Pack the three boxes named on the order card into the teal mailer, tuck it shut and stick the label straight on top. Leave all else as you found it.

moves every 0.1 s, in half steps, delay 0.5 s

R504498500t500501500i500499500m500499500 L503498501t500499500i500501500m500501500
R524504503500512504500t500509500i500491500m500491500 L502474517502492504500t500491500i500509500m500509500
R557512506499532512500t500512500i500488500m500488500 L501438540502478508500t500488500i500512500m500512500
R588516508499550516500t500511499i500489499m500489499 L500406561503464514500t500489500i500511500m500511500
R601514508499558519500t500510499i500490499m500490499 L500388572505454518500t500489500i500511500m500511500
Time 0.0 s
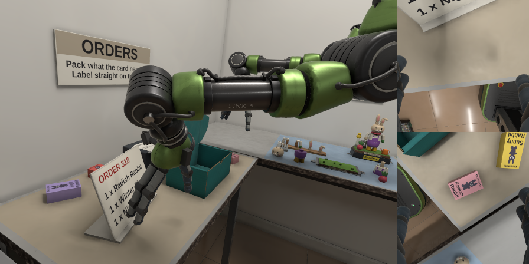C516 R542548474488599503447491584126t500425646i512574647m488574647e619479454 L488569355490599509563499578126t500575645i512426647m488426647e567494343

R600510506499560519500t500511500i500489500m500489500 L494384575507448521500t500489500i500511500m500511500
R593508505499560519500t500512500i500488500m500488500 L483386576508444523500t500489500i500511500m500511500
R588506504499562519500t500503500i500498500m500498500 L466398581508444523500t500493500i500504500m500504500
R588504504499560521500t500506500i500495500m500495500 L449414588508442523500t500497500i500502500m500502500
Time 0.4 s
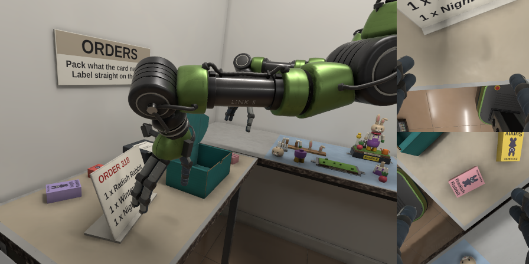C516 R547550475485599504456489589111t500435646i512563647m488563647e624483453 L488563359487599509557500582112t500565646i512436647m488436647e570495343

R589504501500560522500t500501500i500499500m500499500 L433438596506442524500t500498500i500503500m500503500
R591504497500560522500t500505500i500496500m500496500 L425460602506442524500t500496500i500504500m500504500
R593504497500560522500t500503500i500497500m500497500 L422480606503446523500t500500499i500500499m500500499
R592502495501560524500t500504500i500497500m500497500 L422494611502448521500t500496500i500503500m500503500
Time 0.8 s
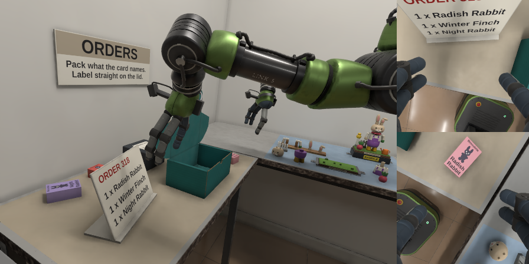C516 R564551476476597511492487599085t500448645i512550647m488550647e647496445 L486544371473596505529503596086t500552646i512449647m488449647e580499346

R592498495503560523500t500501500i500499500m500499500 L427506615500454518500t500500499i500501500m500501500
R593496497502560521500 L434514616499462516500t500495500i500504500m500504500
R598494501501560520500t500499500 L452514590499474512500t500499500i500501500m500501500
R603492507499560519500 L473508552499486507500t500501500
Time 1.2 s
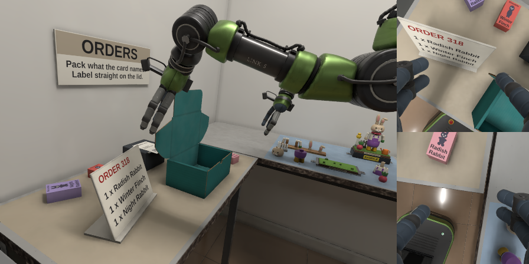C516 R578552477470593520529489595079t500452645i512548647m488548647e668501434 L473534388460592496495502600080t500549646i512452647m488452647e580499351

R585492507498548514500 Lt500502500
R554494504 Lt500501500
L504500498
hold
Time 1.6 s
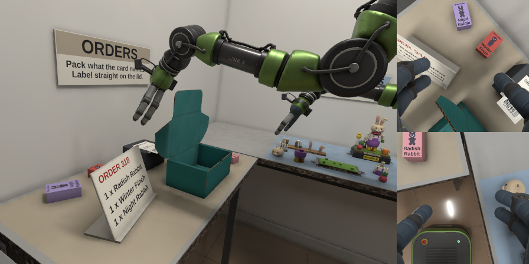C516 R596552477467588534565495576076t500453645i512546647m488546647e692499416 L460535409454587484467500594075t500546645i512454647m488454647e569493363

hold
hold
L502498499
hold
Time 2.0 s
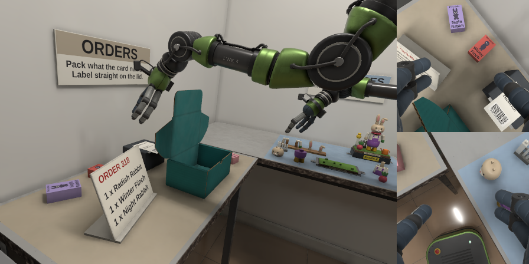C516 R607551478469587539579500561076t500453645i512546647m488546647e699496406 L459536411453587482465500594076t500547645i512454647m488454647e567492364

L503496496
R504498498 L504496495
R504498498
hold
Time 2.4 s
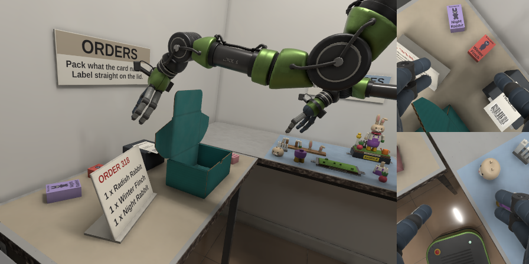C516 R607551478470587540580500561076t500453645i512546647m488546647e699495406 L458536411453587482465500594076t500547645i512454647m488454647e567492364

hold
B501500501
B507504505
B517510514
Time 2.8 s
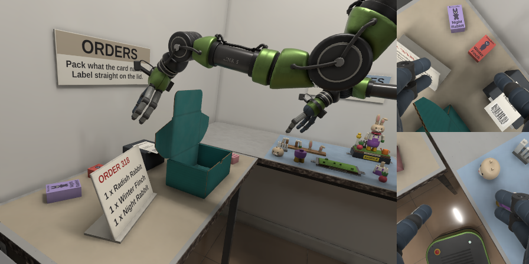C516 R607551478470587540580500561076t500453645i512546647m488546647e699495406 L459536411453586482465500594076t500547645i512454647m488454647e568493364

B530518523
B540524531
B547528537
B549530540
B548529539
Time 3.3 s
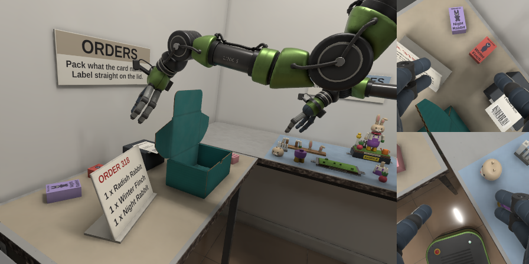C516 R605551478469586539579500562076t500453645i512546647m488546647e698495406 L457535409453586482464500593076t500547645i512454647m488454647e567493364

B544527535
B537522530
B527516522
B515509512
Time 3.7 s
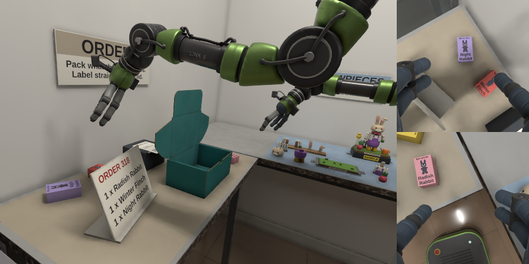C516 R573551475465587536572500569076t500453645i512546647m488546647e677495413 L433536392455586477455500589076t500547645i512454647m488454647e549492359

hold
hold
hold
hold
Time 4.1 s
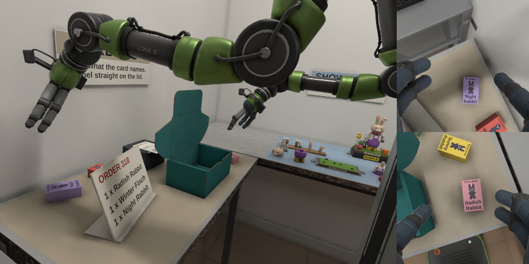C516 R541551469462587533565500576076t500453645i512546647m488546647e650495418 L411536372458587473446500584076t500547645i512454647m488454647e530493351

hold
hold
hold
hold
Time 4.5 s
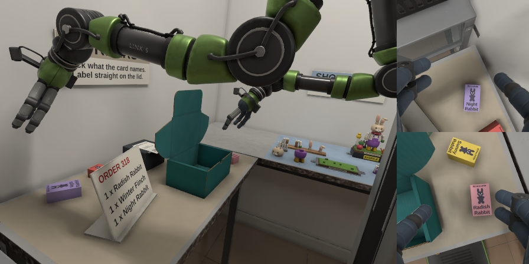C516 R539551468462587532564500577076t500453645i512546647m488546647e645495418 L409535370458586472445500583076t500547645i512454647m488454647e526493349

hold
hold
hold
hold
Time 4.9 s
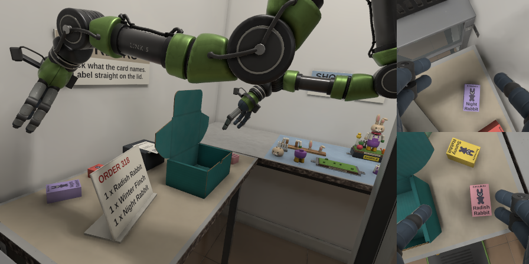C516 R538551468462587532564500577076t500453645i512546647m488546647e644495419 L408536370458587472445500583076t500547645i512454647m488454647e525492349

R518500537 L517530535
R534500566 L537560571500498500500
R535500561 L553582598
R522500536 L553578600500498500500
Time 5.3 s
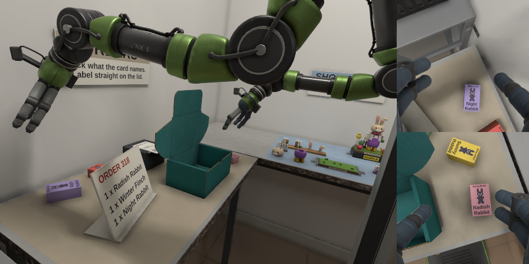C516 R539551468462587532564500577076t500453645i512546647m488546647e644495419 L409535370458586472445500583076t500547645i512454647m488454647e526493349

L540556572
hold
hold
hold
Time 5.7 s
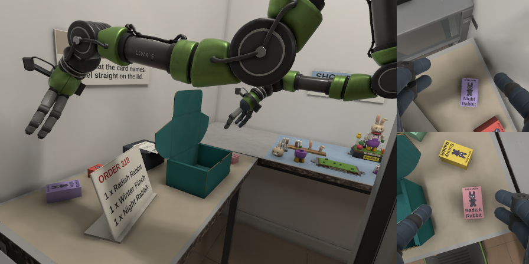C516 R541551475462587532564500577076t500453645i512546647m488546647e642496416 L412542377459587472444500583076t500547645i512454647m488454647e527493350

hold
hold
L502498499
hold
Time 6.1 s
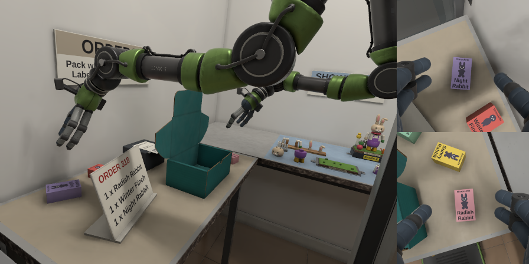C516 R543551478461587532564500577076t500453645i512546647m488546647e639496415 L418551388459587471444500583076t500547645i512454647m488454647e529494354

R501500502 L501498502
hold
hold
hold
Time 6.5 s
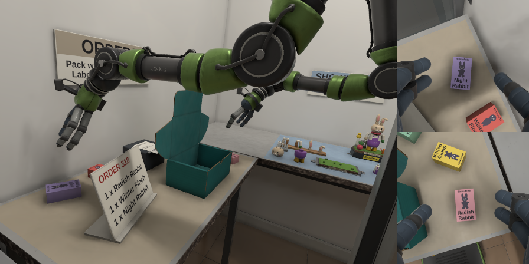C516 R543551477462587532564500577076t500453645i512546647m488546647e639496415 L418551388459587472444500583076t500547645i512454647m488454647e529494354

hold
R502502499 L502502499
R502516499e501516502 L502514499e498516501
R502534499e501534502 L502532499e498534501
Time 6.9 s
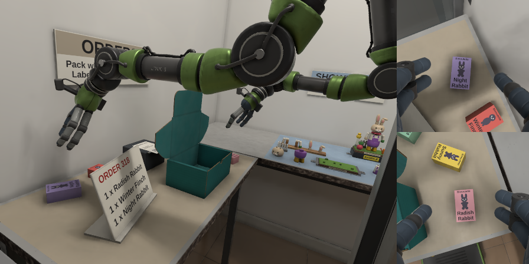C516 R543551478462587532564500577076t500453645i512546647m488546647e639496415 L418551389459587472444500583076t500547645i512454647m488454647e529493354

R502550499e501548502 L502552499e498548501
R502560499e501552502 L502560499e498552501
R502558499e501552502 L502558499e498552501
R502554499e501552502 L502552499e498552501
R502552499e501552502 L502552499e498552501
R502550499e501552502 L502550499e498552501
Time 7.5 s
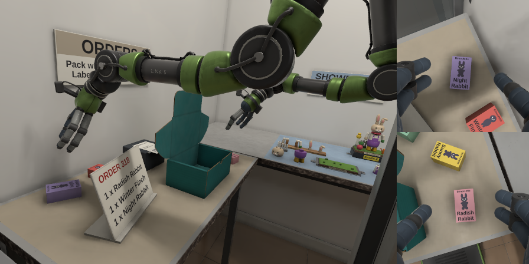C516 R543554478462587532564500577076t500453645i512546647m488546647e639498415 L418554389459587472444500583076t500547645i512454647m488454647e529496355

R502542499e500552500 L502540499e500552500
R502524499e502538499 L502522499e500538500
hold
hold
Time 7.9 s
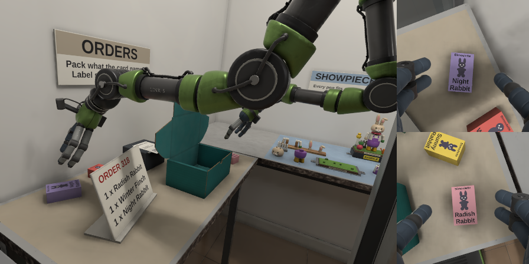C516 R543564478462587532564500577076t500453645i512546647m488546647e639507415 L418564389459587472444500583076t500547645i512454647m488454647e529504355

hold
L496532493t500496500i500503500m500503500
L490562486t500488500i500512500m500512500
L488572485500498500500t500488500i500512500m500512500
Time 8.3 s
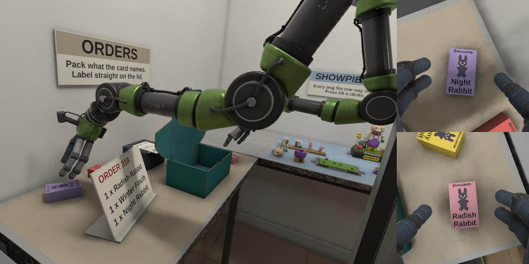C516 R543571478462587532564500577076t500453645i512546647m488546647e639516415 L418571389459587472444500583076t500547645i512454647m488454647e529514355

L489560488t500488500i500512500m500512500
L494546493t500496500i500503500m500503500
L497534495t500496499i500503499m500503499
L499520496t500494499i500505499m500505499
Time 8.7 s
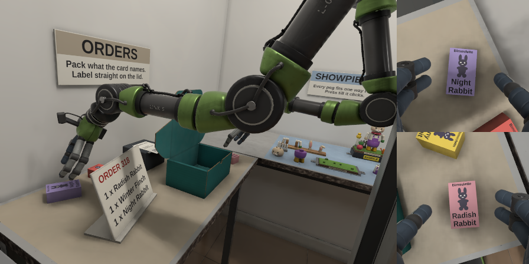C516 R543571478462587532564500577076t500453645i512546647m488546647e639516415 L418572388459587472444500583075t500546645i512454647m488454647e529514355

Lt500493499i500506499m500506499
Lt500493499i500506499m500506499
Lt500493498i500507499m500506499
Lt500492498m500507499
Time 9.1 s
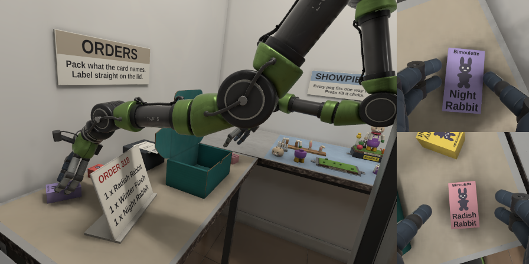C516 R543571478462587532564500577076t500453645i512546647m488546647e639517415 L415584386459587471443500582049t500533645i512467647m488467647e525512355

Lt500491498i500507499
L504482499m500507499
L506450498500502500500
L516412500501504502500
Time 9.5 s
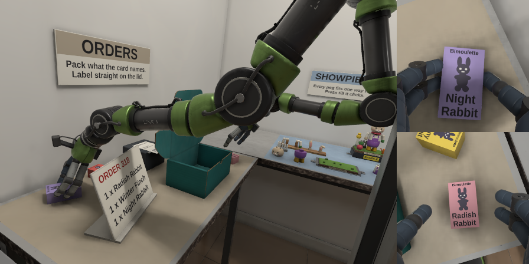C516 R543571478462587532564500577076t500453645i512546647m488546647e639516415 L415586386459587471443500582044t500530644i512469646m488469646e524511356

L537384501501508502500
L560372501500514500500
L577372501500516500500
L591378499500518500500
L599386499500518500500
L609396498500520500500
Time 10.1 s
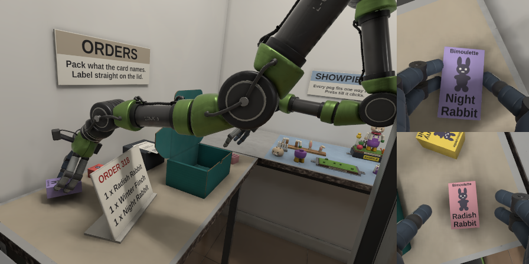C516 R543571478462587532564500577076t500453645i512546647m488546647e639517415 L416580386459587472444500583043t500530644i512469646m488469646e527513354

L617406498499520498500
L625418496499518498500
L634428498499518498500
L641444500500518500500
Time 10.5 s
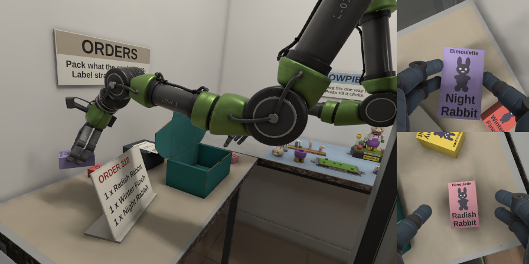C516 R543571478462587532564500577076t500453645i512546647m488546647e639516415 L427558386456586476451499587043t500530644i512469646m488469646e539518350

L645462507500518500500
L645482518499516498500
L644498530499516498500
L636518545499516498500
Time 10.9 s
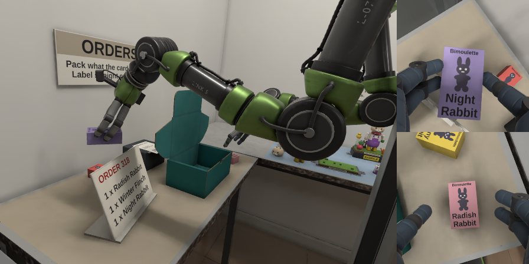C516 R543571478462587532564500577076t500453645i512546647m488546647e639517415 L446542386453586481462499592043t500530644i512469646m488469646e553521344

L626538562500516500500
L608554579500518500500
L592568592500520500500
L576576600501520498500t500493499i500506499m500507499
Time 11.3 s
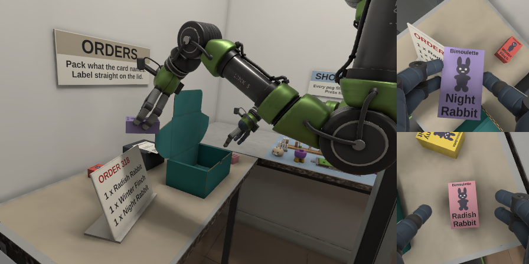C516 R543571478462587532564500577076t500453645i512546647m488546647e639517415 L470534387451586486471499596043t500530644i512469646m488469646e569522336

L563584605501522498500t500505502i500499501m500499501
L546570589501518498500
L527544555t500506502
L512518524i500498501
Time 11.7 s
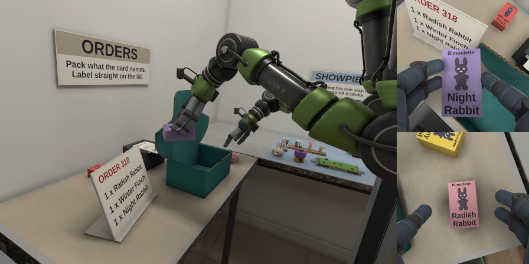C516 R543571478462587532564500577076t500453645i512546647m488546647e639517415 L492539397450586490481500598037t500526644i512473646m488472646e577520325

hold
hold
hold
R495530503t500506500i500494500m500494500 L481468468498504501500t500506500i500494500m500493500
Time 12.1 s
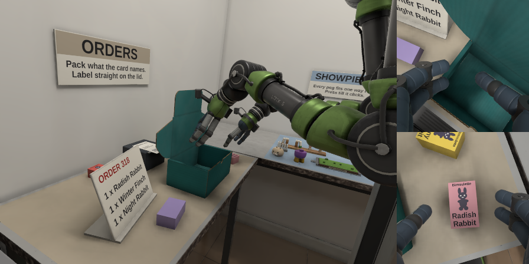C516 R543571478462587532564500577076t500453645i512546647m488546647e639517415 L503552414450587496492500600033t500525644i512475646m488475646e572521324

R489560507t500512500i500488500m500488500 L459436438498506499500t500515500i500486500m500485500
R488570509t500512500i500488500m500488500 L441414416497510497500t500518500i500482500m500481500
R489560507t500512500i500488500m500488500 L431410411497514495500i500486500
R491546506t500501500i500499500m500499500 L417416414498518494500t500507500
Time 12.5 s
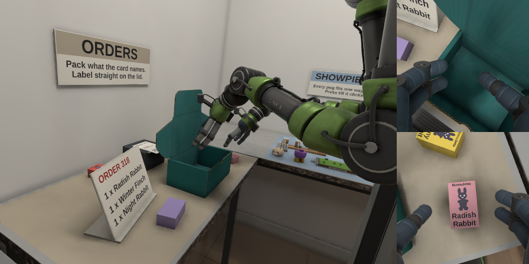C516 R543571478462587532564500577076t500453645i512546647m488546647e639517415 L505555417450587497494500600037t500527645i512473647m488474646e571521325

R495536505t500505499i500496499m500496499 L403428424500520494500m500497500
R497522503t500504500i500496500m500496500 L384456444501522496500
Rt500505500 L371486466501522496500
Rt500501500i500500501m500500501 L367520498499520496500
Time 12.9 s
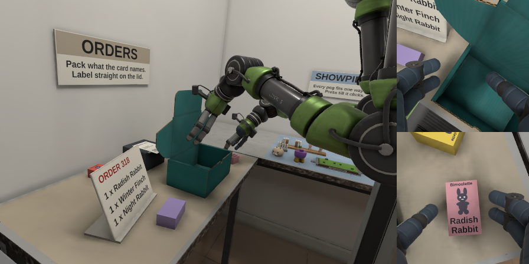C516 R542579479462587532564500577057t500463646i512537647m488537647e637517417 L499546409451587498497501600061t500540646i512462647m488462646e574520325

Rt500504499i500498499m500498499 L372546523499518496500
Rt500508498i500494498m500494498 L381566542499516496500
Rt500509498i500492498m500492498 L389576550501516496500
L398584554501516498500
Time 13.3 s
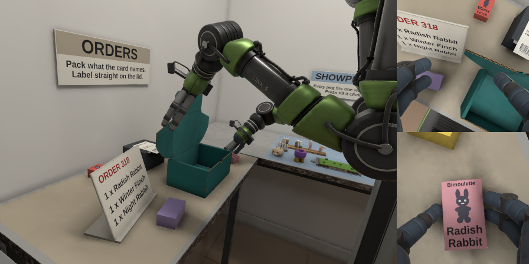C516 R540586480462587532564500577046t500469645i512532646m488531646e635518419 L483534397455589504509500600076t500547646i512454647m488454646e572522334

Rt500509498i500492499m500492499 L405590554501516498500
L411596556501514496500
L415598555499512496500
L425592553497510497500
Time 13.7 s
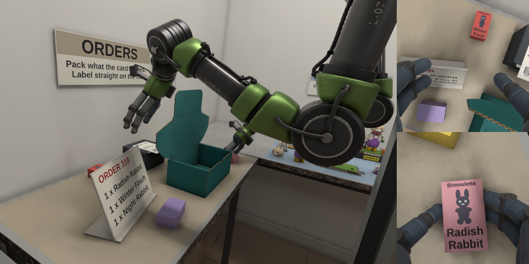C516 R540586480462587532564500577044t500470645i512531646m488531646e635518419 L461541399458590509520500598076t500547646i512454647m488454646e554521344

L439580545497508497500
L463554531
hold
L497508505500502500500
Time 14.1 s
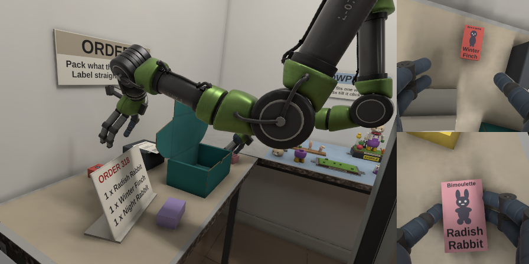C516 R540586480462587532564500577043t500470645i512531646m488530646e635518419 L443556408462591513530499596076t500547646i512454647m488454646e538518350

hold
R502500499
hold
R500482500500502500500
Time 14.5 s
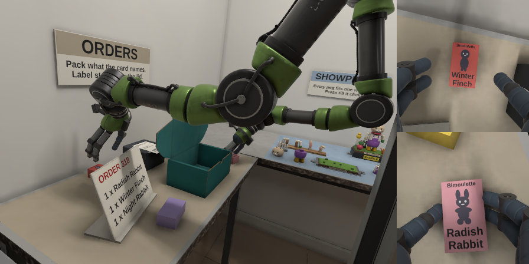C516 R540586480462587532564500577043t500470645i512531646m488530646e635518419 L432570416465593513534500594076t500547646i512454647m488454646e524511357

R499450498
R492416484500506500500
R478396462500514500500
R461392438500522500500
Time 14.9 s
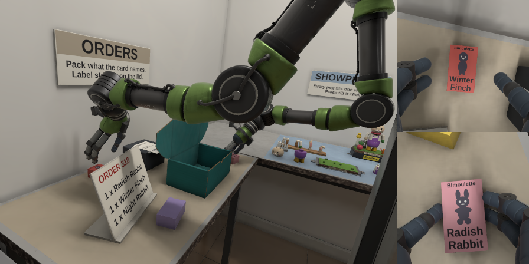C516 R540586480462587532564500577043t500470645i512530646m488530646e635518419 L431571416465593513535500594076t500547646i512454647m488454646e523510357

R448398421500530500500
R438414407500532500500
R433434394501534502500 L502498499
R430460382499532502500
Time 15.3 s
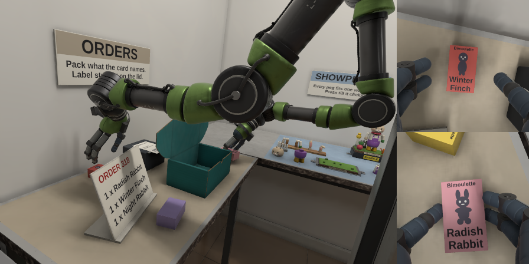C516 R540580480462587533565500576043t500470645i512531646m488530646e636518418 L431571417465593513535500594076t500547646i512454647m488454646e523510357

R428484374499528502500
R428502376499524502500
R434510383499520502500
R449512408499514502500
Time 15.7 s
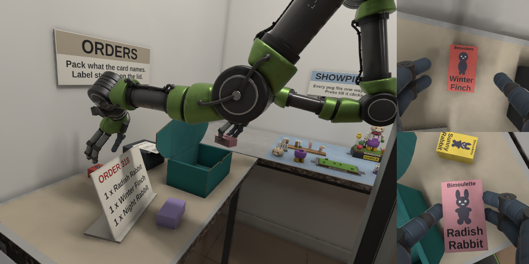C516 R532563468469587538576498565043t500470645i512531646m488530646e643517426 L431571416465593513535500594076t500547646i512454647m488454646e523510357

R471506446
hold
hold
hold
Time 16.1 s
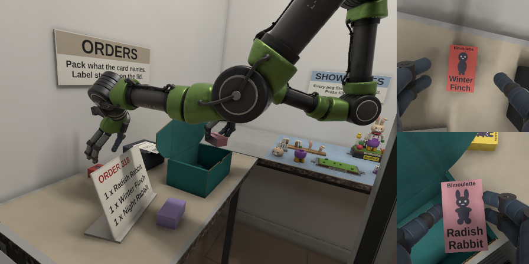C516 R519558448475587543586499551043t500470645i512530646m488530646e634520438 L431571417465593513535500594076t500547646i512454647m488454646e523510357

hold
R500536508 L494532502t500496500i500504500m500505500
R500572515 L488562503t500488500i500512500m500512500
R499592519 L486572504t500488500m500512500
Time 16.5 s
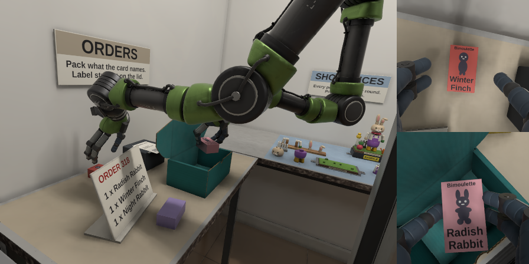C516 R513560436477587545589500546043t500470645i512530646m488530646e625522439 L431571416465593514535500594076t500547646i512454647m488454646e523511357

R498588517 L490560503t500488500i500512500m500512500
R500576515 L495544503t500499500i500501500m500501500
R501566512 L497534503t500495499i500504499m500503500
R503556510 L500520500t500496500i500504500m500503500
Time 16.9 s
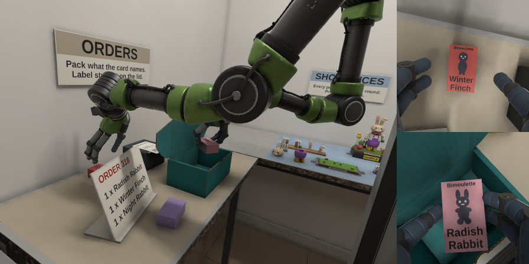C516 R513561436477587544589500546043t500470645i512530646m488530646e625522439 L431572417465593513535500594074t500546646i512455647m488455646e523510357

R502546508 L502510499t500495500i500505500m500505500
R501530504 Lt500501500i500500501m500505500
R501514502 Lt500497499i500502499m500502499
Lt500492498i500505498m500504499
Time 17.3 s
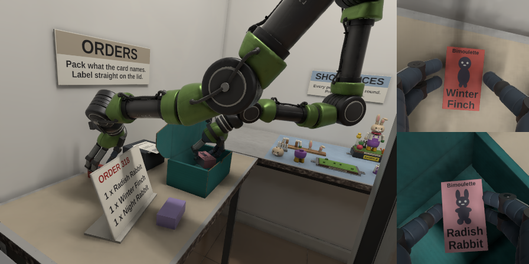C516 R512576439478587544589500546043t500470645i512530646m488530646e625522439 L429584417465593513535500594049t500533646i512467647m488468646e518507359

Lt500489498i500508498m500506499
Lt500490498i500507499
Lt500490498m500507499
Rt500504499i500496499m500496499 L502480499i500508499
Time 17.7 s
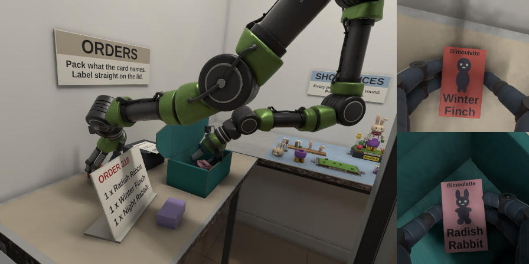C516 R512585441477587544589500546043t500470645i512530646m488530646e624522438 L428586417465593513535500594046t500532646i512469647m488469647e517506360

R502498499t500501500i500500501m500500501 L503448497
Rt500499500i500502500m500502500 L511410493
R502496499t500497500i500503500m500503500 L525384485500498500500
R503482497t500496500i500503500m500503500 L539372477498496501500
R504458493 L552370468498494501500
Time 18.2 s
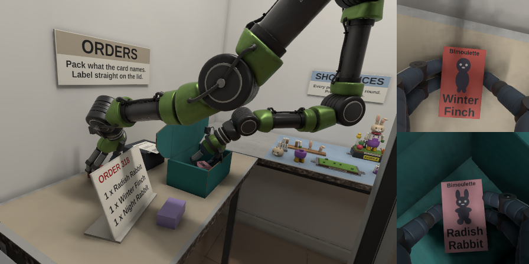C516 R512586441477587544589500546043t500470645i512530646m488530646e624522438 L429586417465593513535500594043t500530645i512469646m488469646e516506360

R505428486i500501500 L563374463
R505404480t500498501 L573380456500496500500
R511392487500492500500 L582388451
R521396503501478502500t500499500 L592398447
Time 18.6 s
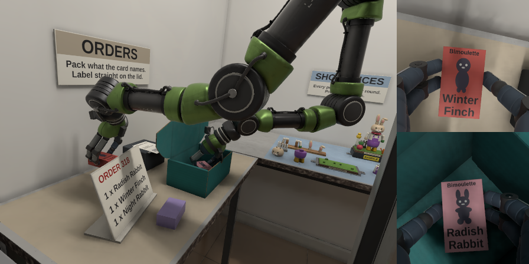C516 R512585441477587544589500546048t500468645i512533647m488533647e624522438 L431572416465593513535499594043t500530645i512469647m488469646e522510358

R536414528502462501500 L602410446
R547440552503450505500 L612422448499498498500
R559458573503442505500 L622436451499496498500
R565466590502440508500 L630450460499494498500
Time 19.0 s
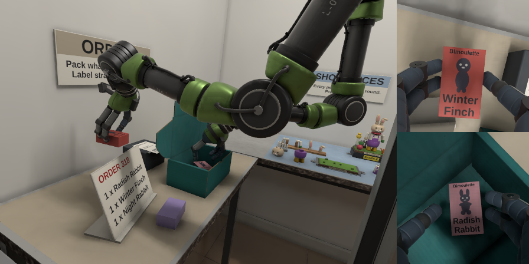C516 R512573439477587544589500546053t500465646i512534647m488534647e626522439 L441550410464593512532500595043t500530645i512469647m488469646e532515353

R570466600502438508500 L638468474500490500500
R568464602502436508500 L641490492500486500500
R568466602504436507500 L635514516499484498500
R566470603505438505500 L623540542499484498500
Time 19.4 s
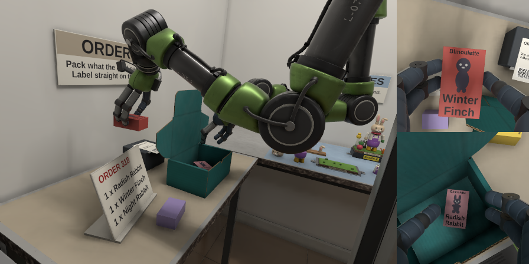C516 R518559444467586539576501565053t500464645i512534647m488534647e634520438 L458535401464593512531500595043t500530645i512469647m488469646e544519348

R555478585507450502500 L604562564499486498500
R535488555504468501500 L585578579500488500500
L567588588
L555594591502494499500
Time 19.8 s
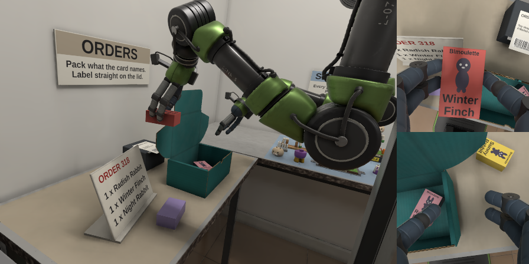C516 R530554461452584524548502588053t500464645i512534647m488534647e642517425 L481531397463592510525500597043t500530645i512469647m488469646e561522341

L544592590
L536586582
L525566564
L514538538
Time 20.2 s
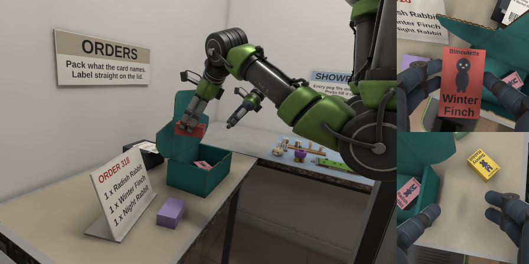C516 R538550473445582513523501597053t500464645i512534647m488535647e631519420 L498541408463593506517501599043t500530645i512469647m488469646e573521331

hold
hold
R501498498
hold
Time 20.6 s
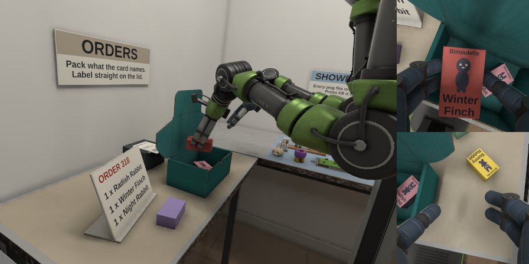C516 R538550474445583512522500598053t500464645i512534647m488535647e630520421 L506557423463593505514500599043t500530645i512469647m488469646e570522331

hold
hold
L501500498
R501498498
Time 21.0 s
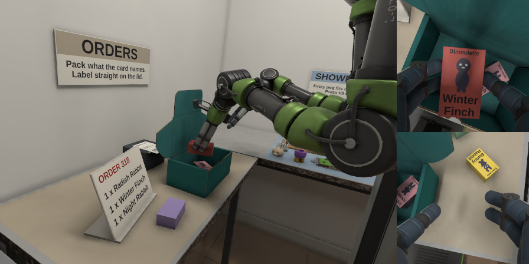C516 R538551474445583512522500598053t500464645i512534647m488535647e630520421 L507560426463593506515500599043t500530645i512469647m488469646e568522332

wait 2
R501498498t500505500i500495500m500495500 L494536493
L489572490
Rt500505500i500495500m500495500 L487592489500498500500
Rt500501500i500499500m500499500 L487588491
Rt500504499i500496499m500496499 L489576490
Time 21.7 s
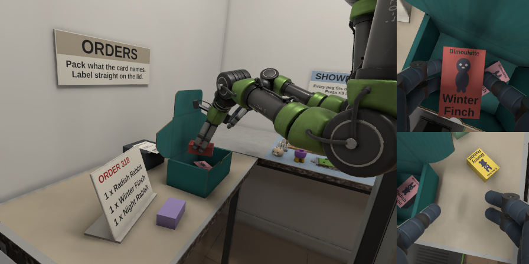C516 R538550474445583512522500598053t500464645i512534647m488535647e630520421 L507560426463593506515500599043t500530645i512469647m488469646e569522332

R502498499t500503500i500497500m500497500 L490566492
Rt500503500i500497500m500497500 L492554494
Rt500501500i500499500m500499500 L494546493
L497532497
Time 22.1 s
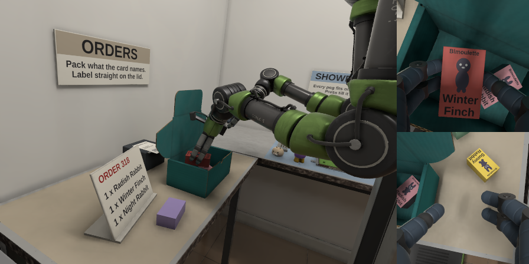C516 R538550474445583512522500598044t500469645i512530647m488530647e630520421 L505571425463593505514500599043t500530645i512469647m488469646e569522331

hold
L499506498
hold
R499498498
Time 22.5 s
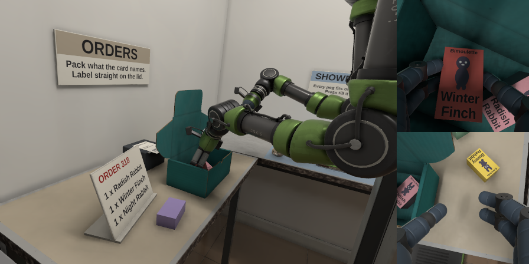C516 R538550474445583512522500598038t500472645i512527647m488527647e630520421 L503583424463593505514500599043t500529645i512469647m488469646e569522332

hold
Lt500496499i500504499m500504499
Lt500501500i500501500m500501500
L500498500t500501500i500499500m500498500
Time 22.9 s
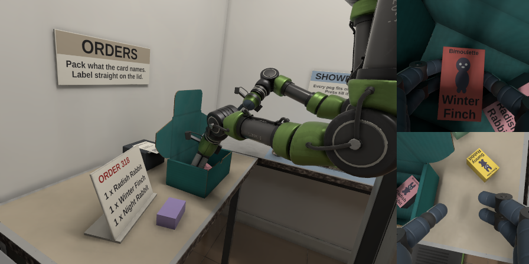C516 R538550474445583512522500598037t500472645i512527646m488527647e630520421 L503585423463593505514500599043t500529645i512469647m488469646e569522332

L500496500t500502500i500497500m500497500
L504480501t500503500i500496500m500496500
L509456502
L516426504t500503500m500499500
L520400507
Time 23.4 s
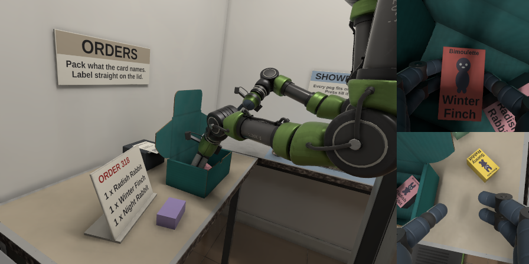C516 R538550474445583512522500598037t500472645i512527646m488527647e630520421 L503586423463593505514500599045t500531645i512469646m488469646e569522332

L516390492499502498500
L506398459499506496500
L498424445498506494500
L497458457
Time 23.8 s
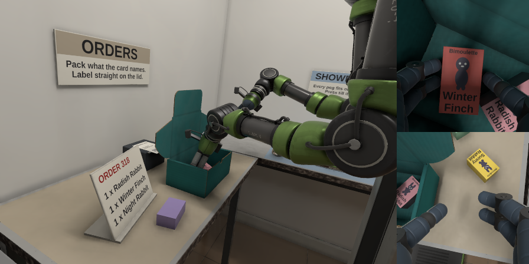C516 R538550474445583512522500598037t500472645i512527646m488527647e630520421 L503583424463593505514500599051t500534645i512466647m488466646e569522332

L499482480
hold
hold
hold
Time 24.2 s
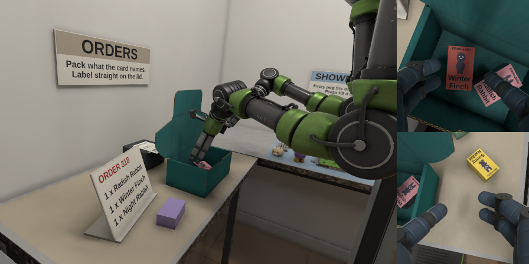C516 R538550474445583512522500598037t500472645i512527646m488527647e630520421 L505564421465593506516500599053t500535645i512465647m488465646e572521329

L494500452499500498500t500509500i500492500m500491500
L483500403499502496500t500517500i500483500m500483500
L473500365501502496500t500524500i500477500m500476500
L466504356502504493500t500520500i500480500m500480500
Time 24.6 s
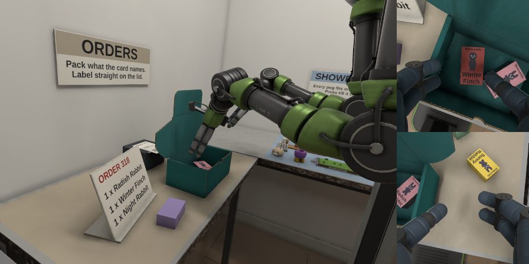C516 R538550473445583512522500598037t500472645i512527646m488527647e630520421 L505561417466594506517500599053t500535645i512465647m488465646e572521328

L462518357502506491500
L460536364500506492500
L464550377496508491500
L470556394493510489500
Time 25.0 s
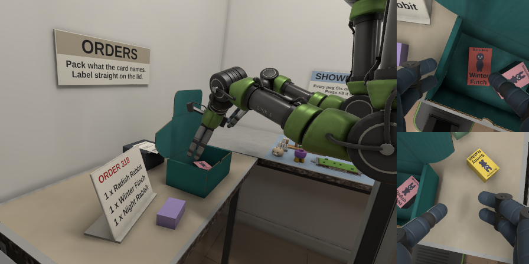C516 R538550474445583512522500598037t500472645i512527646m488527647e630520421 L503561411467594506517500598069t500543645i512458647m488458647e576521326

L481542428
L490522461
hold
hold
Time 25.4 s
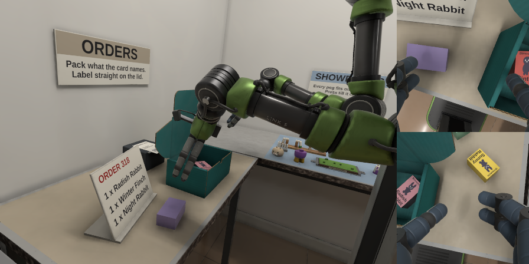C516 R538550473445583512522500598037t500472645i512527646m488527647e630520421 L497563386472596508520498598107t500563645i512439647m488439647e587519328

hold
hold
L496532501498500501500t500491500i500507500m500508500
L492562502t500487500i500511500m500511500
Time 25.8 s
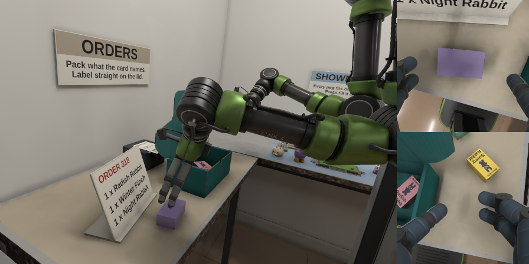C516 R538550474445583512522500598037t500472645i512527646m488527647e630520421 L493571372476597507525499597108t500563645i512438647m488438647e587519334

L490574503t500488500i500511500m500511500
L492562502t500488500i500511500m500511500
L496546501t500495500i500510500m500510500
L498536501t500495500i500504500m500504500
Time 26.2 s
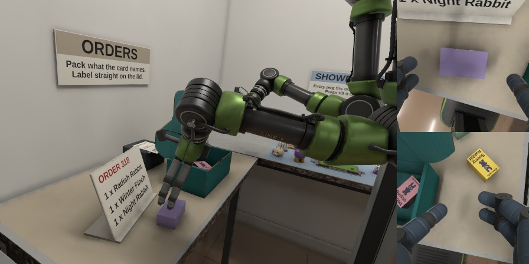C516 R538550473445583512522500598037t500472645i512527646m488527647e630520421 L493571372477597507525499597108t500563645i512438647m488438647e586519334

L499522498t500499500i500499500m500499500
L501514498t500494500i500502500m500502500
Lt500490500i500506500m500506500
Lt500488500i500509500m500509500
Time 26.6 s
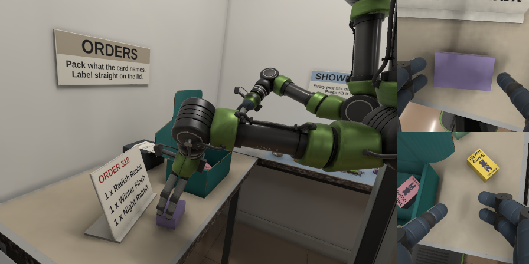C516 R538550473445583512522500598037t500472645i512527646m488527647e630520421 L492581372477597506525500597082t500549645i512450647m488451647e584520335

hold
Li500509500
L502484499500502500500t500489499
L502454501
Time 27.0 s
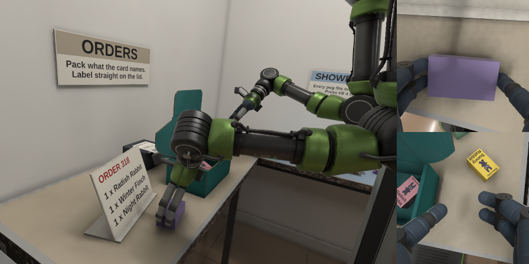C516 R538550474445583512522500598037t500472645i512527646m488527647e630520421 L491586373476597506525500597077t500547645i512453647m488453647e584520335

L505422513500504500500
L515402533500510500500
L525396557500514500500
L533402578500518500500
L537416594500518500500
L543434607502516499500
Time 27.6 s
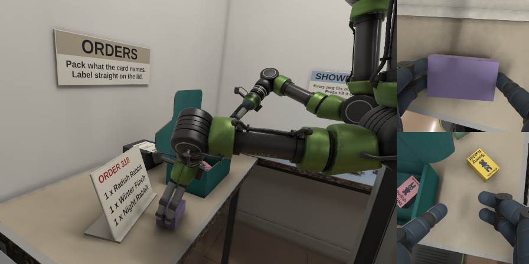C516 R538550473445583512522500598037t500472645i512527646m488527647e630520421 L491584373476597506525500597075t500545645i512454647m488454647e584520335

L545454614502516499500
L549474622502514499500
L553490623502514499500
L553502624502510499500
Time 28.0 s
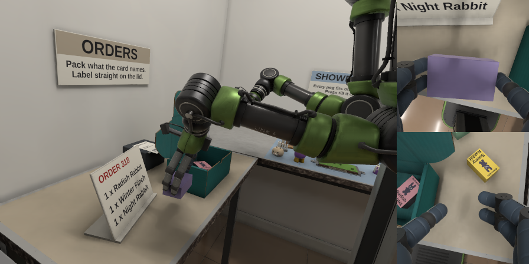C516 R538550473445583512522500598037t500472645i512527646m488527647e630520421 L494567381477597507532501595075t500545645i512454647m488454647e583520332

L552510619502508499500
L550512611
L539512587
L526508551502502499500
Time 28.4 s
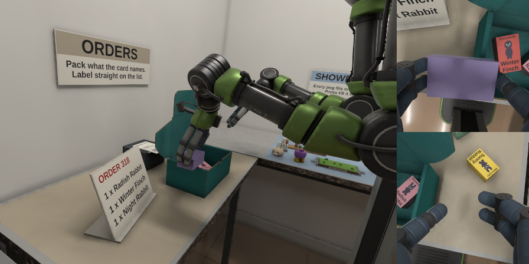C516 R538550473445583512522500598037t500472645i512527646m488527647e630520421 L502558400477597509541501591075t500545645i512454647m488454647e576521330

hold
hold
hold
hold
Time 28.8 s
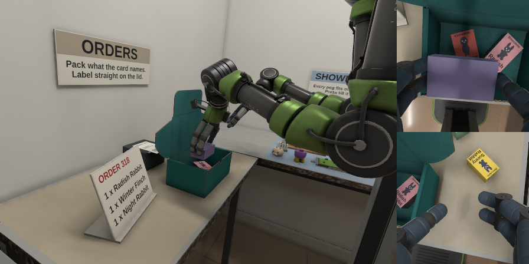C516 R538550474445583512522500597037t500472645i512527646m488527647e630520421 L510559421478597510545501589075t500545645i512454647m488454647e569522334

L494532502
L490562503
L488578503
L491572504
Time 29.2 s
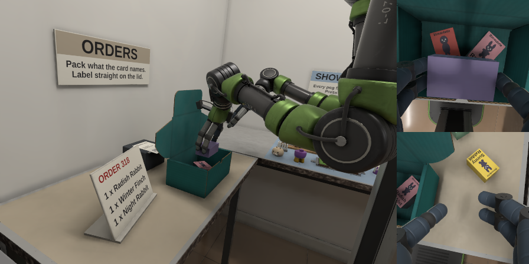C516 R538550474445583512522500598037t500472645i512527646m488527647e630520421 L513560427478597511546500589075t500545645i512454647m488454647e566522336

L493560504
L495548503
L498530501
L499514498500500500500
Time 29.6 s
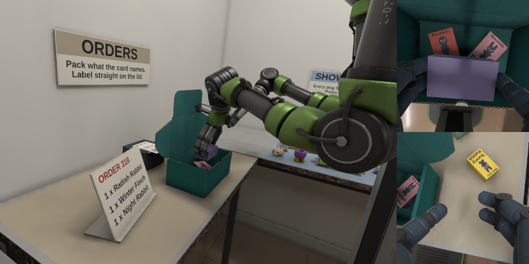C516 R538550474445583512522500598037t500472645i512527646m488527647e630520421 L513565428478597511546500589075t500545645i512454647m488454647e566522336

hold
L501500498
hold
hold
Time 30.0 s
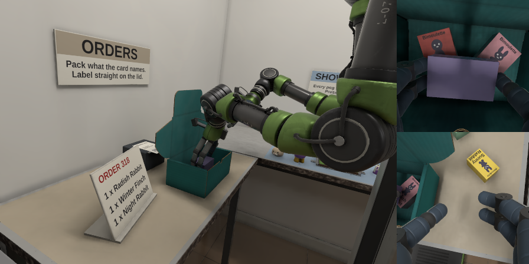C516 R538550474445583512522500598037t500472645i512527646m488527647e630520421 L511576429478597511546500589075t500545645i512454647m488454647e566522337

L501498498t500495500i500505500m500505500
L501496498t500501500i500500501m500500501
Lt500501500i500498500m500498500
Lt500502500i500497500m500497500
L502498499t500503500i500496500m500496500
Lt500507500i500495500m500495500
Lt500505500i500497499m500497499
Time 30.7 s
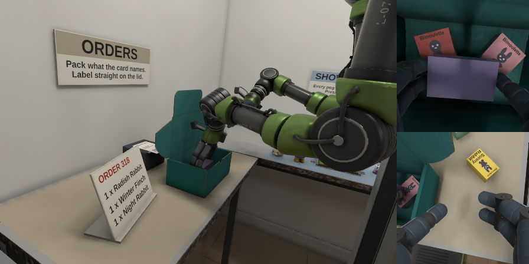C516 R538550474445583512522500598037t500472645i512527646m488527647e630520421 L511578429478597511546500589075t500546645i512454647m488454647e566522337

Li500499499m500499499
R502496499 L502496499
R502486499e500486500 L502484499e500486500
R501470498e500470500 L502470499e500470500
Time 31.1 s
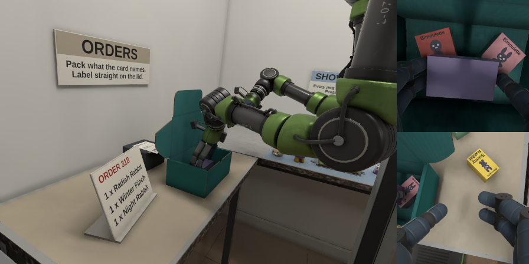C516 R538550474445583512522500598037t500472645i512527646m488527647e630520421 L511577428478597511546500589083t500549645i512450647m488450647e566522337

R501452498e500454500 L501452498e500456500
R501438498e501450502 L501440498e500450500
R503436497e499448502 L501436498e500448500
R502440499e498448501 L500440500e500448500
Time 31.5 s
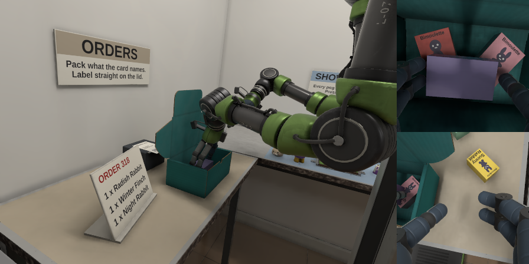C516 R538550474445583512522500598037t500472645i512527646m488527647e630520421 L511577429478597511546500589088t500553645i512448646m488448646e566522337

R502446499e500448500 L500446500e498448501
R502446499e500448500 L501448498e500448500
R501450498e500448500 L501450498e500448500
R501450498e502448499 L501448498e500448500
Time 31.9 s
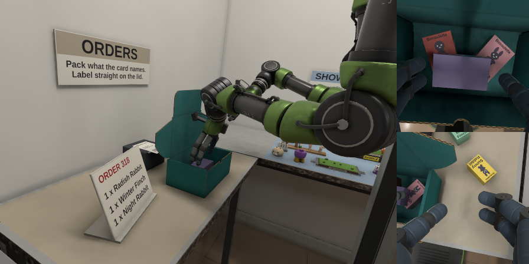C516 R538542474445583512522500598037t500472645i512527646m488527647e629514421 L511569429478597511546500589088t500553645i512448646m488448646e566516337

R501448498e500448500 L502446499e500448500
R501448498e500448500 L502448499e500448500
R502454499e502448499 L502456499e500448500
R502470499e501456498 L501470498e500458500
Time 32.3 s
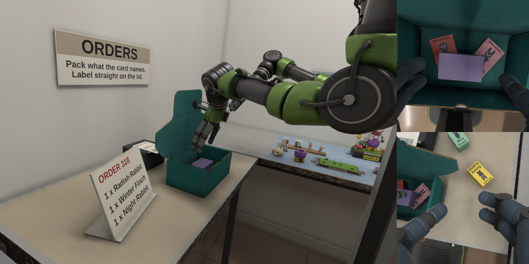C516 R538532474445583512522500598037t500472645i512527646m488527647e629505421 L510559429478597511546500589088t500553645i512448646m488448646e566507337

hold
hold
hold
hold
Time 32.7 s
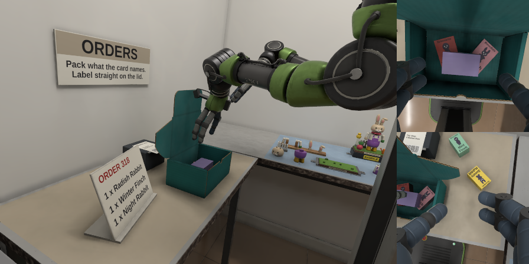C516 R538523474445583512522500598037t500472645i512527646m488527647e629496421 L511551429478597511546500589088t500553645i512448646m488448646e566498337

R469488469512482505500t500501500i500499500m500498500 L504510482508512514500
R436478438521464511500t500505499i500496499m500496499 L504522468516524529500
R412470416535452514500t500501500i500499500m500499500 L506528459523534539500
R404466409538448513500m500501500 L504526460524536543500
R400464412541448516500t500498501 L502526462524536543500
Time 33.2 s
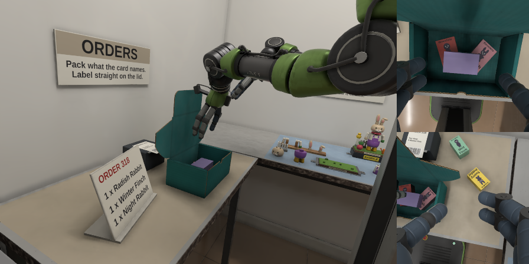C516 R538521474445583512522500598037t500472645i512527646m488527647e630490421 L510548429478597511546500589088t500553645i512448646m488448646e566493337

R398460417539448516500 L503526464524536543500
R406458427538448517500 L502524467526536543500
R416456439536444511500i500501500 L502524468526538543500
R431462450534442503500 L502524468524538543500
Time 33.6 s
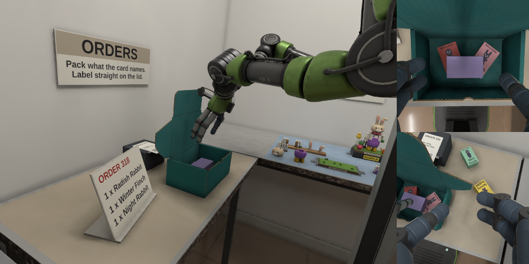C516 R529518466440579512507490599032t500475645i512525646m488524646e630491425 L511551425468592521556500583088t500553645i512448646m488448646e571492330

R442472459532444496500 L502526467524538545500
R457508470527454493500 L501530463524536545500
R470544481521464492500 L500532461523534541500
R485570490513478495500 L503534470516524531500
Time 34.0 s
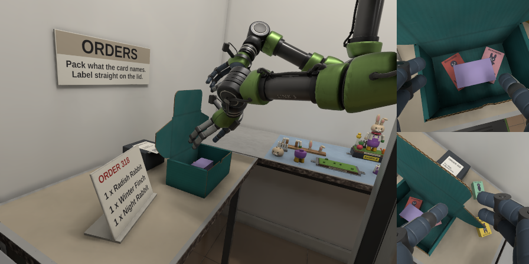C516 R512512452430571510479466592036t500473645i512525646m488526646e624492433 L511555419453578542571505570088t500553645i512448646m488448646e580490322

R495574495 L502534485
R501552498 L503524495
R504526499 L502512499501502502500
hold
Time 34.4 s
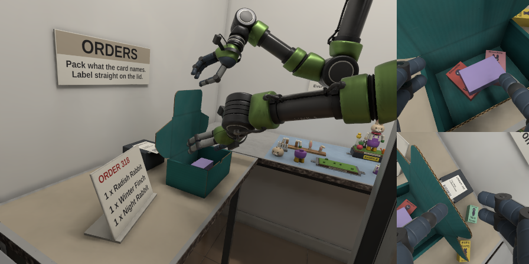C516 R501508444428570501452450572036t500473645i512526646m488526646e610493438 L510560414448558563583516554088t500553645i512448646m488448646e587488321

hold
hold
Rt500504500i500496500m500496500
Rt500505500
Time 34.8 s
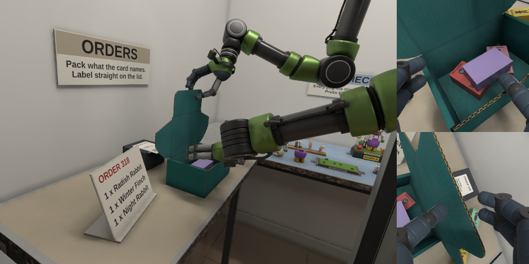C516 R498519443430571498444447564036t500473645i512526646m488526646e609492438 L510565411448546572585524547088t500553645i512448646m488448646e587489326

Rt500505500i500496500m500496500
Rt500505500i500496500m500496500
Rt500505500i500496500m500496500
Rt500505500i500496500m500496500
Rt500505500i500496500m500496500
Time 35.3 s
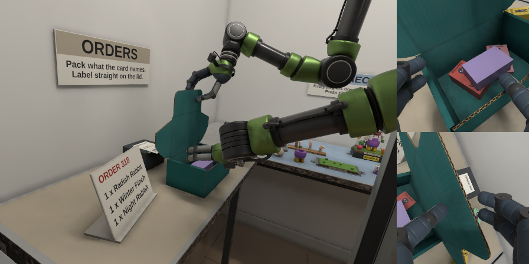C516 R498520443430571498444447564035t500474645i512525646m488525646e609493438 L510566411448546572585524546088t500553645i512448646m488448646e587489326

Rt500505500i500496500m500496500
Rt500505500i500496500m500496500
Rt500505500i500496500m500496500
Rt500505500i500496500m500496500
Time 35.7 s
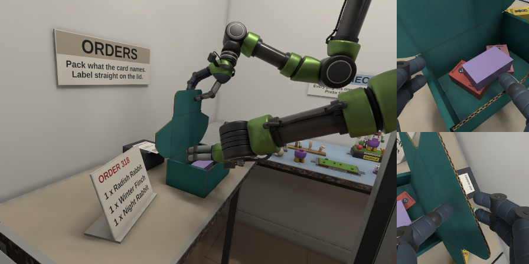C516 R498520443430571498444447564023t500480645i512520646m488520646e609493438 L510566411448546572585524546088t500553645i512448646m488448646e587489326

Rt500505500i500496500m500496500
Rt500503500i500495500m500495500
Rt500500499i500495500m500501500
Rt500505498i500498499m500497499
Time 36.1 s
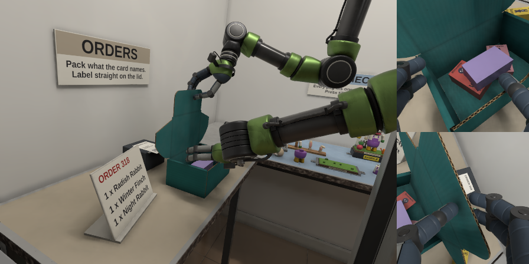C516 R498520443430571498444447564012t500486645i512516646m488516646e609493438 L510566411448546572585524546088t500553645i512448646m488448646e587489326

Rt500511495i500494497m500492497
Rt500517492i500490495m500487495
Rt500516491i500488494m500487494
R505498497502498501500t500515492m500487494
R525500485511490503500t500514493
R547504473520480507500m500487494
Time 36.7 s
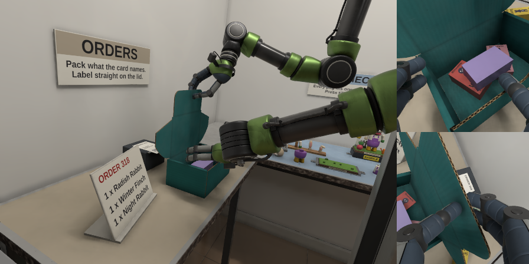C516 R498520443430571498444447564004t500491645i512511647m488512647e609493438 L510566411448546572585524546088t500553645i512448646m488448646e587489326

R553508472528478513500i500488495
R543514476532480519500
R533520483535486524500
R526528487536488528500
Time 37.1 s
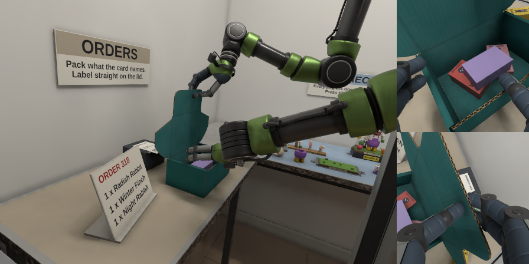C516 R499520443430571498444447563000t500494644i512510646m488511646e609493438 L510566411448546572585524546088t500553645i512448646m488448646e587489326

R524534488537492532500t500512495i500486494
R522542490537494532500t500510496i500484493
R520548491537498530500t500507497i500481491m500486494 Lt500501501
R519552493536500528500 L500500500
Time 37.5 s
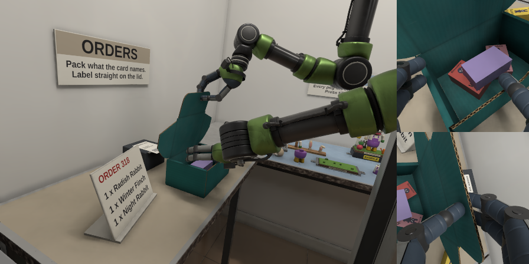C516 R506522439425566500442433547000t500495644i512511646m488510646e620493436 L510566411448546572585524546088t500553645i512448646m488448646e587489326

R515554494534502526500
R509550496530504527500
R507548496527506526500
R507544496525506524500i500484493
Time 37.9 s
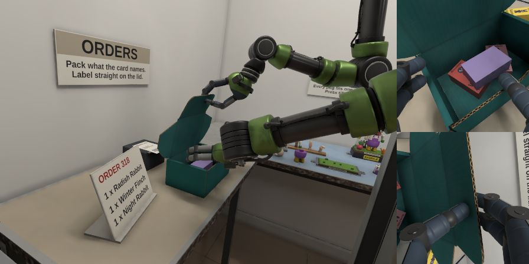C516 R510526436414550509454416528000t500499642i512514647m488512646e634491436 L511565411448545572585524546088t500553645i512448646m488448646e587489326

R505530497517506516500 Lt500501499
R504518499
R502508499
hold
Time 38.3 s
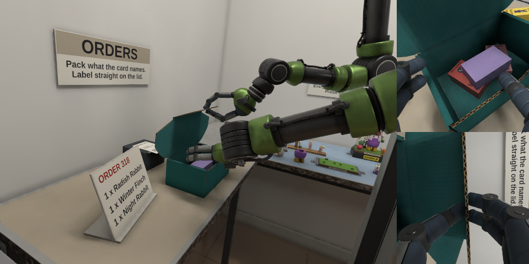C516 R512533435407532518469405511000t500496643i512512646m488511646e642489441 L511565410448546572586523546088t500553646i512448646m488448646e587489326

hold
hold
R499490502491504490500t500505498i500492497m500493497 Lt500492500i500509500m500509500
R499474502483508482500t500501500i500499500m500500501 Lt500488500i500512500m500513500
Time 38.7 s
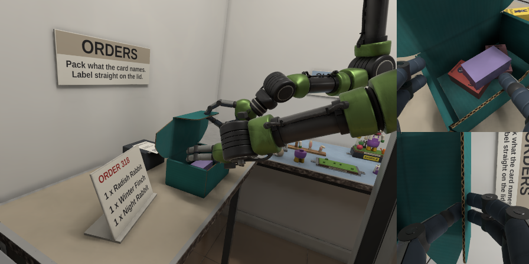C516 R513537435405521523479402502000t500495644i512511646m488510646e643488444 L510566411448546572585524546088t500553646i512448646m488448646e587489326

R495458503479510475500t500499500i500502500m500502500 Lt500488500i500512500m500513500
R492452502476510471500t500497500i500503500m500503500 Lt500488500i500512500m500512500
R490450503478510471500t500496500i500503500m500503499 Lt500488500i500512500m500512500
R492450502478510473500t500489501i500508500m500508500 L500496500t500488500i500512500m500512500
R505448497486508477500t500482501i500515500m500514500 L500484500t500498500i500502500m500502500
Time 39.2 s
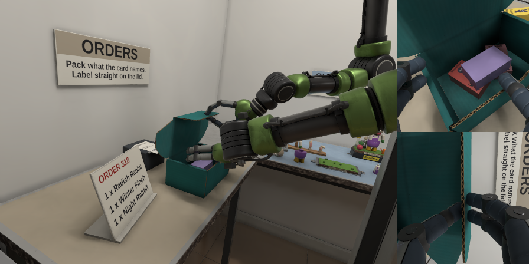C516 R513537435405522523478403503000t500495644i512511646m488510646e643488444 L510566411448546572585524546085t500552645i512450646m488450646e587489326

R523446492489506480500t500484501i500512500m500511500 L497468497498502501500t500494498i500505499m500505499
R546448500488504487500i500507500m500506500 L479446485489506505500t500499500i500501500m500501500
R561456521483504492500i500500501 L454430469476514510500t500495500i500504500m500503500
R545484563480502493500t500498500i500498500 L434420460468522519500t500499501
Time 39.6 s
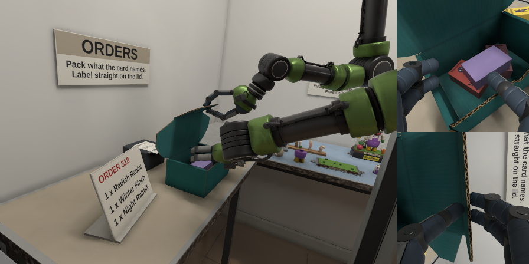C516 R512530435412540524463409517005t500492644i512515646m488514646e639490441 L510566411448546572585524546053t500536646i512465646m488466646e587489326

R518510601475502492500 L420416455462528522500t500498500m500502500
R496530627473500493500i500499500 L410416456462530522500t500494498i500505499m500505499
R488540635471500491500 L401418456461534518500t500500501i500501500m500501500
R491546637461500485500 L398420459461538510500t500502501
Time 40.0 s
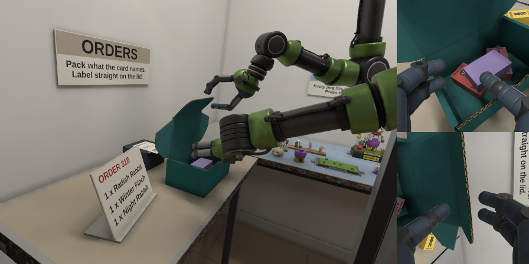C516 R515521435418553524453416526035t500475645i512528646m488526646e636490440 L509561410449547572586525545040t500529645i512471646m488472646e589489325

R493550632453498477500 L403426468462542504500t500503501i500498501
R487564599454498475500 L426466495467536500500
R477578556463496477500 L454512522475528498500
R471582510478498485500 L484544539
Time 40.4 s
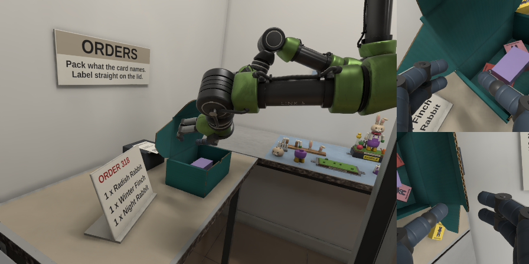C516 R520521449421559517450423538036t500473645i512526646m488526646e638490433 L497547403454555570587542525034t500526645i512475646m488475646e586490331

R473572484 L500550539
R484546479 L507536525
R494522485
L502506501500500500500
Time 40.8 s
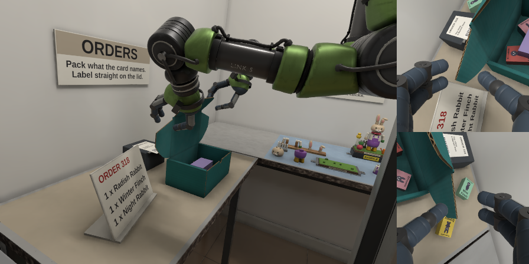C516 R518531470428570499441440555036t500473645i512526647m488526646e620493434 L481536397466567566587548495036t500527646i512474647m488475646e568493338

hold
hold
hold
hold
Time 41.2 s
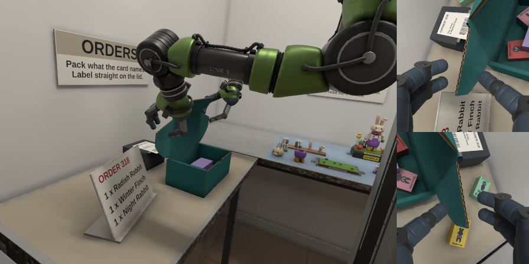C516 R513544470433574491437450560036t500473645i512526647m488526646e612493439 L479544404471572563587547486036t500527646i512474647m488475646e561493340

Rt500504500i500496500m500497500 L504498499t500495500i500505500m500503501
Rt500505500i500495500m500496500 Lm500504501
Rt500505500i500495500m500496500 Lt500495500i500506500m500505500
Rt500505500i500495500m500496500 Lt500495500i500506500m500506500
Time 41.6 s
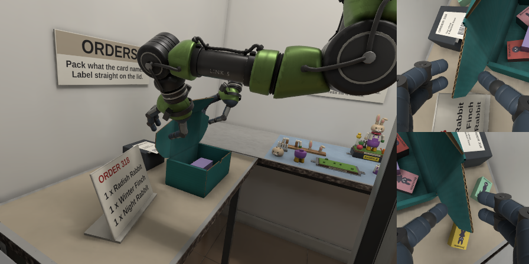C516 R513544470433574491437450560036t500473645i512526647m488526646e612493439 L479545404471572563587547486036t500527646i512474647m488475646e561493340

Rt500505500i500495500m500496500 Lt500495500i500505500m500506500
Rt500505500i500495500m500496500 Lt500495500i500506500m500505500
Rt500505500i500495500m500496500 Lt500495500i500506500m500506500
Rt500505500i500495500m500496500 Lt500495500i500506500m500506500
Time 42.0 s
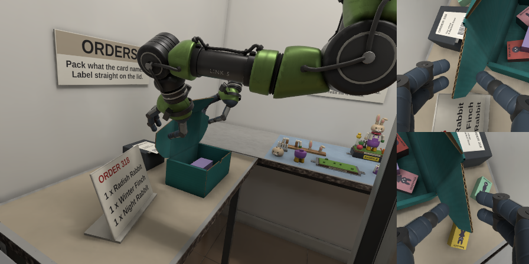C516 R513544470433574492437450560031t500476645i512523647m488524646e612493439 L479545404471572563587547486030t500524646i512477647m488477647e561493340

Rt500505500i500495500m500496500 Lt500495500i500506500m500506500
Rt500505500i500495500m500496500 Lt500495500i500506500m500506500
Rt500505500i500495500m500496500 Lt500495500i500506500m500506500
Rt500505500i500494500m500496500 Lt500495500i500506500m500506500
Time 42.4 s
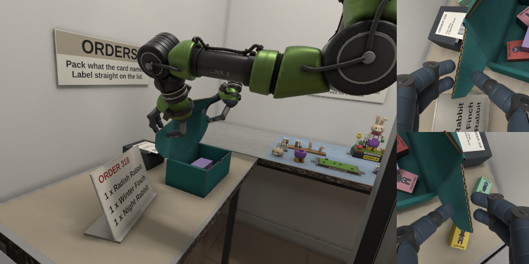C516 R513545470433574492437450560020t500482645i512517647m488519646e612493439 L479545404471572563587547486018t500518646i512483647m488483647e561493340

Rt500505500i500494500m500496500 Lt500498499i500503499m500503499
Rt500499500i500499499m500496500 Lt500494497i500506497m500505497
Rt500501499i500497498m500500501 Lt500490495i500509495m500508495
Rt500506497i500494497m500498498 Lt500489495m500508496
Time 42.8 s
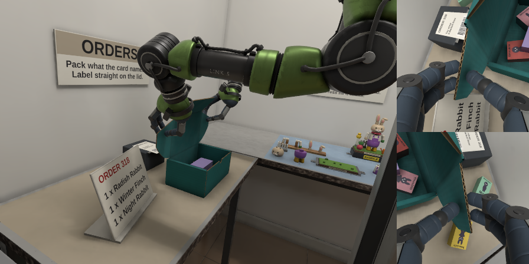C516 R513544470433574492437450560008t500488645i512512647m488515646e612493439 L479545404471572563587547486006t500512646i512490647m488490647e561493340

Rt500510496i500491497m500495497 Li500509496m500509496
Rt500512495i500489496m500493497
R504498499498502501500 L501498498500498500500
R510498497485512500500 L508498498500488494500
R519500493473524501500m500493497 L515498496502476485500
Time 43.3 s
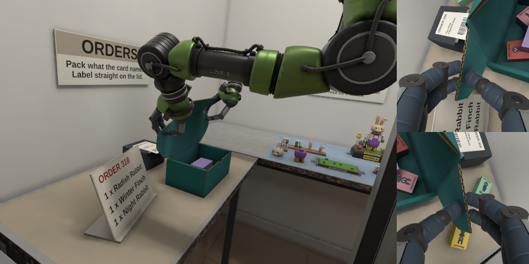C516 R513545470433574492437450560002t500491645i512509647m488511647e612493439 L479545404472572563587547486000t500509645i512492647m488492647e561493340

R523500486465538499500 L526498495507460478500
R525500479462550498500 L532500496511448472500
R525498471462560496500 L539500498515440469500
R524498465464564495500 L542498501519436468500
R518498460464566497500m500490497 L543498507519432470500
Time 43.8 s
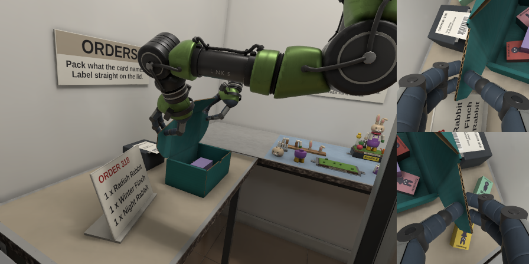C516 R513544469433574491439453564000t500492645i512508647m488510646e612493439 L480545404471572562589545489000t500509645i512493647m488492647e561493340

R512498458465566499500 L543498514520432472500
R507500457467564500500 L540498518520434474500
R501500458469562502500 L535500522521438476500
R498498461472558503500 L529498523520442480500
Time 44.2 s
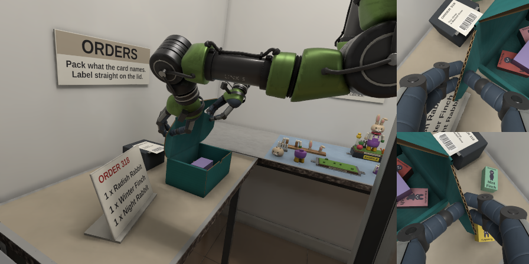C516 R517545466432573495462470588000t500494644i512508647m488512646e618493435 L485545403464574557593530519000t500508645i512494646m488491647e567493338

R495498464473552507500 L525498524520446482500
R494498469475546509500 L521498524521454484500
R493498475479538508500 L516498521520462489500
R493498483487524505500 L512498515514476492500
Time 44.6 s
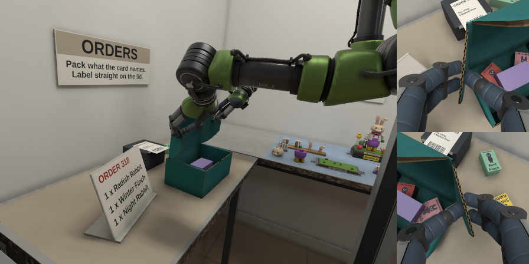C516 R519545460434575507498490599000t500494644i512508647m488511646e627492429 L491545405456575549581511557000t500508645i512493647m488493646e578492333

R496498491493512504500 Li500510496m500507498
L503498503504496499500
Rt500508496i500489495m500493497
hold
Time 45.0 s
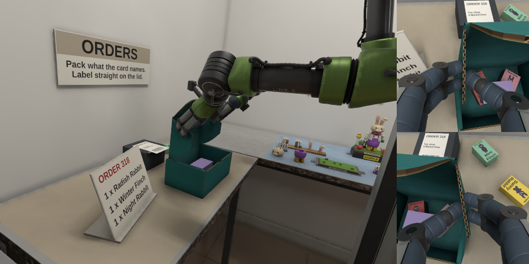C516 R518545455435575515529505596000t500494645i512508647m488510646e636490427 L495545409450576542560495580000t500508645i512492647m488494646e584490327

hold
hold
R510508485493506504500 L517508493510498497500
R521518470484512510500 L530520488519494495500
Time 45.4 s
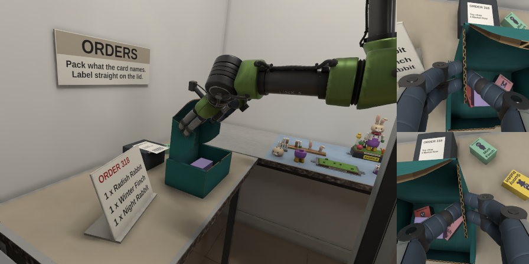C516 R518545453435574517537510593000t500493645i512508647m488510646e638489427 L495545410449575541553490584000t500509645i512492647m488494646e585489325

R536530464488508518500 L542532481523498502500
R543538468501500527500 L545538476521502515500
R545548476513492532500 L543546474518508528500
R542552481519490534500 L537552476518510537500
R538556486524488535500 L531556477517512541500
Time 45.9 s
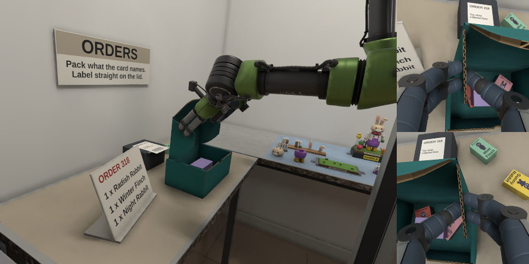C516 R518545453435574517537511592000t500493645i512508647m488509646e639489427 L496545410449575542553489584000t500509645i512492647m488494646e586489325

R534560487526488535500 L527560478515512542500
R525556491525490533500 L521556484513510540500
R517550493522492529500 L513548488511508534500
R510532497515494519500 L507532494506506523500
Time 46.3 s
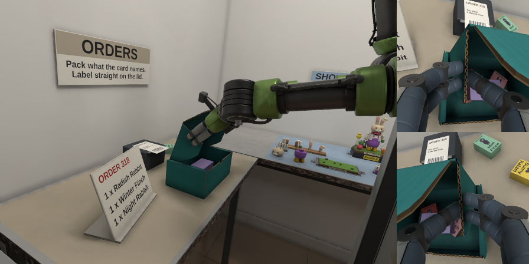C516 R524550448426565517537519591000t500492645i512508646m488509646e646487424 L503551407445566551553481582000t500509645i512493646m488493647e593487321

R504518499
Li500508497m500508496
Rt500510495i500491497m500495498
hold
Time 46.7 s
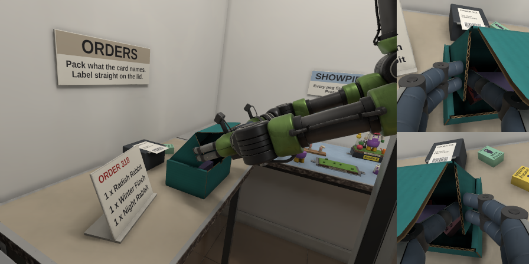C516 R530559446414546520529513595000t500492645i512507646m488509646e647486422 L508560403435546560562487577000t500509645i512493646m488493647e595486323

hold
R499500498t500505498i500495499m500497499
Rt500500501i500499500m500499500
R501498498t500499500i500501500m500502500
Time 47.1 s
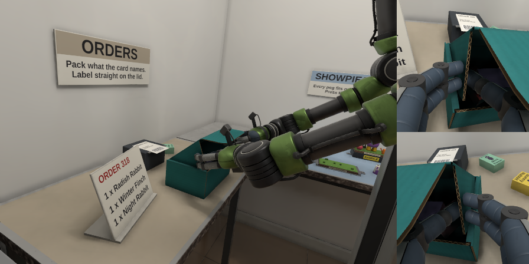C516 R531563446410537521526509596000t500492645i512507646m488509646e644487422 L508563402432538563565491576000t500509645i512493646m488493647e593487325

R505494497t500498500i500503500m500503500
R521488494t500496499i500503499m500504499
R540482494502500499500t500491500i500508499m500508500
R562478500508502490500t500489500i500511500m500509501 Lt500489495i500507498
R572476514513504480500i500509500m500507501
R549484545520504459500
R510490578525502444500t500498500
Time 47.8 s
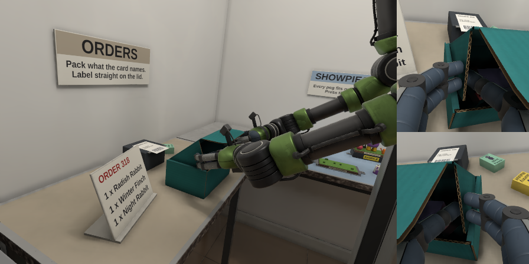C516 R531562445410538520525509596003t500490646i512510647m488511646e645487422 L508563402432537563565491576000t500509645i512493646m488493647e593487325

R462480601516492436500
R430464605504482435500
R403452579489472441500
R388446540478468448500
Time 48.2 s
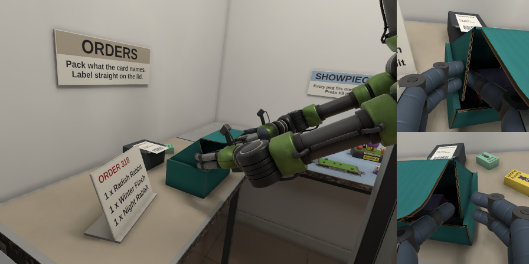C516 R540559446412541522526504596023t500480646i512520646m488519646e651483414 L508563402432537563565491576000t500509645i512493646m488493647e593487325

R381452488476474455500
R382462446478484462500
R390478413485500465500
R402492395489512466500
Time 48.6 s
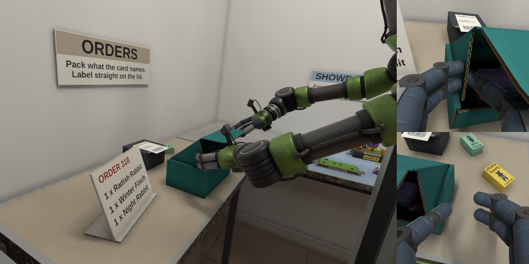C516 R536555461431569522517487598026t500478646i512521646m488520647e639488419 L508563402432537563565492575000t500509645i512494646m488493647e593487325

R423510388494522469500
R448526396495524472500
R485538419497520482500
R511542447
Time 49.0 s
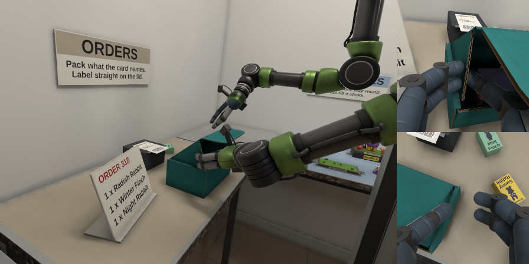C516 R518549461447585504502496600026t500478646i512521646m488521647e622492433 L508563402432538563565492576000t500509645i512494646m488493647e593487324

R520532474
R516518490
hold
hold
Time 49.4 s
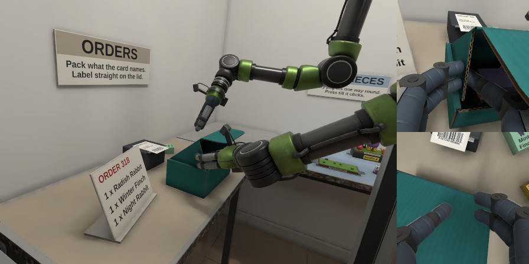C516 R504550443465594505512499599026t500478646i512521646m488521647e609492438 L508563402432538563565492575000t500509645i512494646m488493647e593487324

hold
L502498499t500492496i500504498m500507497
L504498499t500497499i500502500m500502499
L503496497t500501500i500499500m500499500
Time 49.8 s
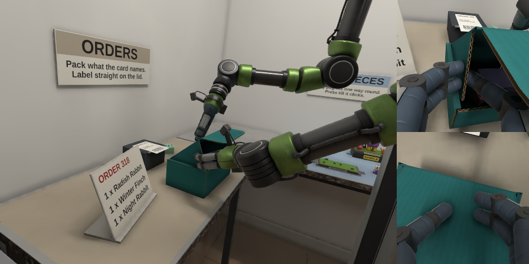C516 R506555436469595506516499599026t500478646i512521646m488521647e610493438 L508563402432538563565492575000t500509645i512494646m488493647e593487325

L507494494t500502500i500498500m500498500
L519488485t500503500i500497500m500497500
L534480472t500504500i500496500m500495500
L563470457493500498500t500512499i500488500m500488500
L587464452486502493500i500489500
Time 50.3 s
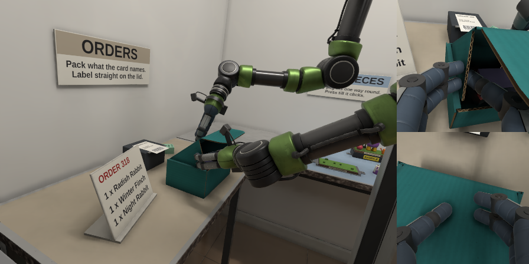C516 R506556436469595506516500599026t500478646i512521646m488521647e611493437 L508563402432538563565492575000t500510645i512493646m488493647e593487324

L590466466479504489500t500506500
L583472486474506486500
L573478502471506485500
L568478507469506483500
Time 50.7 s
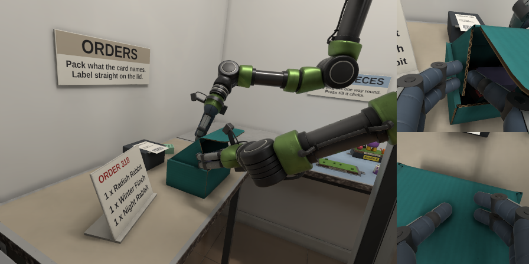C516 R506556436469595505516500599026t500478645i512521646m488521647e611493437 L511562400432538563565491575007t500514646i512490647m488489647e596486324

R499500498499500498500 L561460519474508488500
R500500500 L554434533480510493500
Rt500499500 L544418559485514498500
L523418587485522506500
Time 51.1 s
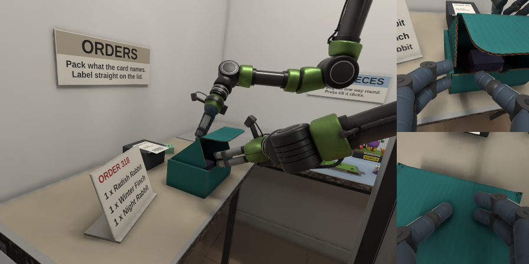C516 R506556437469595505516500599026t500478645i512521646m488521647e611493437 L525557394436549559566496575026t500523645i512480647m488479647e608478314

L504434611493522512500
L496460617512514507500
L498490602527506501500
L500520562524502498500
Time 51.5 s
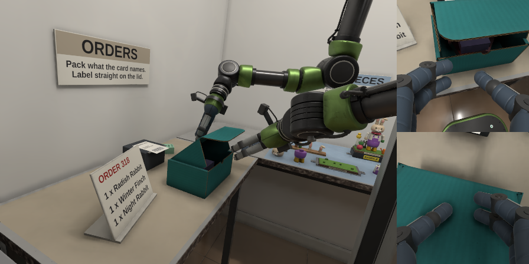C516 R506556436470595505516500599026t500478645i512521646m488521647e610493438 L536551396443563553570503571027t500523646i512479647m488479647e593473289

L501540527517500502500
L500550506514500507500
Rt500499501 L498554501513502509500
L492554502515502510500
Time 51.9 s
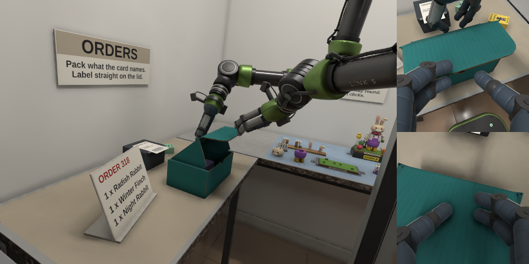C516 R506556436470595505517500599026t500478645i512521646m488521647e610493438 L538539413447562557577509563027t500523646i512479647m488479647e579479292

L485552506516500512500
L480546509516500512500
Rt500501500 L476540512513500511500
L473534513513500511500
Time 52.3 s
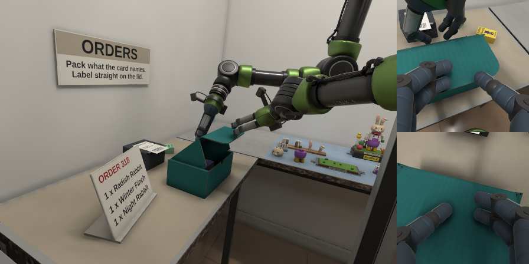C516 R506556437470595505517500599026t500478645i512521646m488521647e610493438 L538544422447554565578501563027t500523646i512479647m488479647e577482297

Rt500501499 L471528516513500511500
L471522516513500511500
R502500499 L474514513513500509500m500497501
L484508508m500496501
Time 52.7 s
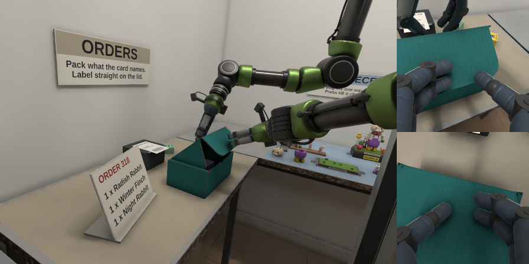C516 R506556436470595505516500599027t500477646i512521646m488521647e610493438 L536553422444545570578501562026t500523646i512479647m488479646e577484302

hold
Lm500495502
Lm500494502
Li500499500m500493502
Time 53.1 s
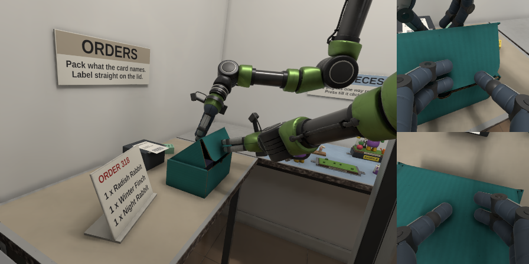C516 R506556436470595505516500599026t500478645i512521646m488521647e610493438 L531558425442536573578501562025t500523646i512479647m488482646e577487309

Lm500493502
R502502501501502502500t500499501 L500500506504492501500
R505504503501504504500 L496504509509484502500m500493502
R507508502502504506500 L496508509509482504500m500493502
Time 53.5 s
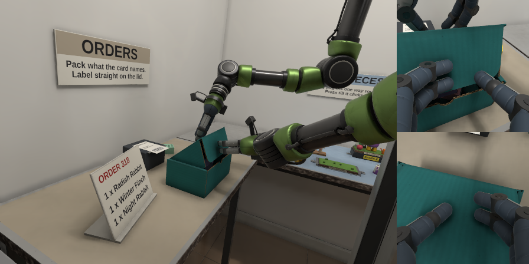C516 R506556437470595505516500599026t500478645i512521646m488521647e610493438 L529559426441532574578500562025t500523646i512480647m488482646e577488312

R509510502502504506500 L499512504508490506500m500494502
R512512497502504506500 L502512499508498508500
R515516494502506508500m500502501 L507514496506504509500
R518520491501508510500m500503501 L514514492
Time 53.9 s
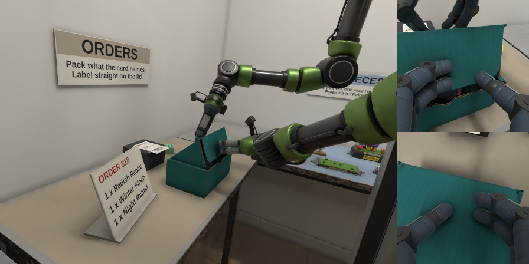C516 R506556437470595505517500599026t500478645i512521646m488521647e610493438 L529559426440531574577500563026t500523646i512479647m488481646e577488312

R520522491501508512500t500501499 L518510489501506502500
R519522493501508510500 L522506490497506497500m500497501
R519522493503508510500m500503502 L522500490492508494500
R517524493503508510500 L529490486487508489500m500498500
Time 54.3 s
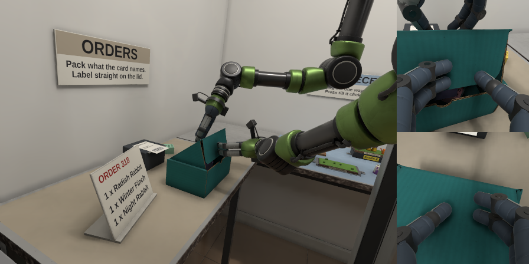C516 R506556437466594507519499598026t500477646i512521646m488519646e613493437 L528561427434526571573498569027t500523646i512479646m488478647e573489315

R515526494503508512500 L541476475479508485500m500501499
R513526495503508512500 L543466466474506488500m500504499
R511522495503506510500m500503501 L533460460473508499500
R509518496502506508500 L520462459471508510500
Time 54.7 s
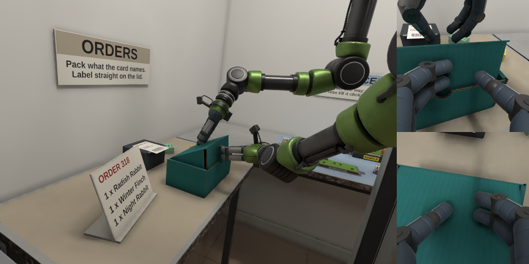C516 R508559436461591510523499597026t500478645i512521646m488520646e618493436 L531563425435524573575499567028t500523646i512479646m488477647e572489315

R508516498502504506500 L509466463473510515500
R506512498 L497470466474510517500
R504510501 L487474468474510519500
R504510499 L484478469472508520500
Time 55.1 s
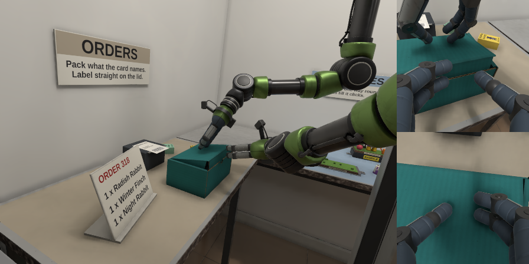C516 R510563435456589513528499596026t500478645i512521646m488521647e623492436 L537561422441536572578500563028t500523646i512479646m488476647e573486305

Rm500501500 L476478463465512524500
L466476457458514528500
L467482461462510522500
L477490477477506514500
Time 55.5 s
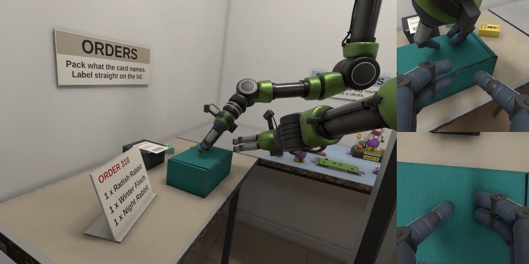C516 R511565434453587516530499595026t500478645i512521646m488522647e625492436 L539555415443544569581515557027t500523646i512479646m488478647e576482296

L491496490
hold
Rm500500501
hold
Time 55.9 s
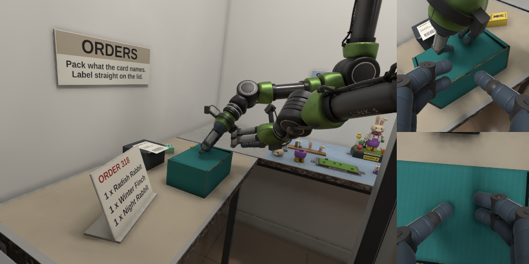C516 R511566434453587516530499595026t500478645i512521646m488522647e625492436 L535551409441549565581536547027t500523646i512479646m488479647e583479293

Rm500499500
hold
L501500502
hold
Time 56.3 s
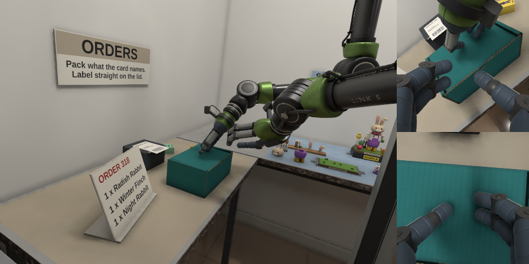C516 R511566434453587516530499595026t500478645i512521646m488522647e625492436 L532549406440551561580545540027t500523646i512479646m488479647e586478294

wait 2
R501506498511500493500m500499500 L480498493494502502500
R503508495522500488500 L457498486491502504500
R508508492522500488500 L438496483486504508500
R518504489 L432498485484506510500
R527502487 L430498492482506511500
R535502483t500499501 L431500497480506511500
R537502482 L431500504481506513500
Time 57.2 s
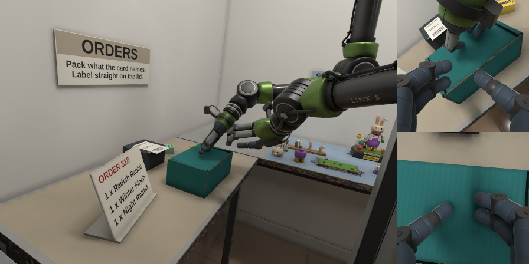C516 R511566434453587517530497595026t500478645i512521646m488521646e625492436 L532549406440552561580546540027t500523646i512479646m488479647e587478294

R537502482 L432502508479506514500
R531502484 L434504515479506514500
R523498492t500498500 L436506523479508514500
R517480516499494498500 L440506532477508514500
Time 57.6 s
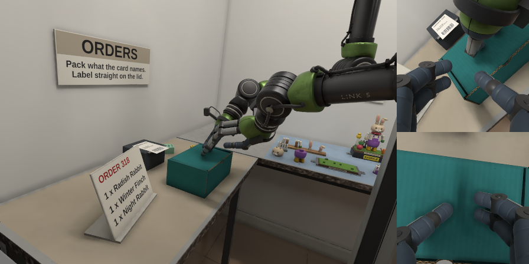C516 R513567433458587525530487595025t500479645i512521646m488521646e625492437 L521549403439554558578553533027t500523646i512479646m488479647e595481305

R513462542499488496500 L444508539477508514500
R510454568496476493500 L446510547477508514500
R509458582495468489500t500501500 L449512551477508514500
R505462590493462487500 L451514556475508515500
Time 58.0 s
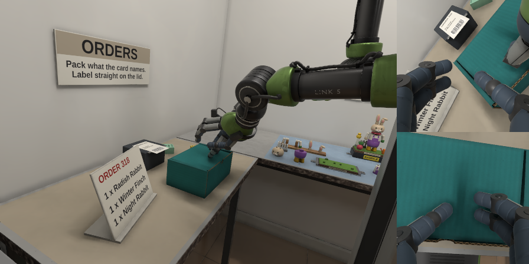C516 R519567430458587525530487595025t500479645i512521646m488521646e630492438 L509550404437555554575562523027t500523646i512479646m488479647e592485314

R503464590493460487500 L454516562475508515500
R504464592493458487500 L455516566475508515500
R504466588495460487500 L458518569475508515500
R504476563496472491500 L459520573475508515500
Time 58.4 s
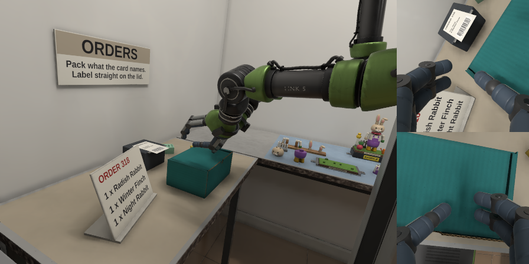C516 R522562435458588522523487596027t500477645i512521646m488521646e633491436 L498551411435557550570571511027t500523646i512479646m488479647e582489321

L462520574475508515500
L462520576475510515500
L465520571475510515500
L476514550
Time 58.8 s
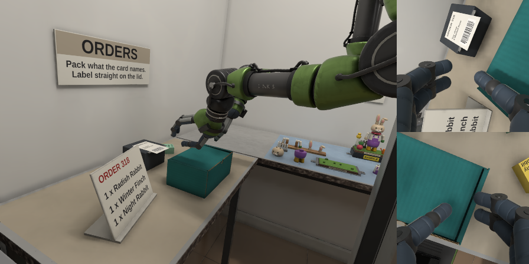C516 R522556450461592508500491600026t500478645i512521646m488521646e624492433 L490554421432558545563577496027t500523646i512479646m488479647e571492331

L490506525491504506500
hold
hold
L501498498
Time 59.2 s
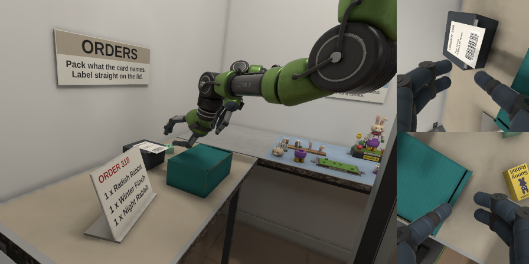C516 R523553458464593501487493599026t500478645i512521646m488521646e618493436 L482558434429558540556581481027t500523646i512479646m488479647e560492345

hold
hold
hold
L499500498
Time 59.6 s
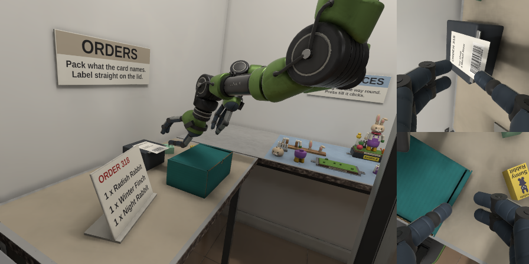C516 R523553458464593502487493599026t500478645i512521646m488521646e618493436 L479560440427557538551582473027t500523646i512479646m488479647e556491353

hold
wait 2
R467506484498514494500 L484496463
R432512468496528491500 L465494429
R403518455493538487500 L451492401
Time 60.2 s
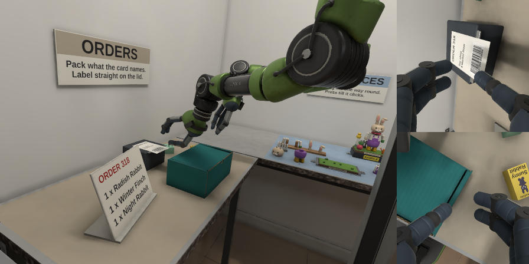C516 R523553458464593502487493599026t500478645i512521646m488521646e618493436 L479560440427557538551582473027t500523646i512479646m488479647e556491353

R396518451493542487500 L446492396
R396518449493542487500 L447492394500498500500
R398520450493542487500 L451492401
R410528456493538489500 L467492430
R426540464494532493500 L484496463
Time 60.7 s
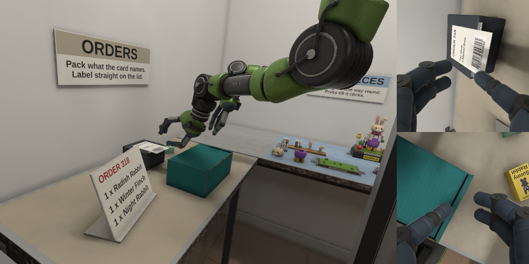C516 R518554456467594503494494600026t500478645i512521646m488521646e614493437 L477560435427557538551582473027t500523646i512479646m488479647e556492350

R455554477497520497500
R480562487498510499500
R502558491
R514546490
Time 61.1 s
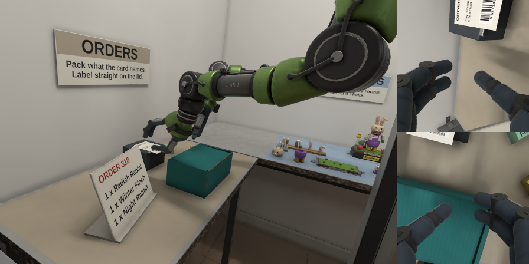C516 R500558448476597507518498598026t500478645i512521646m488521646e600491441 L467558418428558538551582474027t500523646i512479646m488479647e560492343

R525528485
R534514481
R540504479
R542502479
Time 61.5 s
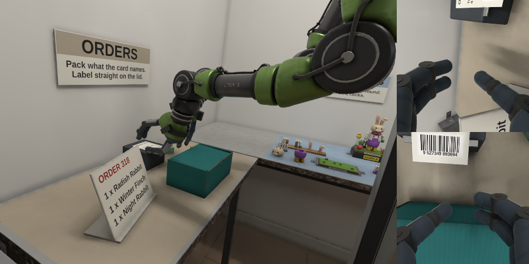C516 R490567443481598507532499595026t500478645i512521646m488521646e589489441 L465558413427557538551582474027t500523646i512479646m488479647e561493342

R542502479
R540500479
R531500486
hold
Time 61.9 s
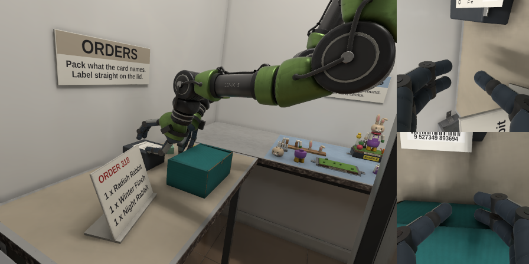C516 R493573441481598507533500595026t500478645i512521646m488521647e590489441 L465558413427557537551582474027t500523646i512479646m488479647e561493342

hold
hold
Rt500499500
hold
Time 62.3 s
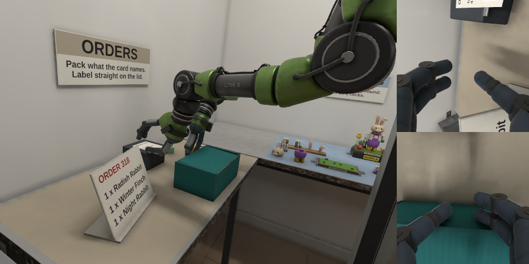C516 R500573438480598507533500595026t500478645i512521646m488521647e598491439 L465558413427557537551582474027t500523646i512479646m488479647e561493342

hold
L502496499
hold
hold
hold
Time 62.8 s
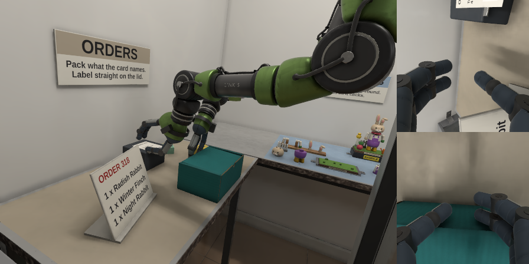C516 R502573437481598507533500595026t500478645i512521646m488521647e600491439 L465558413427557537551582474027t500523646i512479646m488479647e561493342

R500468506501496502500
R502440516503490503500
R513432526504478507500
R529446532507466511500t500501500 L505500505
R539460537507458513500 L518502528
R545466538508456514500 L533506555499500498500
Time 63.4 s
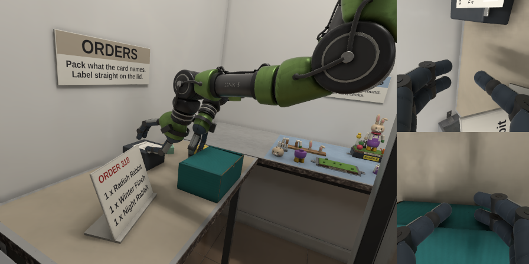C516 R502573437481598507532500595027t500477645i512521646m488521647e600491439 L465558413427557537551582474027t500523646i512479646m488479647e561493342

R549464543508456514500 L543508578
R558464549507458513500 L547510585497500497500
R572464560506468509500 L548510587
R579468564503480505500 L547510583499502496500
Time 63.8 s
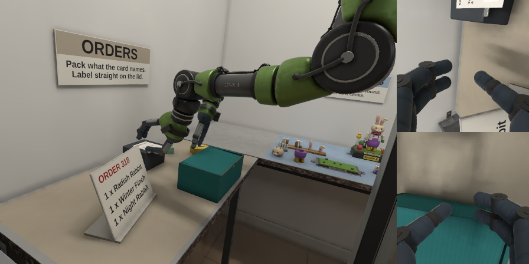C516 R504563441475597506519498598026t500478645i512521646m488521647e604492439 L465558414427557537551582474027t500523646i512479646m488479647e561493342

R562478548502492501500 L542518574
L535528561
L523540539499500498500
L509546520
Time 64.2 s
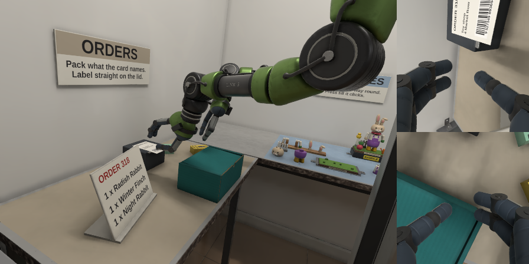C516 R513557449466594503493494600026t500478645i512521646m488521647e611493438 L472560426428559537552581473027t500523646i512479646m488479647e558492346

L500546506
L495538503
R502498499 L496526501
hold
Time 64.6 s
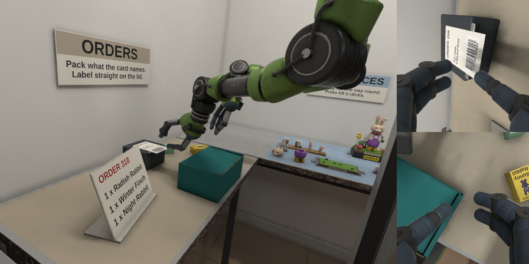C516 R522553457464593502488493599026t500478645i512521646m488521647e617493436 L479563439429560537553580472027t500523646i512479646m488479647e555491353

hold
hold
hold
L487500505t500495500i500505500m500506499
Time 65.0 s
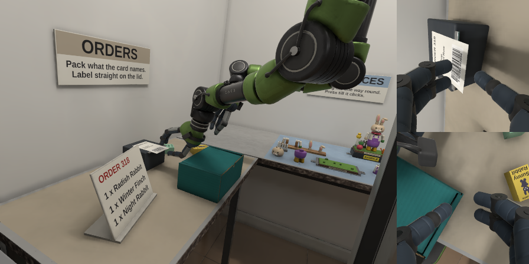C516 R522553457464593502488493599026t500478645i512521646m488521647e617493436 L479571441429560536553580472027t500523646i512479646m488479647e552490358

L474500511
L474498511t500495500i500505500m500506500
L485496506t500495500i500505500m500505500
Lt500495500i500505500m500505500
Lt500495500i500505500m500505500
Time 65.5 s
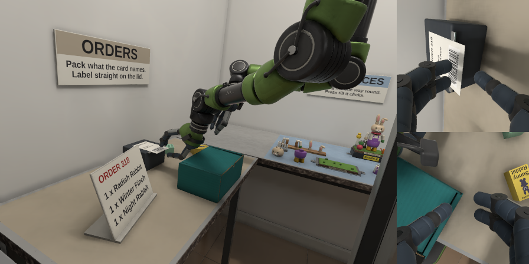C516 R522553457464593502488493599026t500478645i512521646m488521647e617493436 L478572441429560536553580472027t500523646i512479646m488479647e552490359

Lt500495500i500505500m500505500
Lt500495500i500505500m500505500
Lt500495500i500505500m500505500
Lt500495500i500505500m500505500
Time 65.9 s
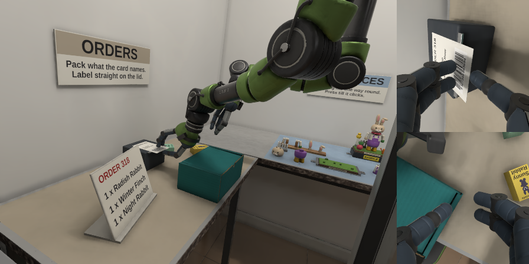C516 R522553457464593502488493599026t500478645i512521646m488521647e617493436 L474572443429560536554580472013t500516646i512485647m488486647e549488362

Lt500498499i500501499m500502499
Lt500495497i500503498m500504498
L502498499t500492495i500506497m500506496
L507494496t500491496m500507497
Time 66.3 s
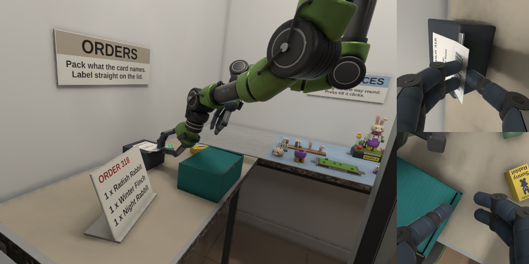C516 R522553457464593502488493599026t500478645i512521646m488521647e617493436 L475572443429560536553580472003t500510646i512490647m488491647e549488362

L514484492501500502500
L526474487504500507500t500493497
R503498497 L533458483509500518500i500507497m500507497
L534446481516500529500m500507497
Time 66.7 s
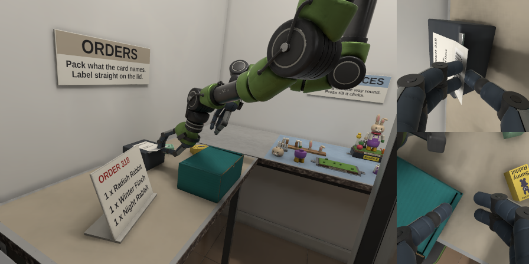C516 R522553457464593502488493599026t500478645i512521646m488521647e617493436 L475572443429560536553580472000t500509645i512492646m488492647e549488362

L534434481520500538500
L530424482523500541500
L538428471520502538500
L557444450515506527500
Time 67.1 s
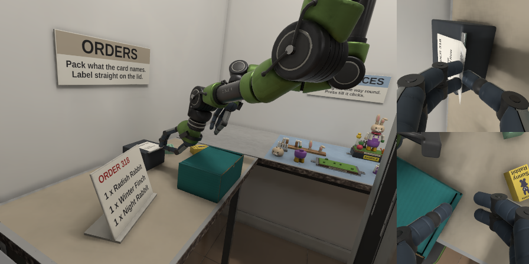C516 R522553457464593502488493599026t500478645i512521646m488521647e617493436 L477569442428558537552581473000t500506644i512492646m488493646e551489359

L582466435509504518500
L604480433505496513500
L618490444505492511500
L625500457505494511500
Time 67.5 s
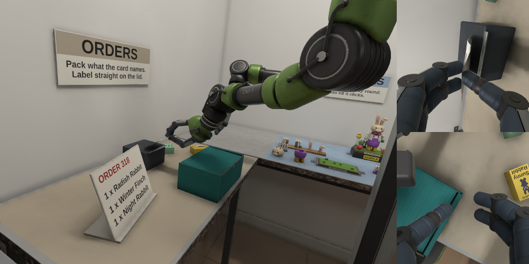C516 R522553457464593502488493599026t500478645i512521646m488521647e617493436 L483556438417534543531594484000t500506644i512493646m488494646e562493344

L627504464504500509500
L626504467504506509500
L618502469504508507500
L604500473503504505500
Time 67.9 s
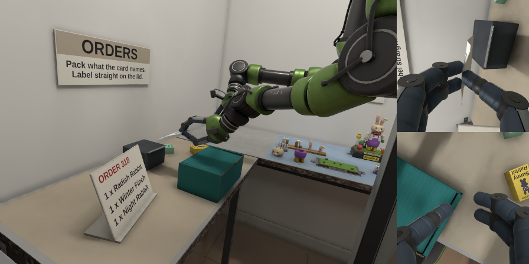C516 R522553457464593502488493599026t500478645i512521646m488521647e617493436 L496551429414526544523597488000t500506644i512493646m488494646e567492331

L577498480
L545498490
hold
hold
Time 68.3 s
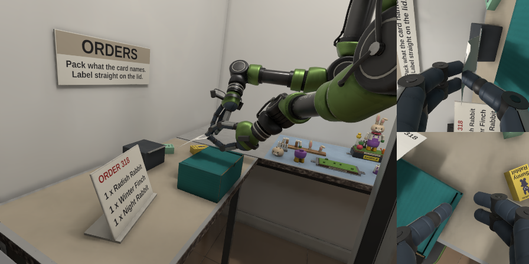C516 R522553457464593502488493599026t500478645i512521646m488521647e617493436 L518551423413520545517598491000t500506644i512493646m488494646e566491320

hold
hold
R482500461502494501500t500502500i500498500m500498500 L504518501493502496500
R461500423504490501500t500503499 L505538503483504492500
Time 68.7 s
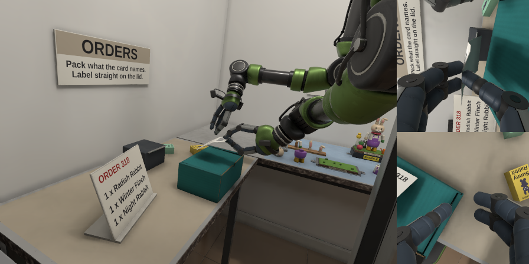C516 R522553457464593502488493599026t500478645i512521646m488521647e617493436 L530551420413518546516598492000t500506644i512493646m488494646e560490318

R448500396506486500500t500501500 L505550503483504492500
R446502388504486499500t500503499i500499500m500498499 L502550501488502495500
R454516396504486499500t500500501m500500501 L502536499t500496498i500508496
R466532410502488501500t500502500i500499500m500498500 L502518499498500499500
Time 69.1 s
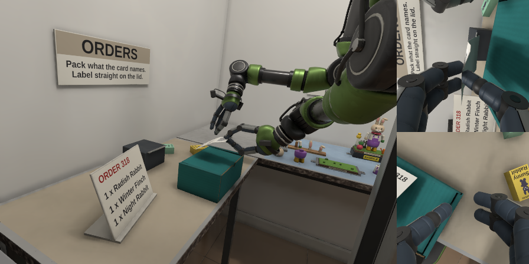C516 R522553457464593502488493599026t500478645i512521646m488521647e617493436 L530551420413518546516598491000t500506644i512493646m488494646e560490318

R484548438t500499501m500500501
R499558463 L500500500i500506497
R506554484i500500501m500501500 L498500501
R506544492500500500500t500499500
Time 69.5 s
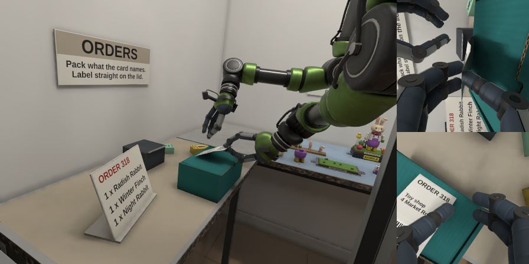C516 R513554440465593503480490598021t500481645i512519646m488519646e614493437 L530560420415525546519597483000t500506644i512493646m488494646e561491321

R503526497
R502512499
hold
L500498500
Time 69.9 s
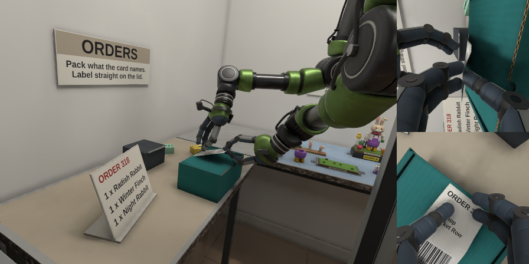C516 R510562430464593502476488596021t500481646i512519646m488519647e610493437 L530561421415526546520596482000t500507644i512493646m488494646e562491322

Rt500498501
hold
R502508501 Lt500497499i500503499m500503499
R502512499500502500500t500497501 L504498499t500501500i500501500m500501500
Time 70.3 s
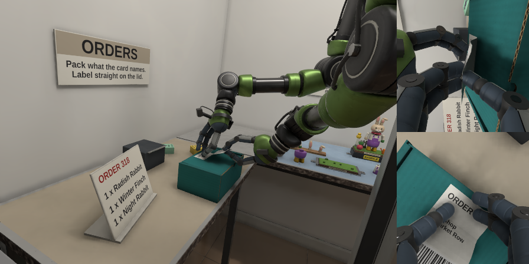C516 R510566429464593502476489596021t500481645i512519647m488519647e610492437 L530561421415526546520596482000t500507644i512493646m488494646e562491322

R502514499 Lt500502500i500498500m500498500
L506496498t500503500i500497500m500497500
L507496496t500503500i500496500m500495500
L507498496t500506500i500494500m500492500
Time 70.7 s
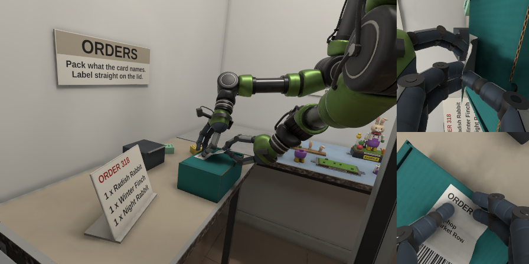C516 R510566429464593502476489596021t500481645i512519647m488519647e610493437 L530561421415526546520596482000t500507644i512493646m488494646e562491322

Rt500496502 L509498496t500506500i500494500
L509498496t500505500i500495501
L507498496t500503500
Rt500495502 L507500496m500499500
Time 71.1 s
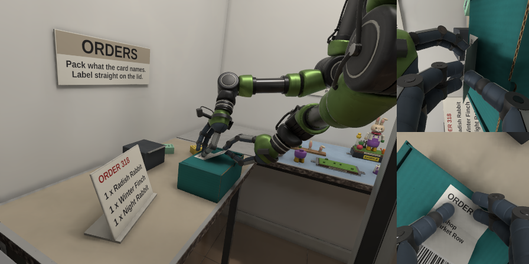C516 R510566429464593502477489597021t500481645i512519647m488519646e610492437 L530561420415526546520596482002t500511645i512491646m488492646e562491322

L509500496
L509498494t500497499
Rm500499501 L509498494t500495498
Rt500494502 L511498493t500494498
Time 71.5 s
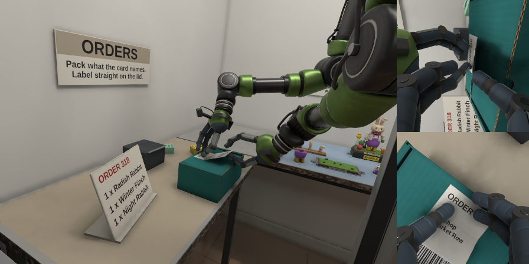C516 R510566429464593502477489597021t500481645i512519647m488519646e610493437 L532561420415526546520596482018t500520646i512485646m488485646e561491322

L513498493t500493497
L513498493t500492497
L513498493t500492497
Rm500502502 L515498494t500492497
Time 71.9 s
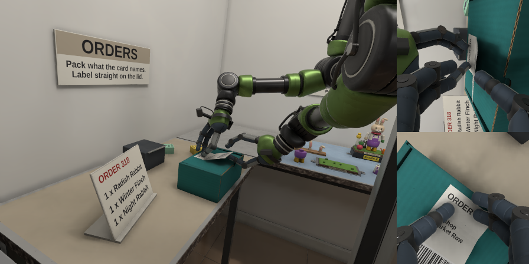C516 R510566429464593502477489597021t500481645i512519647m488519646e610493437 L532561420415526546519596482021t500523647i512484647m488485646e561491322

L517496493t500491497
Rt500495502 L513498495t500499500
Rm500503502 L509500496t500503502
L509500494
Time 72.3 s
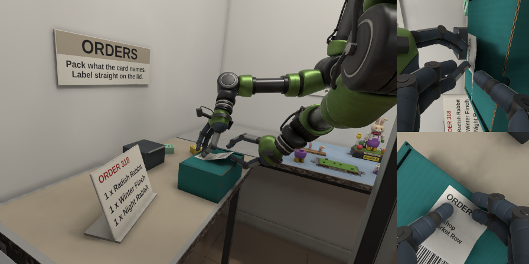C516 R510566429464593502477489597021t500480645i512519647m488517646e610493437 L533561419415525546519597482020t500521646i512484647m488485646e561491321

Rm500504502 L507500494
L505500497
hold
Rm500505502
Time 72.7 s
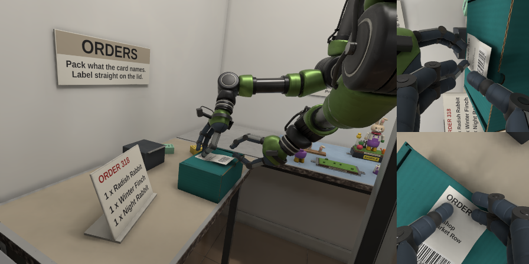C516 R510566429464593502477489597021t500480645i512519647m488517646e609493437 L536560418415526546520596482013t500514644i512484647m488485646e560491321

hold
Rm500506502
hold
hold
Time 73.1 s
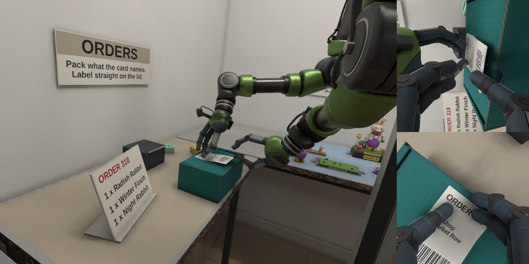C516 R510566429464593502477489597021t500480645i512519647m488517647e610493437 L537560417415526546520596482015t500517646i512484647m488485646e559491321

Rm500507501 L496500501
Rt500495502 L496502501
R501514502m500507502
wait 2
L504500499
Rt500494502 L507500496
L516500492
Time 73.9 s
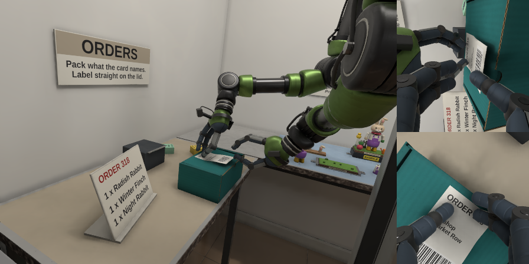C516 R510566429464593502477489597022t500481645i512519647m488520646e610493437 L537561417415526546520596482015t500517646i512484647m488485646e559491321

R501512502m500505502 L525500485
R501500502 L539498477
R506488498t500493502 L547494465
R535480483500504500500 L520484435499500498500
R564476467498506501500t500497501m500499500 L485472403501498496500
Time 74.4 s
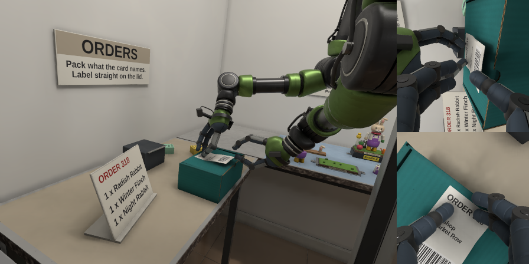C516 R510566429464593502477489597022t500480645i512519647m488520646e609493437 L538561417415526546520596482015t500517646i512484647m488485646e559491321

R560488468t500504499m500496499 L456462379504498491500
R538506480t500505498 L445458370504496491500
R514522492m500497499 L444460374504496491500
R502528499t500502499 L448464390
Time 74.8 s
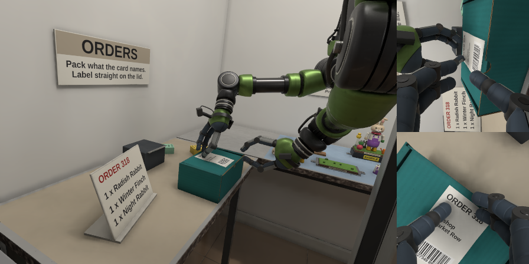C516 R510565429464593502477489597029t500476647i512519647m488523648e610493437 L544560412415526546520596482015t500517646i512484647m488485646e556491320

R500522500t500501500 L464476427503498497500
L483488465
R502496501 L496496491
R508484500 L500498500500500500500
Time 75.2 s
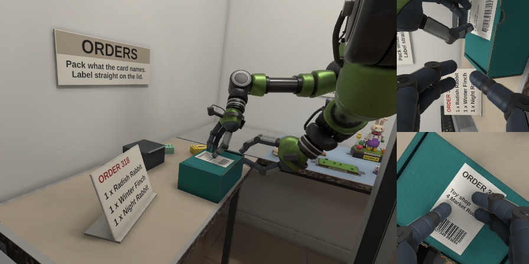C516 R519564424464593503480490597025t500478646i512519647m488521647e619493437 L537554392416530545525595484015t500517646i512484647m488485646e547484303

R533476485m500499500
R558478470
R556494471
R537510482 L504500499
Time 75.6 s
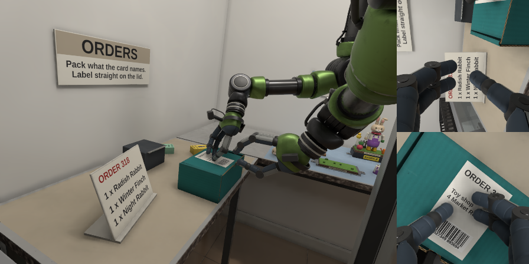C516 R519567424464593503480489597023t500480645i512519647m488520646e619493437 L531550380416531545527595486015t500517646i512484647m488485646e541475290

R515522494
R504528499
R501522502
R499514502
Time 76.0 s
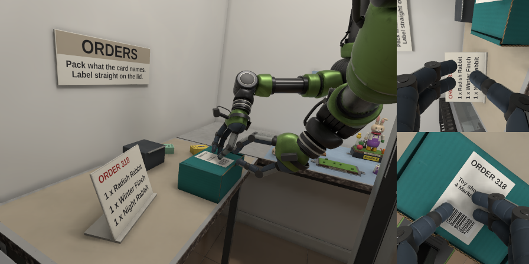C516 R524564421464593502480490597023t500479646i512519647m488519647e624492437 L531550380416531545528595486015t500517646i512484647m488485646e541475289

R502510501m500501500
hold
Rm500501501
hold
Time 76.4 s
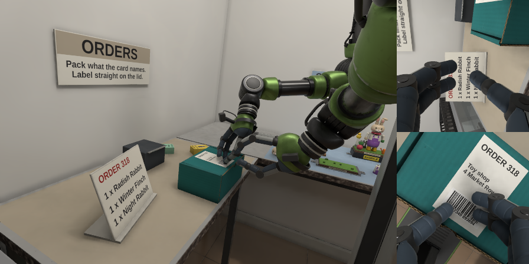C516 R527567420464593502480490597022t500480646i512519647m488519646e628492437 L531550380416531545528595486015t500517646i512484647m488485646e541475289

hold
R502486501t500490500i500509499m500510501 Lt500508500i500492500m500491500
R503460505500502500500t500479500i500517500m500521501 L501498502t500517500i500483500m500483500
R513432517498512509500t500477500i500517500m500523500 Lt500521500i500479500m500479500
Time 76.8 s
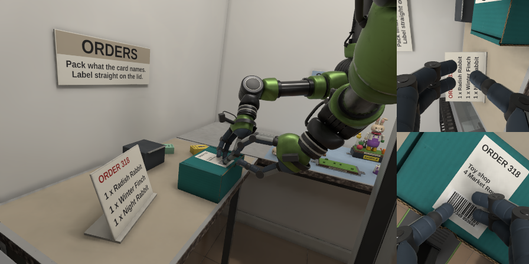C516 R527567419464593502480490597022t500480645i512519647m488519646e627492437 L532550380416531545527595486015t500517646i512484647m488485646e541475289

R528416534496524516500t500489500m500512500
R547422554494536524500t500498500m500503500
R558432570493542529500m500499500
R566442578494546531500
R569446581494548533500t500501500i500501500
R566454580494546533500
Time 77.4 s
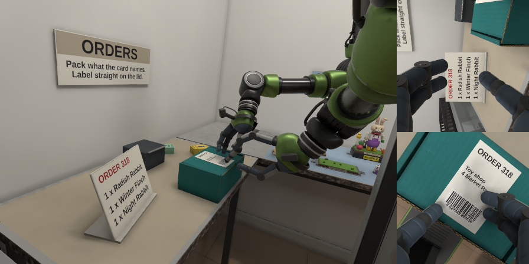C516 R527562420463593503482490598055t500463646i512532647m488536647e630492437 L531550380416531545528595486044t500532646i512470647m488470647e541475289

R559462573496540530500m500499500
R540476551499528521500
hold
R506496509501506504500 L500500500
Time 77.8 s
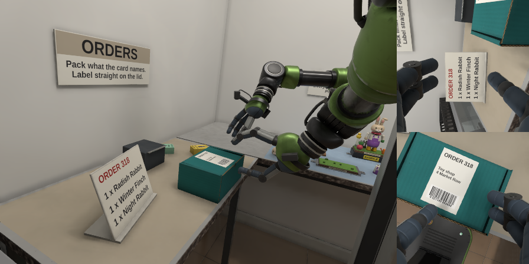C516 R536549431451587509505493600061t500460646i512537647m488539647e648487432 L531550380416531545527595486060t500539646i512462647m488462646e541475289

R501500504
hold
hold
hold
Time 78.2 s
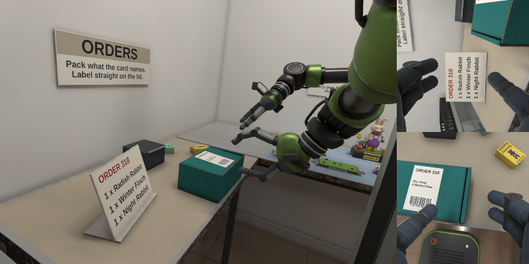C516 R546542444440578519529499596061t500461646i512538647m488539647e661479417 L532550380416531545527595486060t500539646i512462647m488462646e541475289

hold
R501502502 L502500499
hold
hold
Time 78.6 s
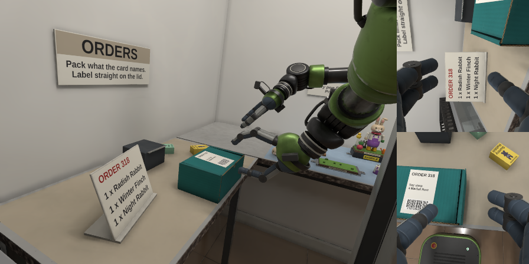C516 R546542445439577521532500595060t500461646i512538647m488538647e662478416 L531550380416531545528595486060t500539646i512462647m488462646e541475289

hold
hold
hold
hold
hold
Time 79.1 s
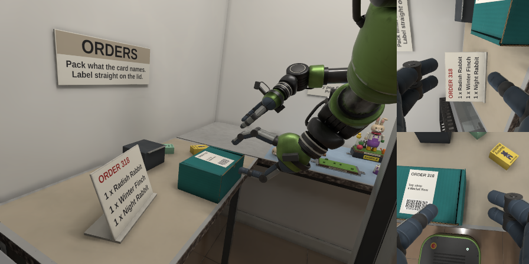C516 R546542445439577521532499595060t500461646i512538647m488538647e662478416 L532550380416531545527595486060t500539646i512462647m488462646e541475289

hold
hold
hold
hold
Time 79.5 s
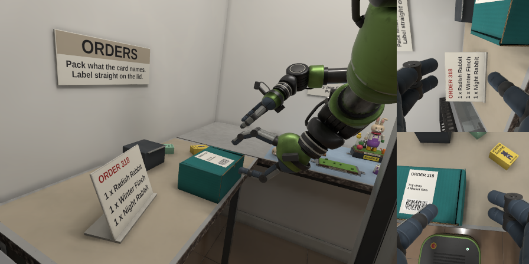C516 R546542445439577521532499595060t500461646i512538647m488538647e662478416 L532550380416531545527595486060t500539646i512462647m488462646e540475289

hold
hold
hold
hold
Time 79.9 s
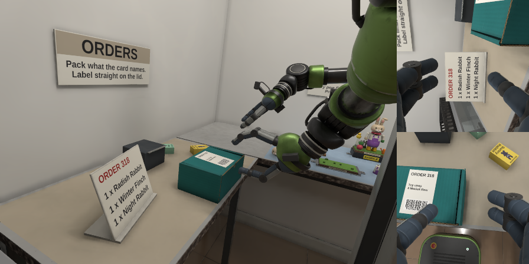C516 R546542445439577521532499595060t500461646i512538647m488538647e662478416 L532550380416531545528595486060t500539646i512462647m488462646e540475289

done
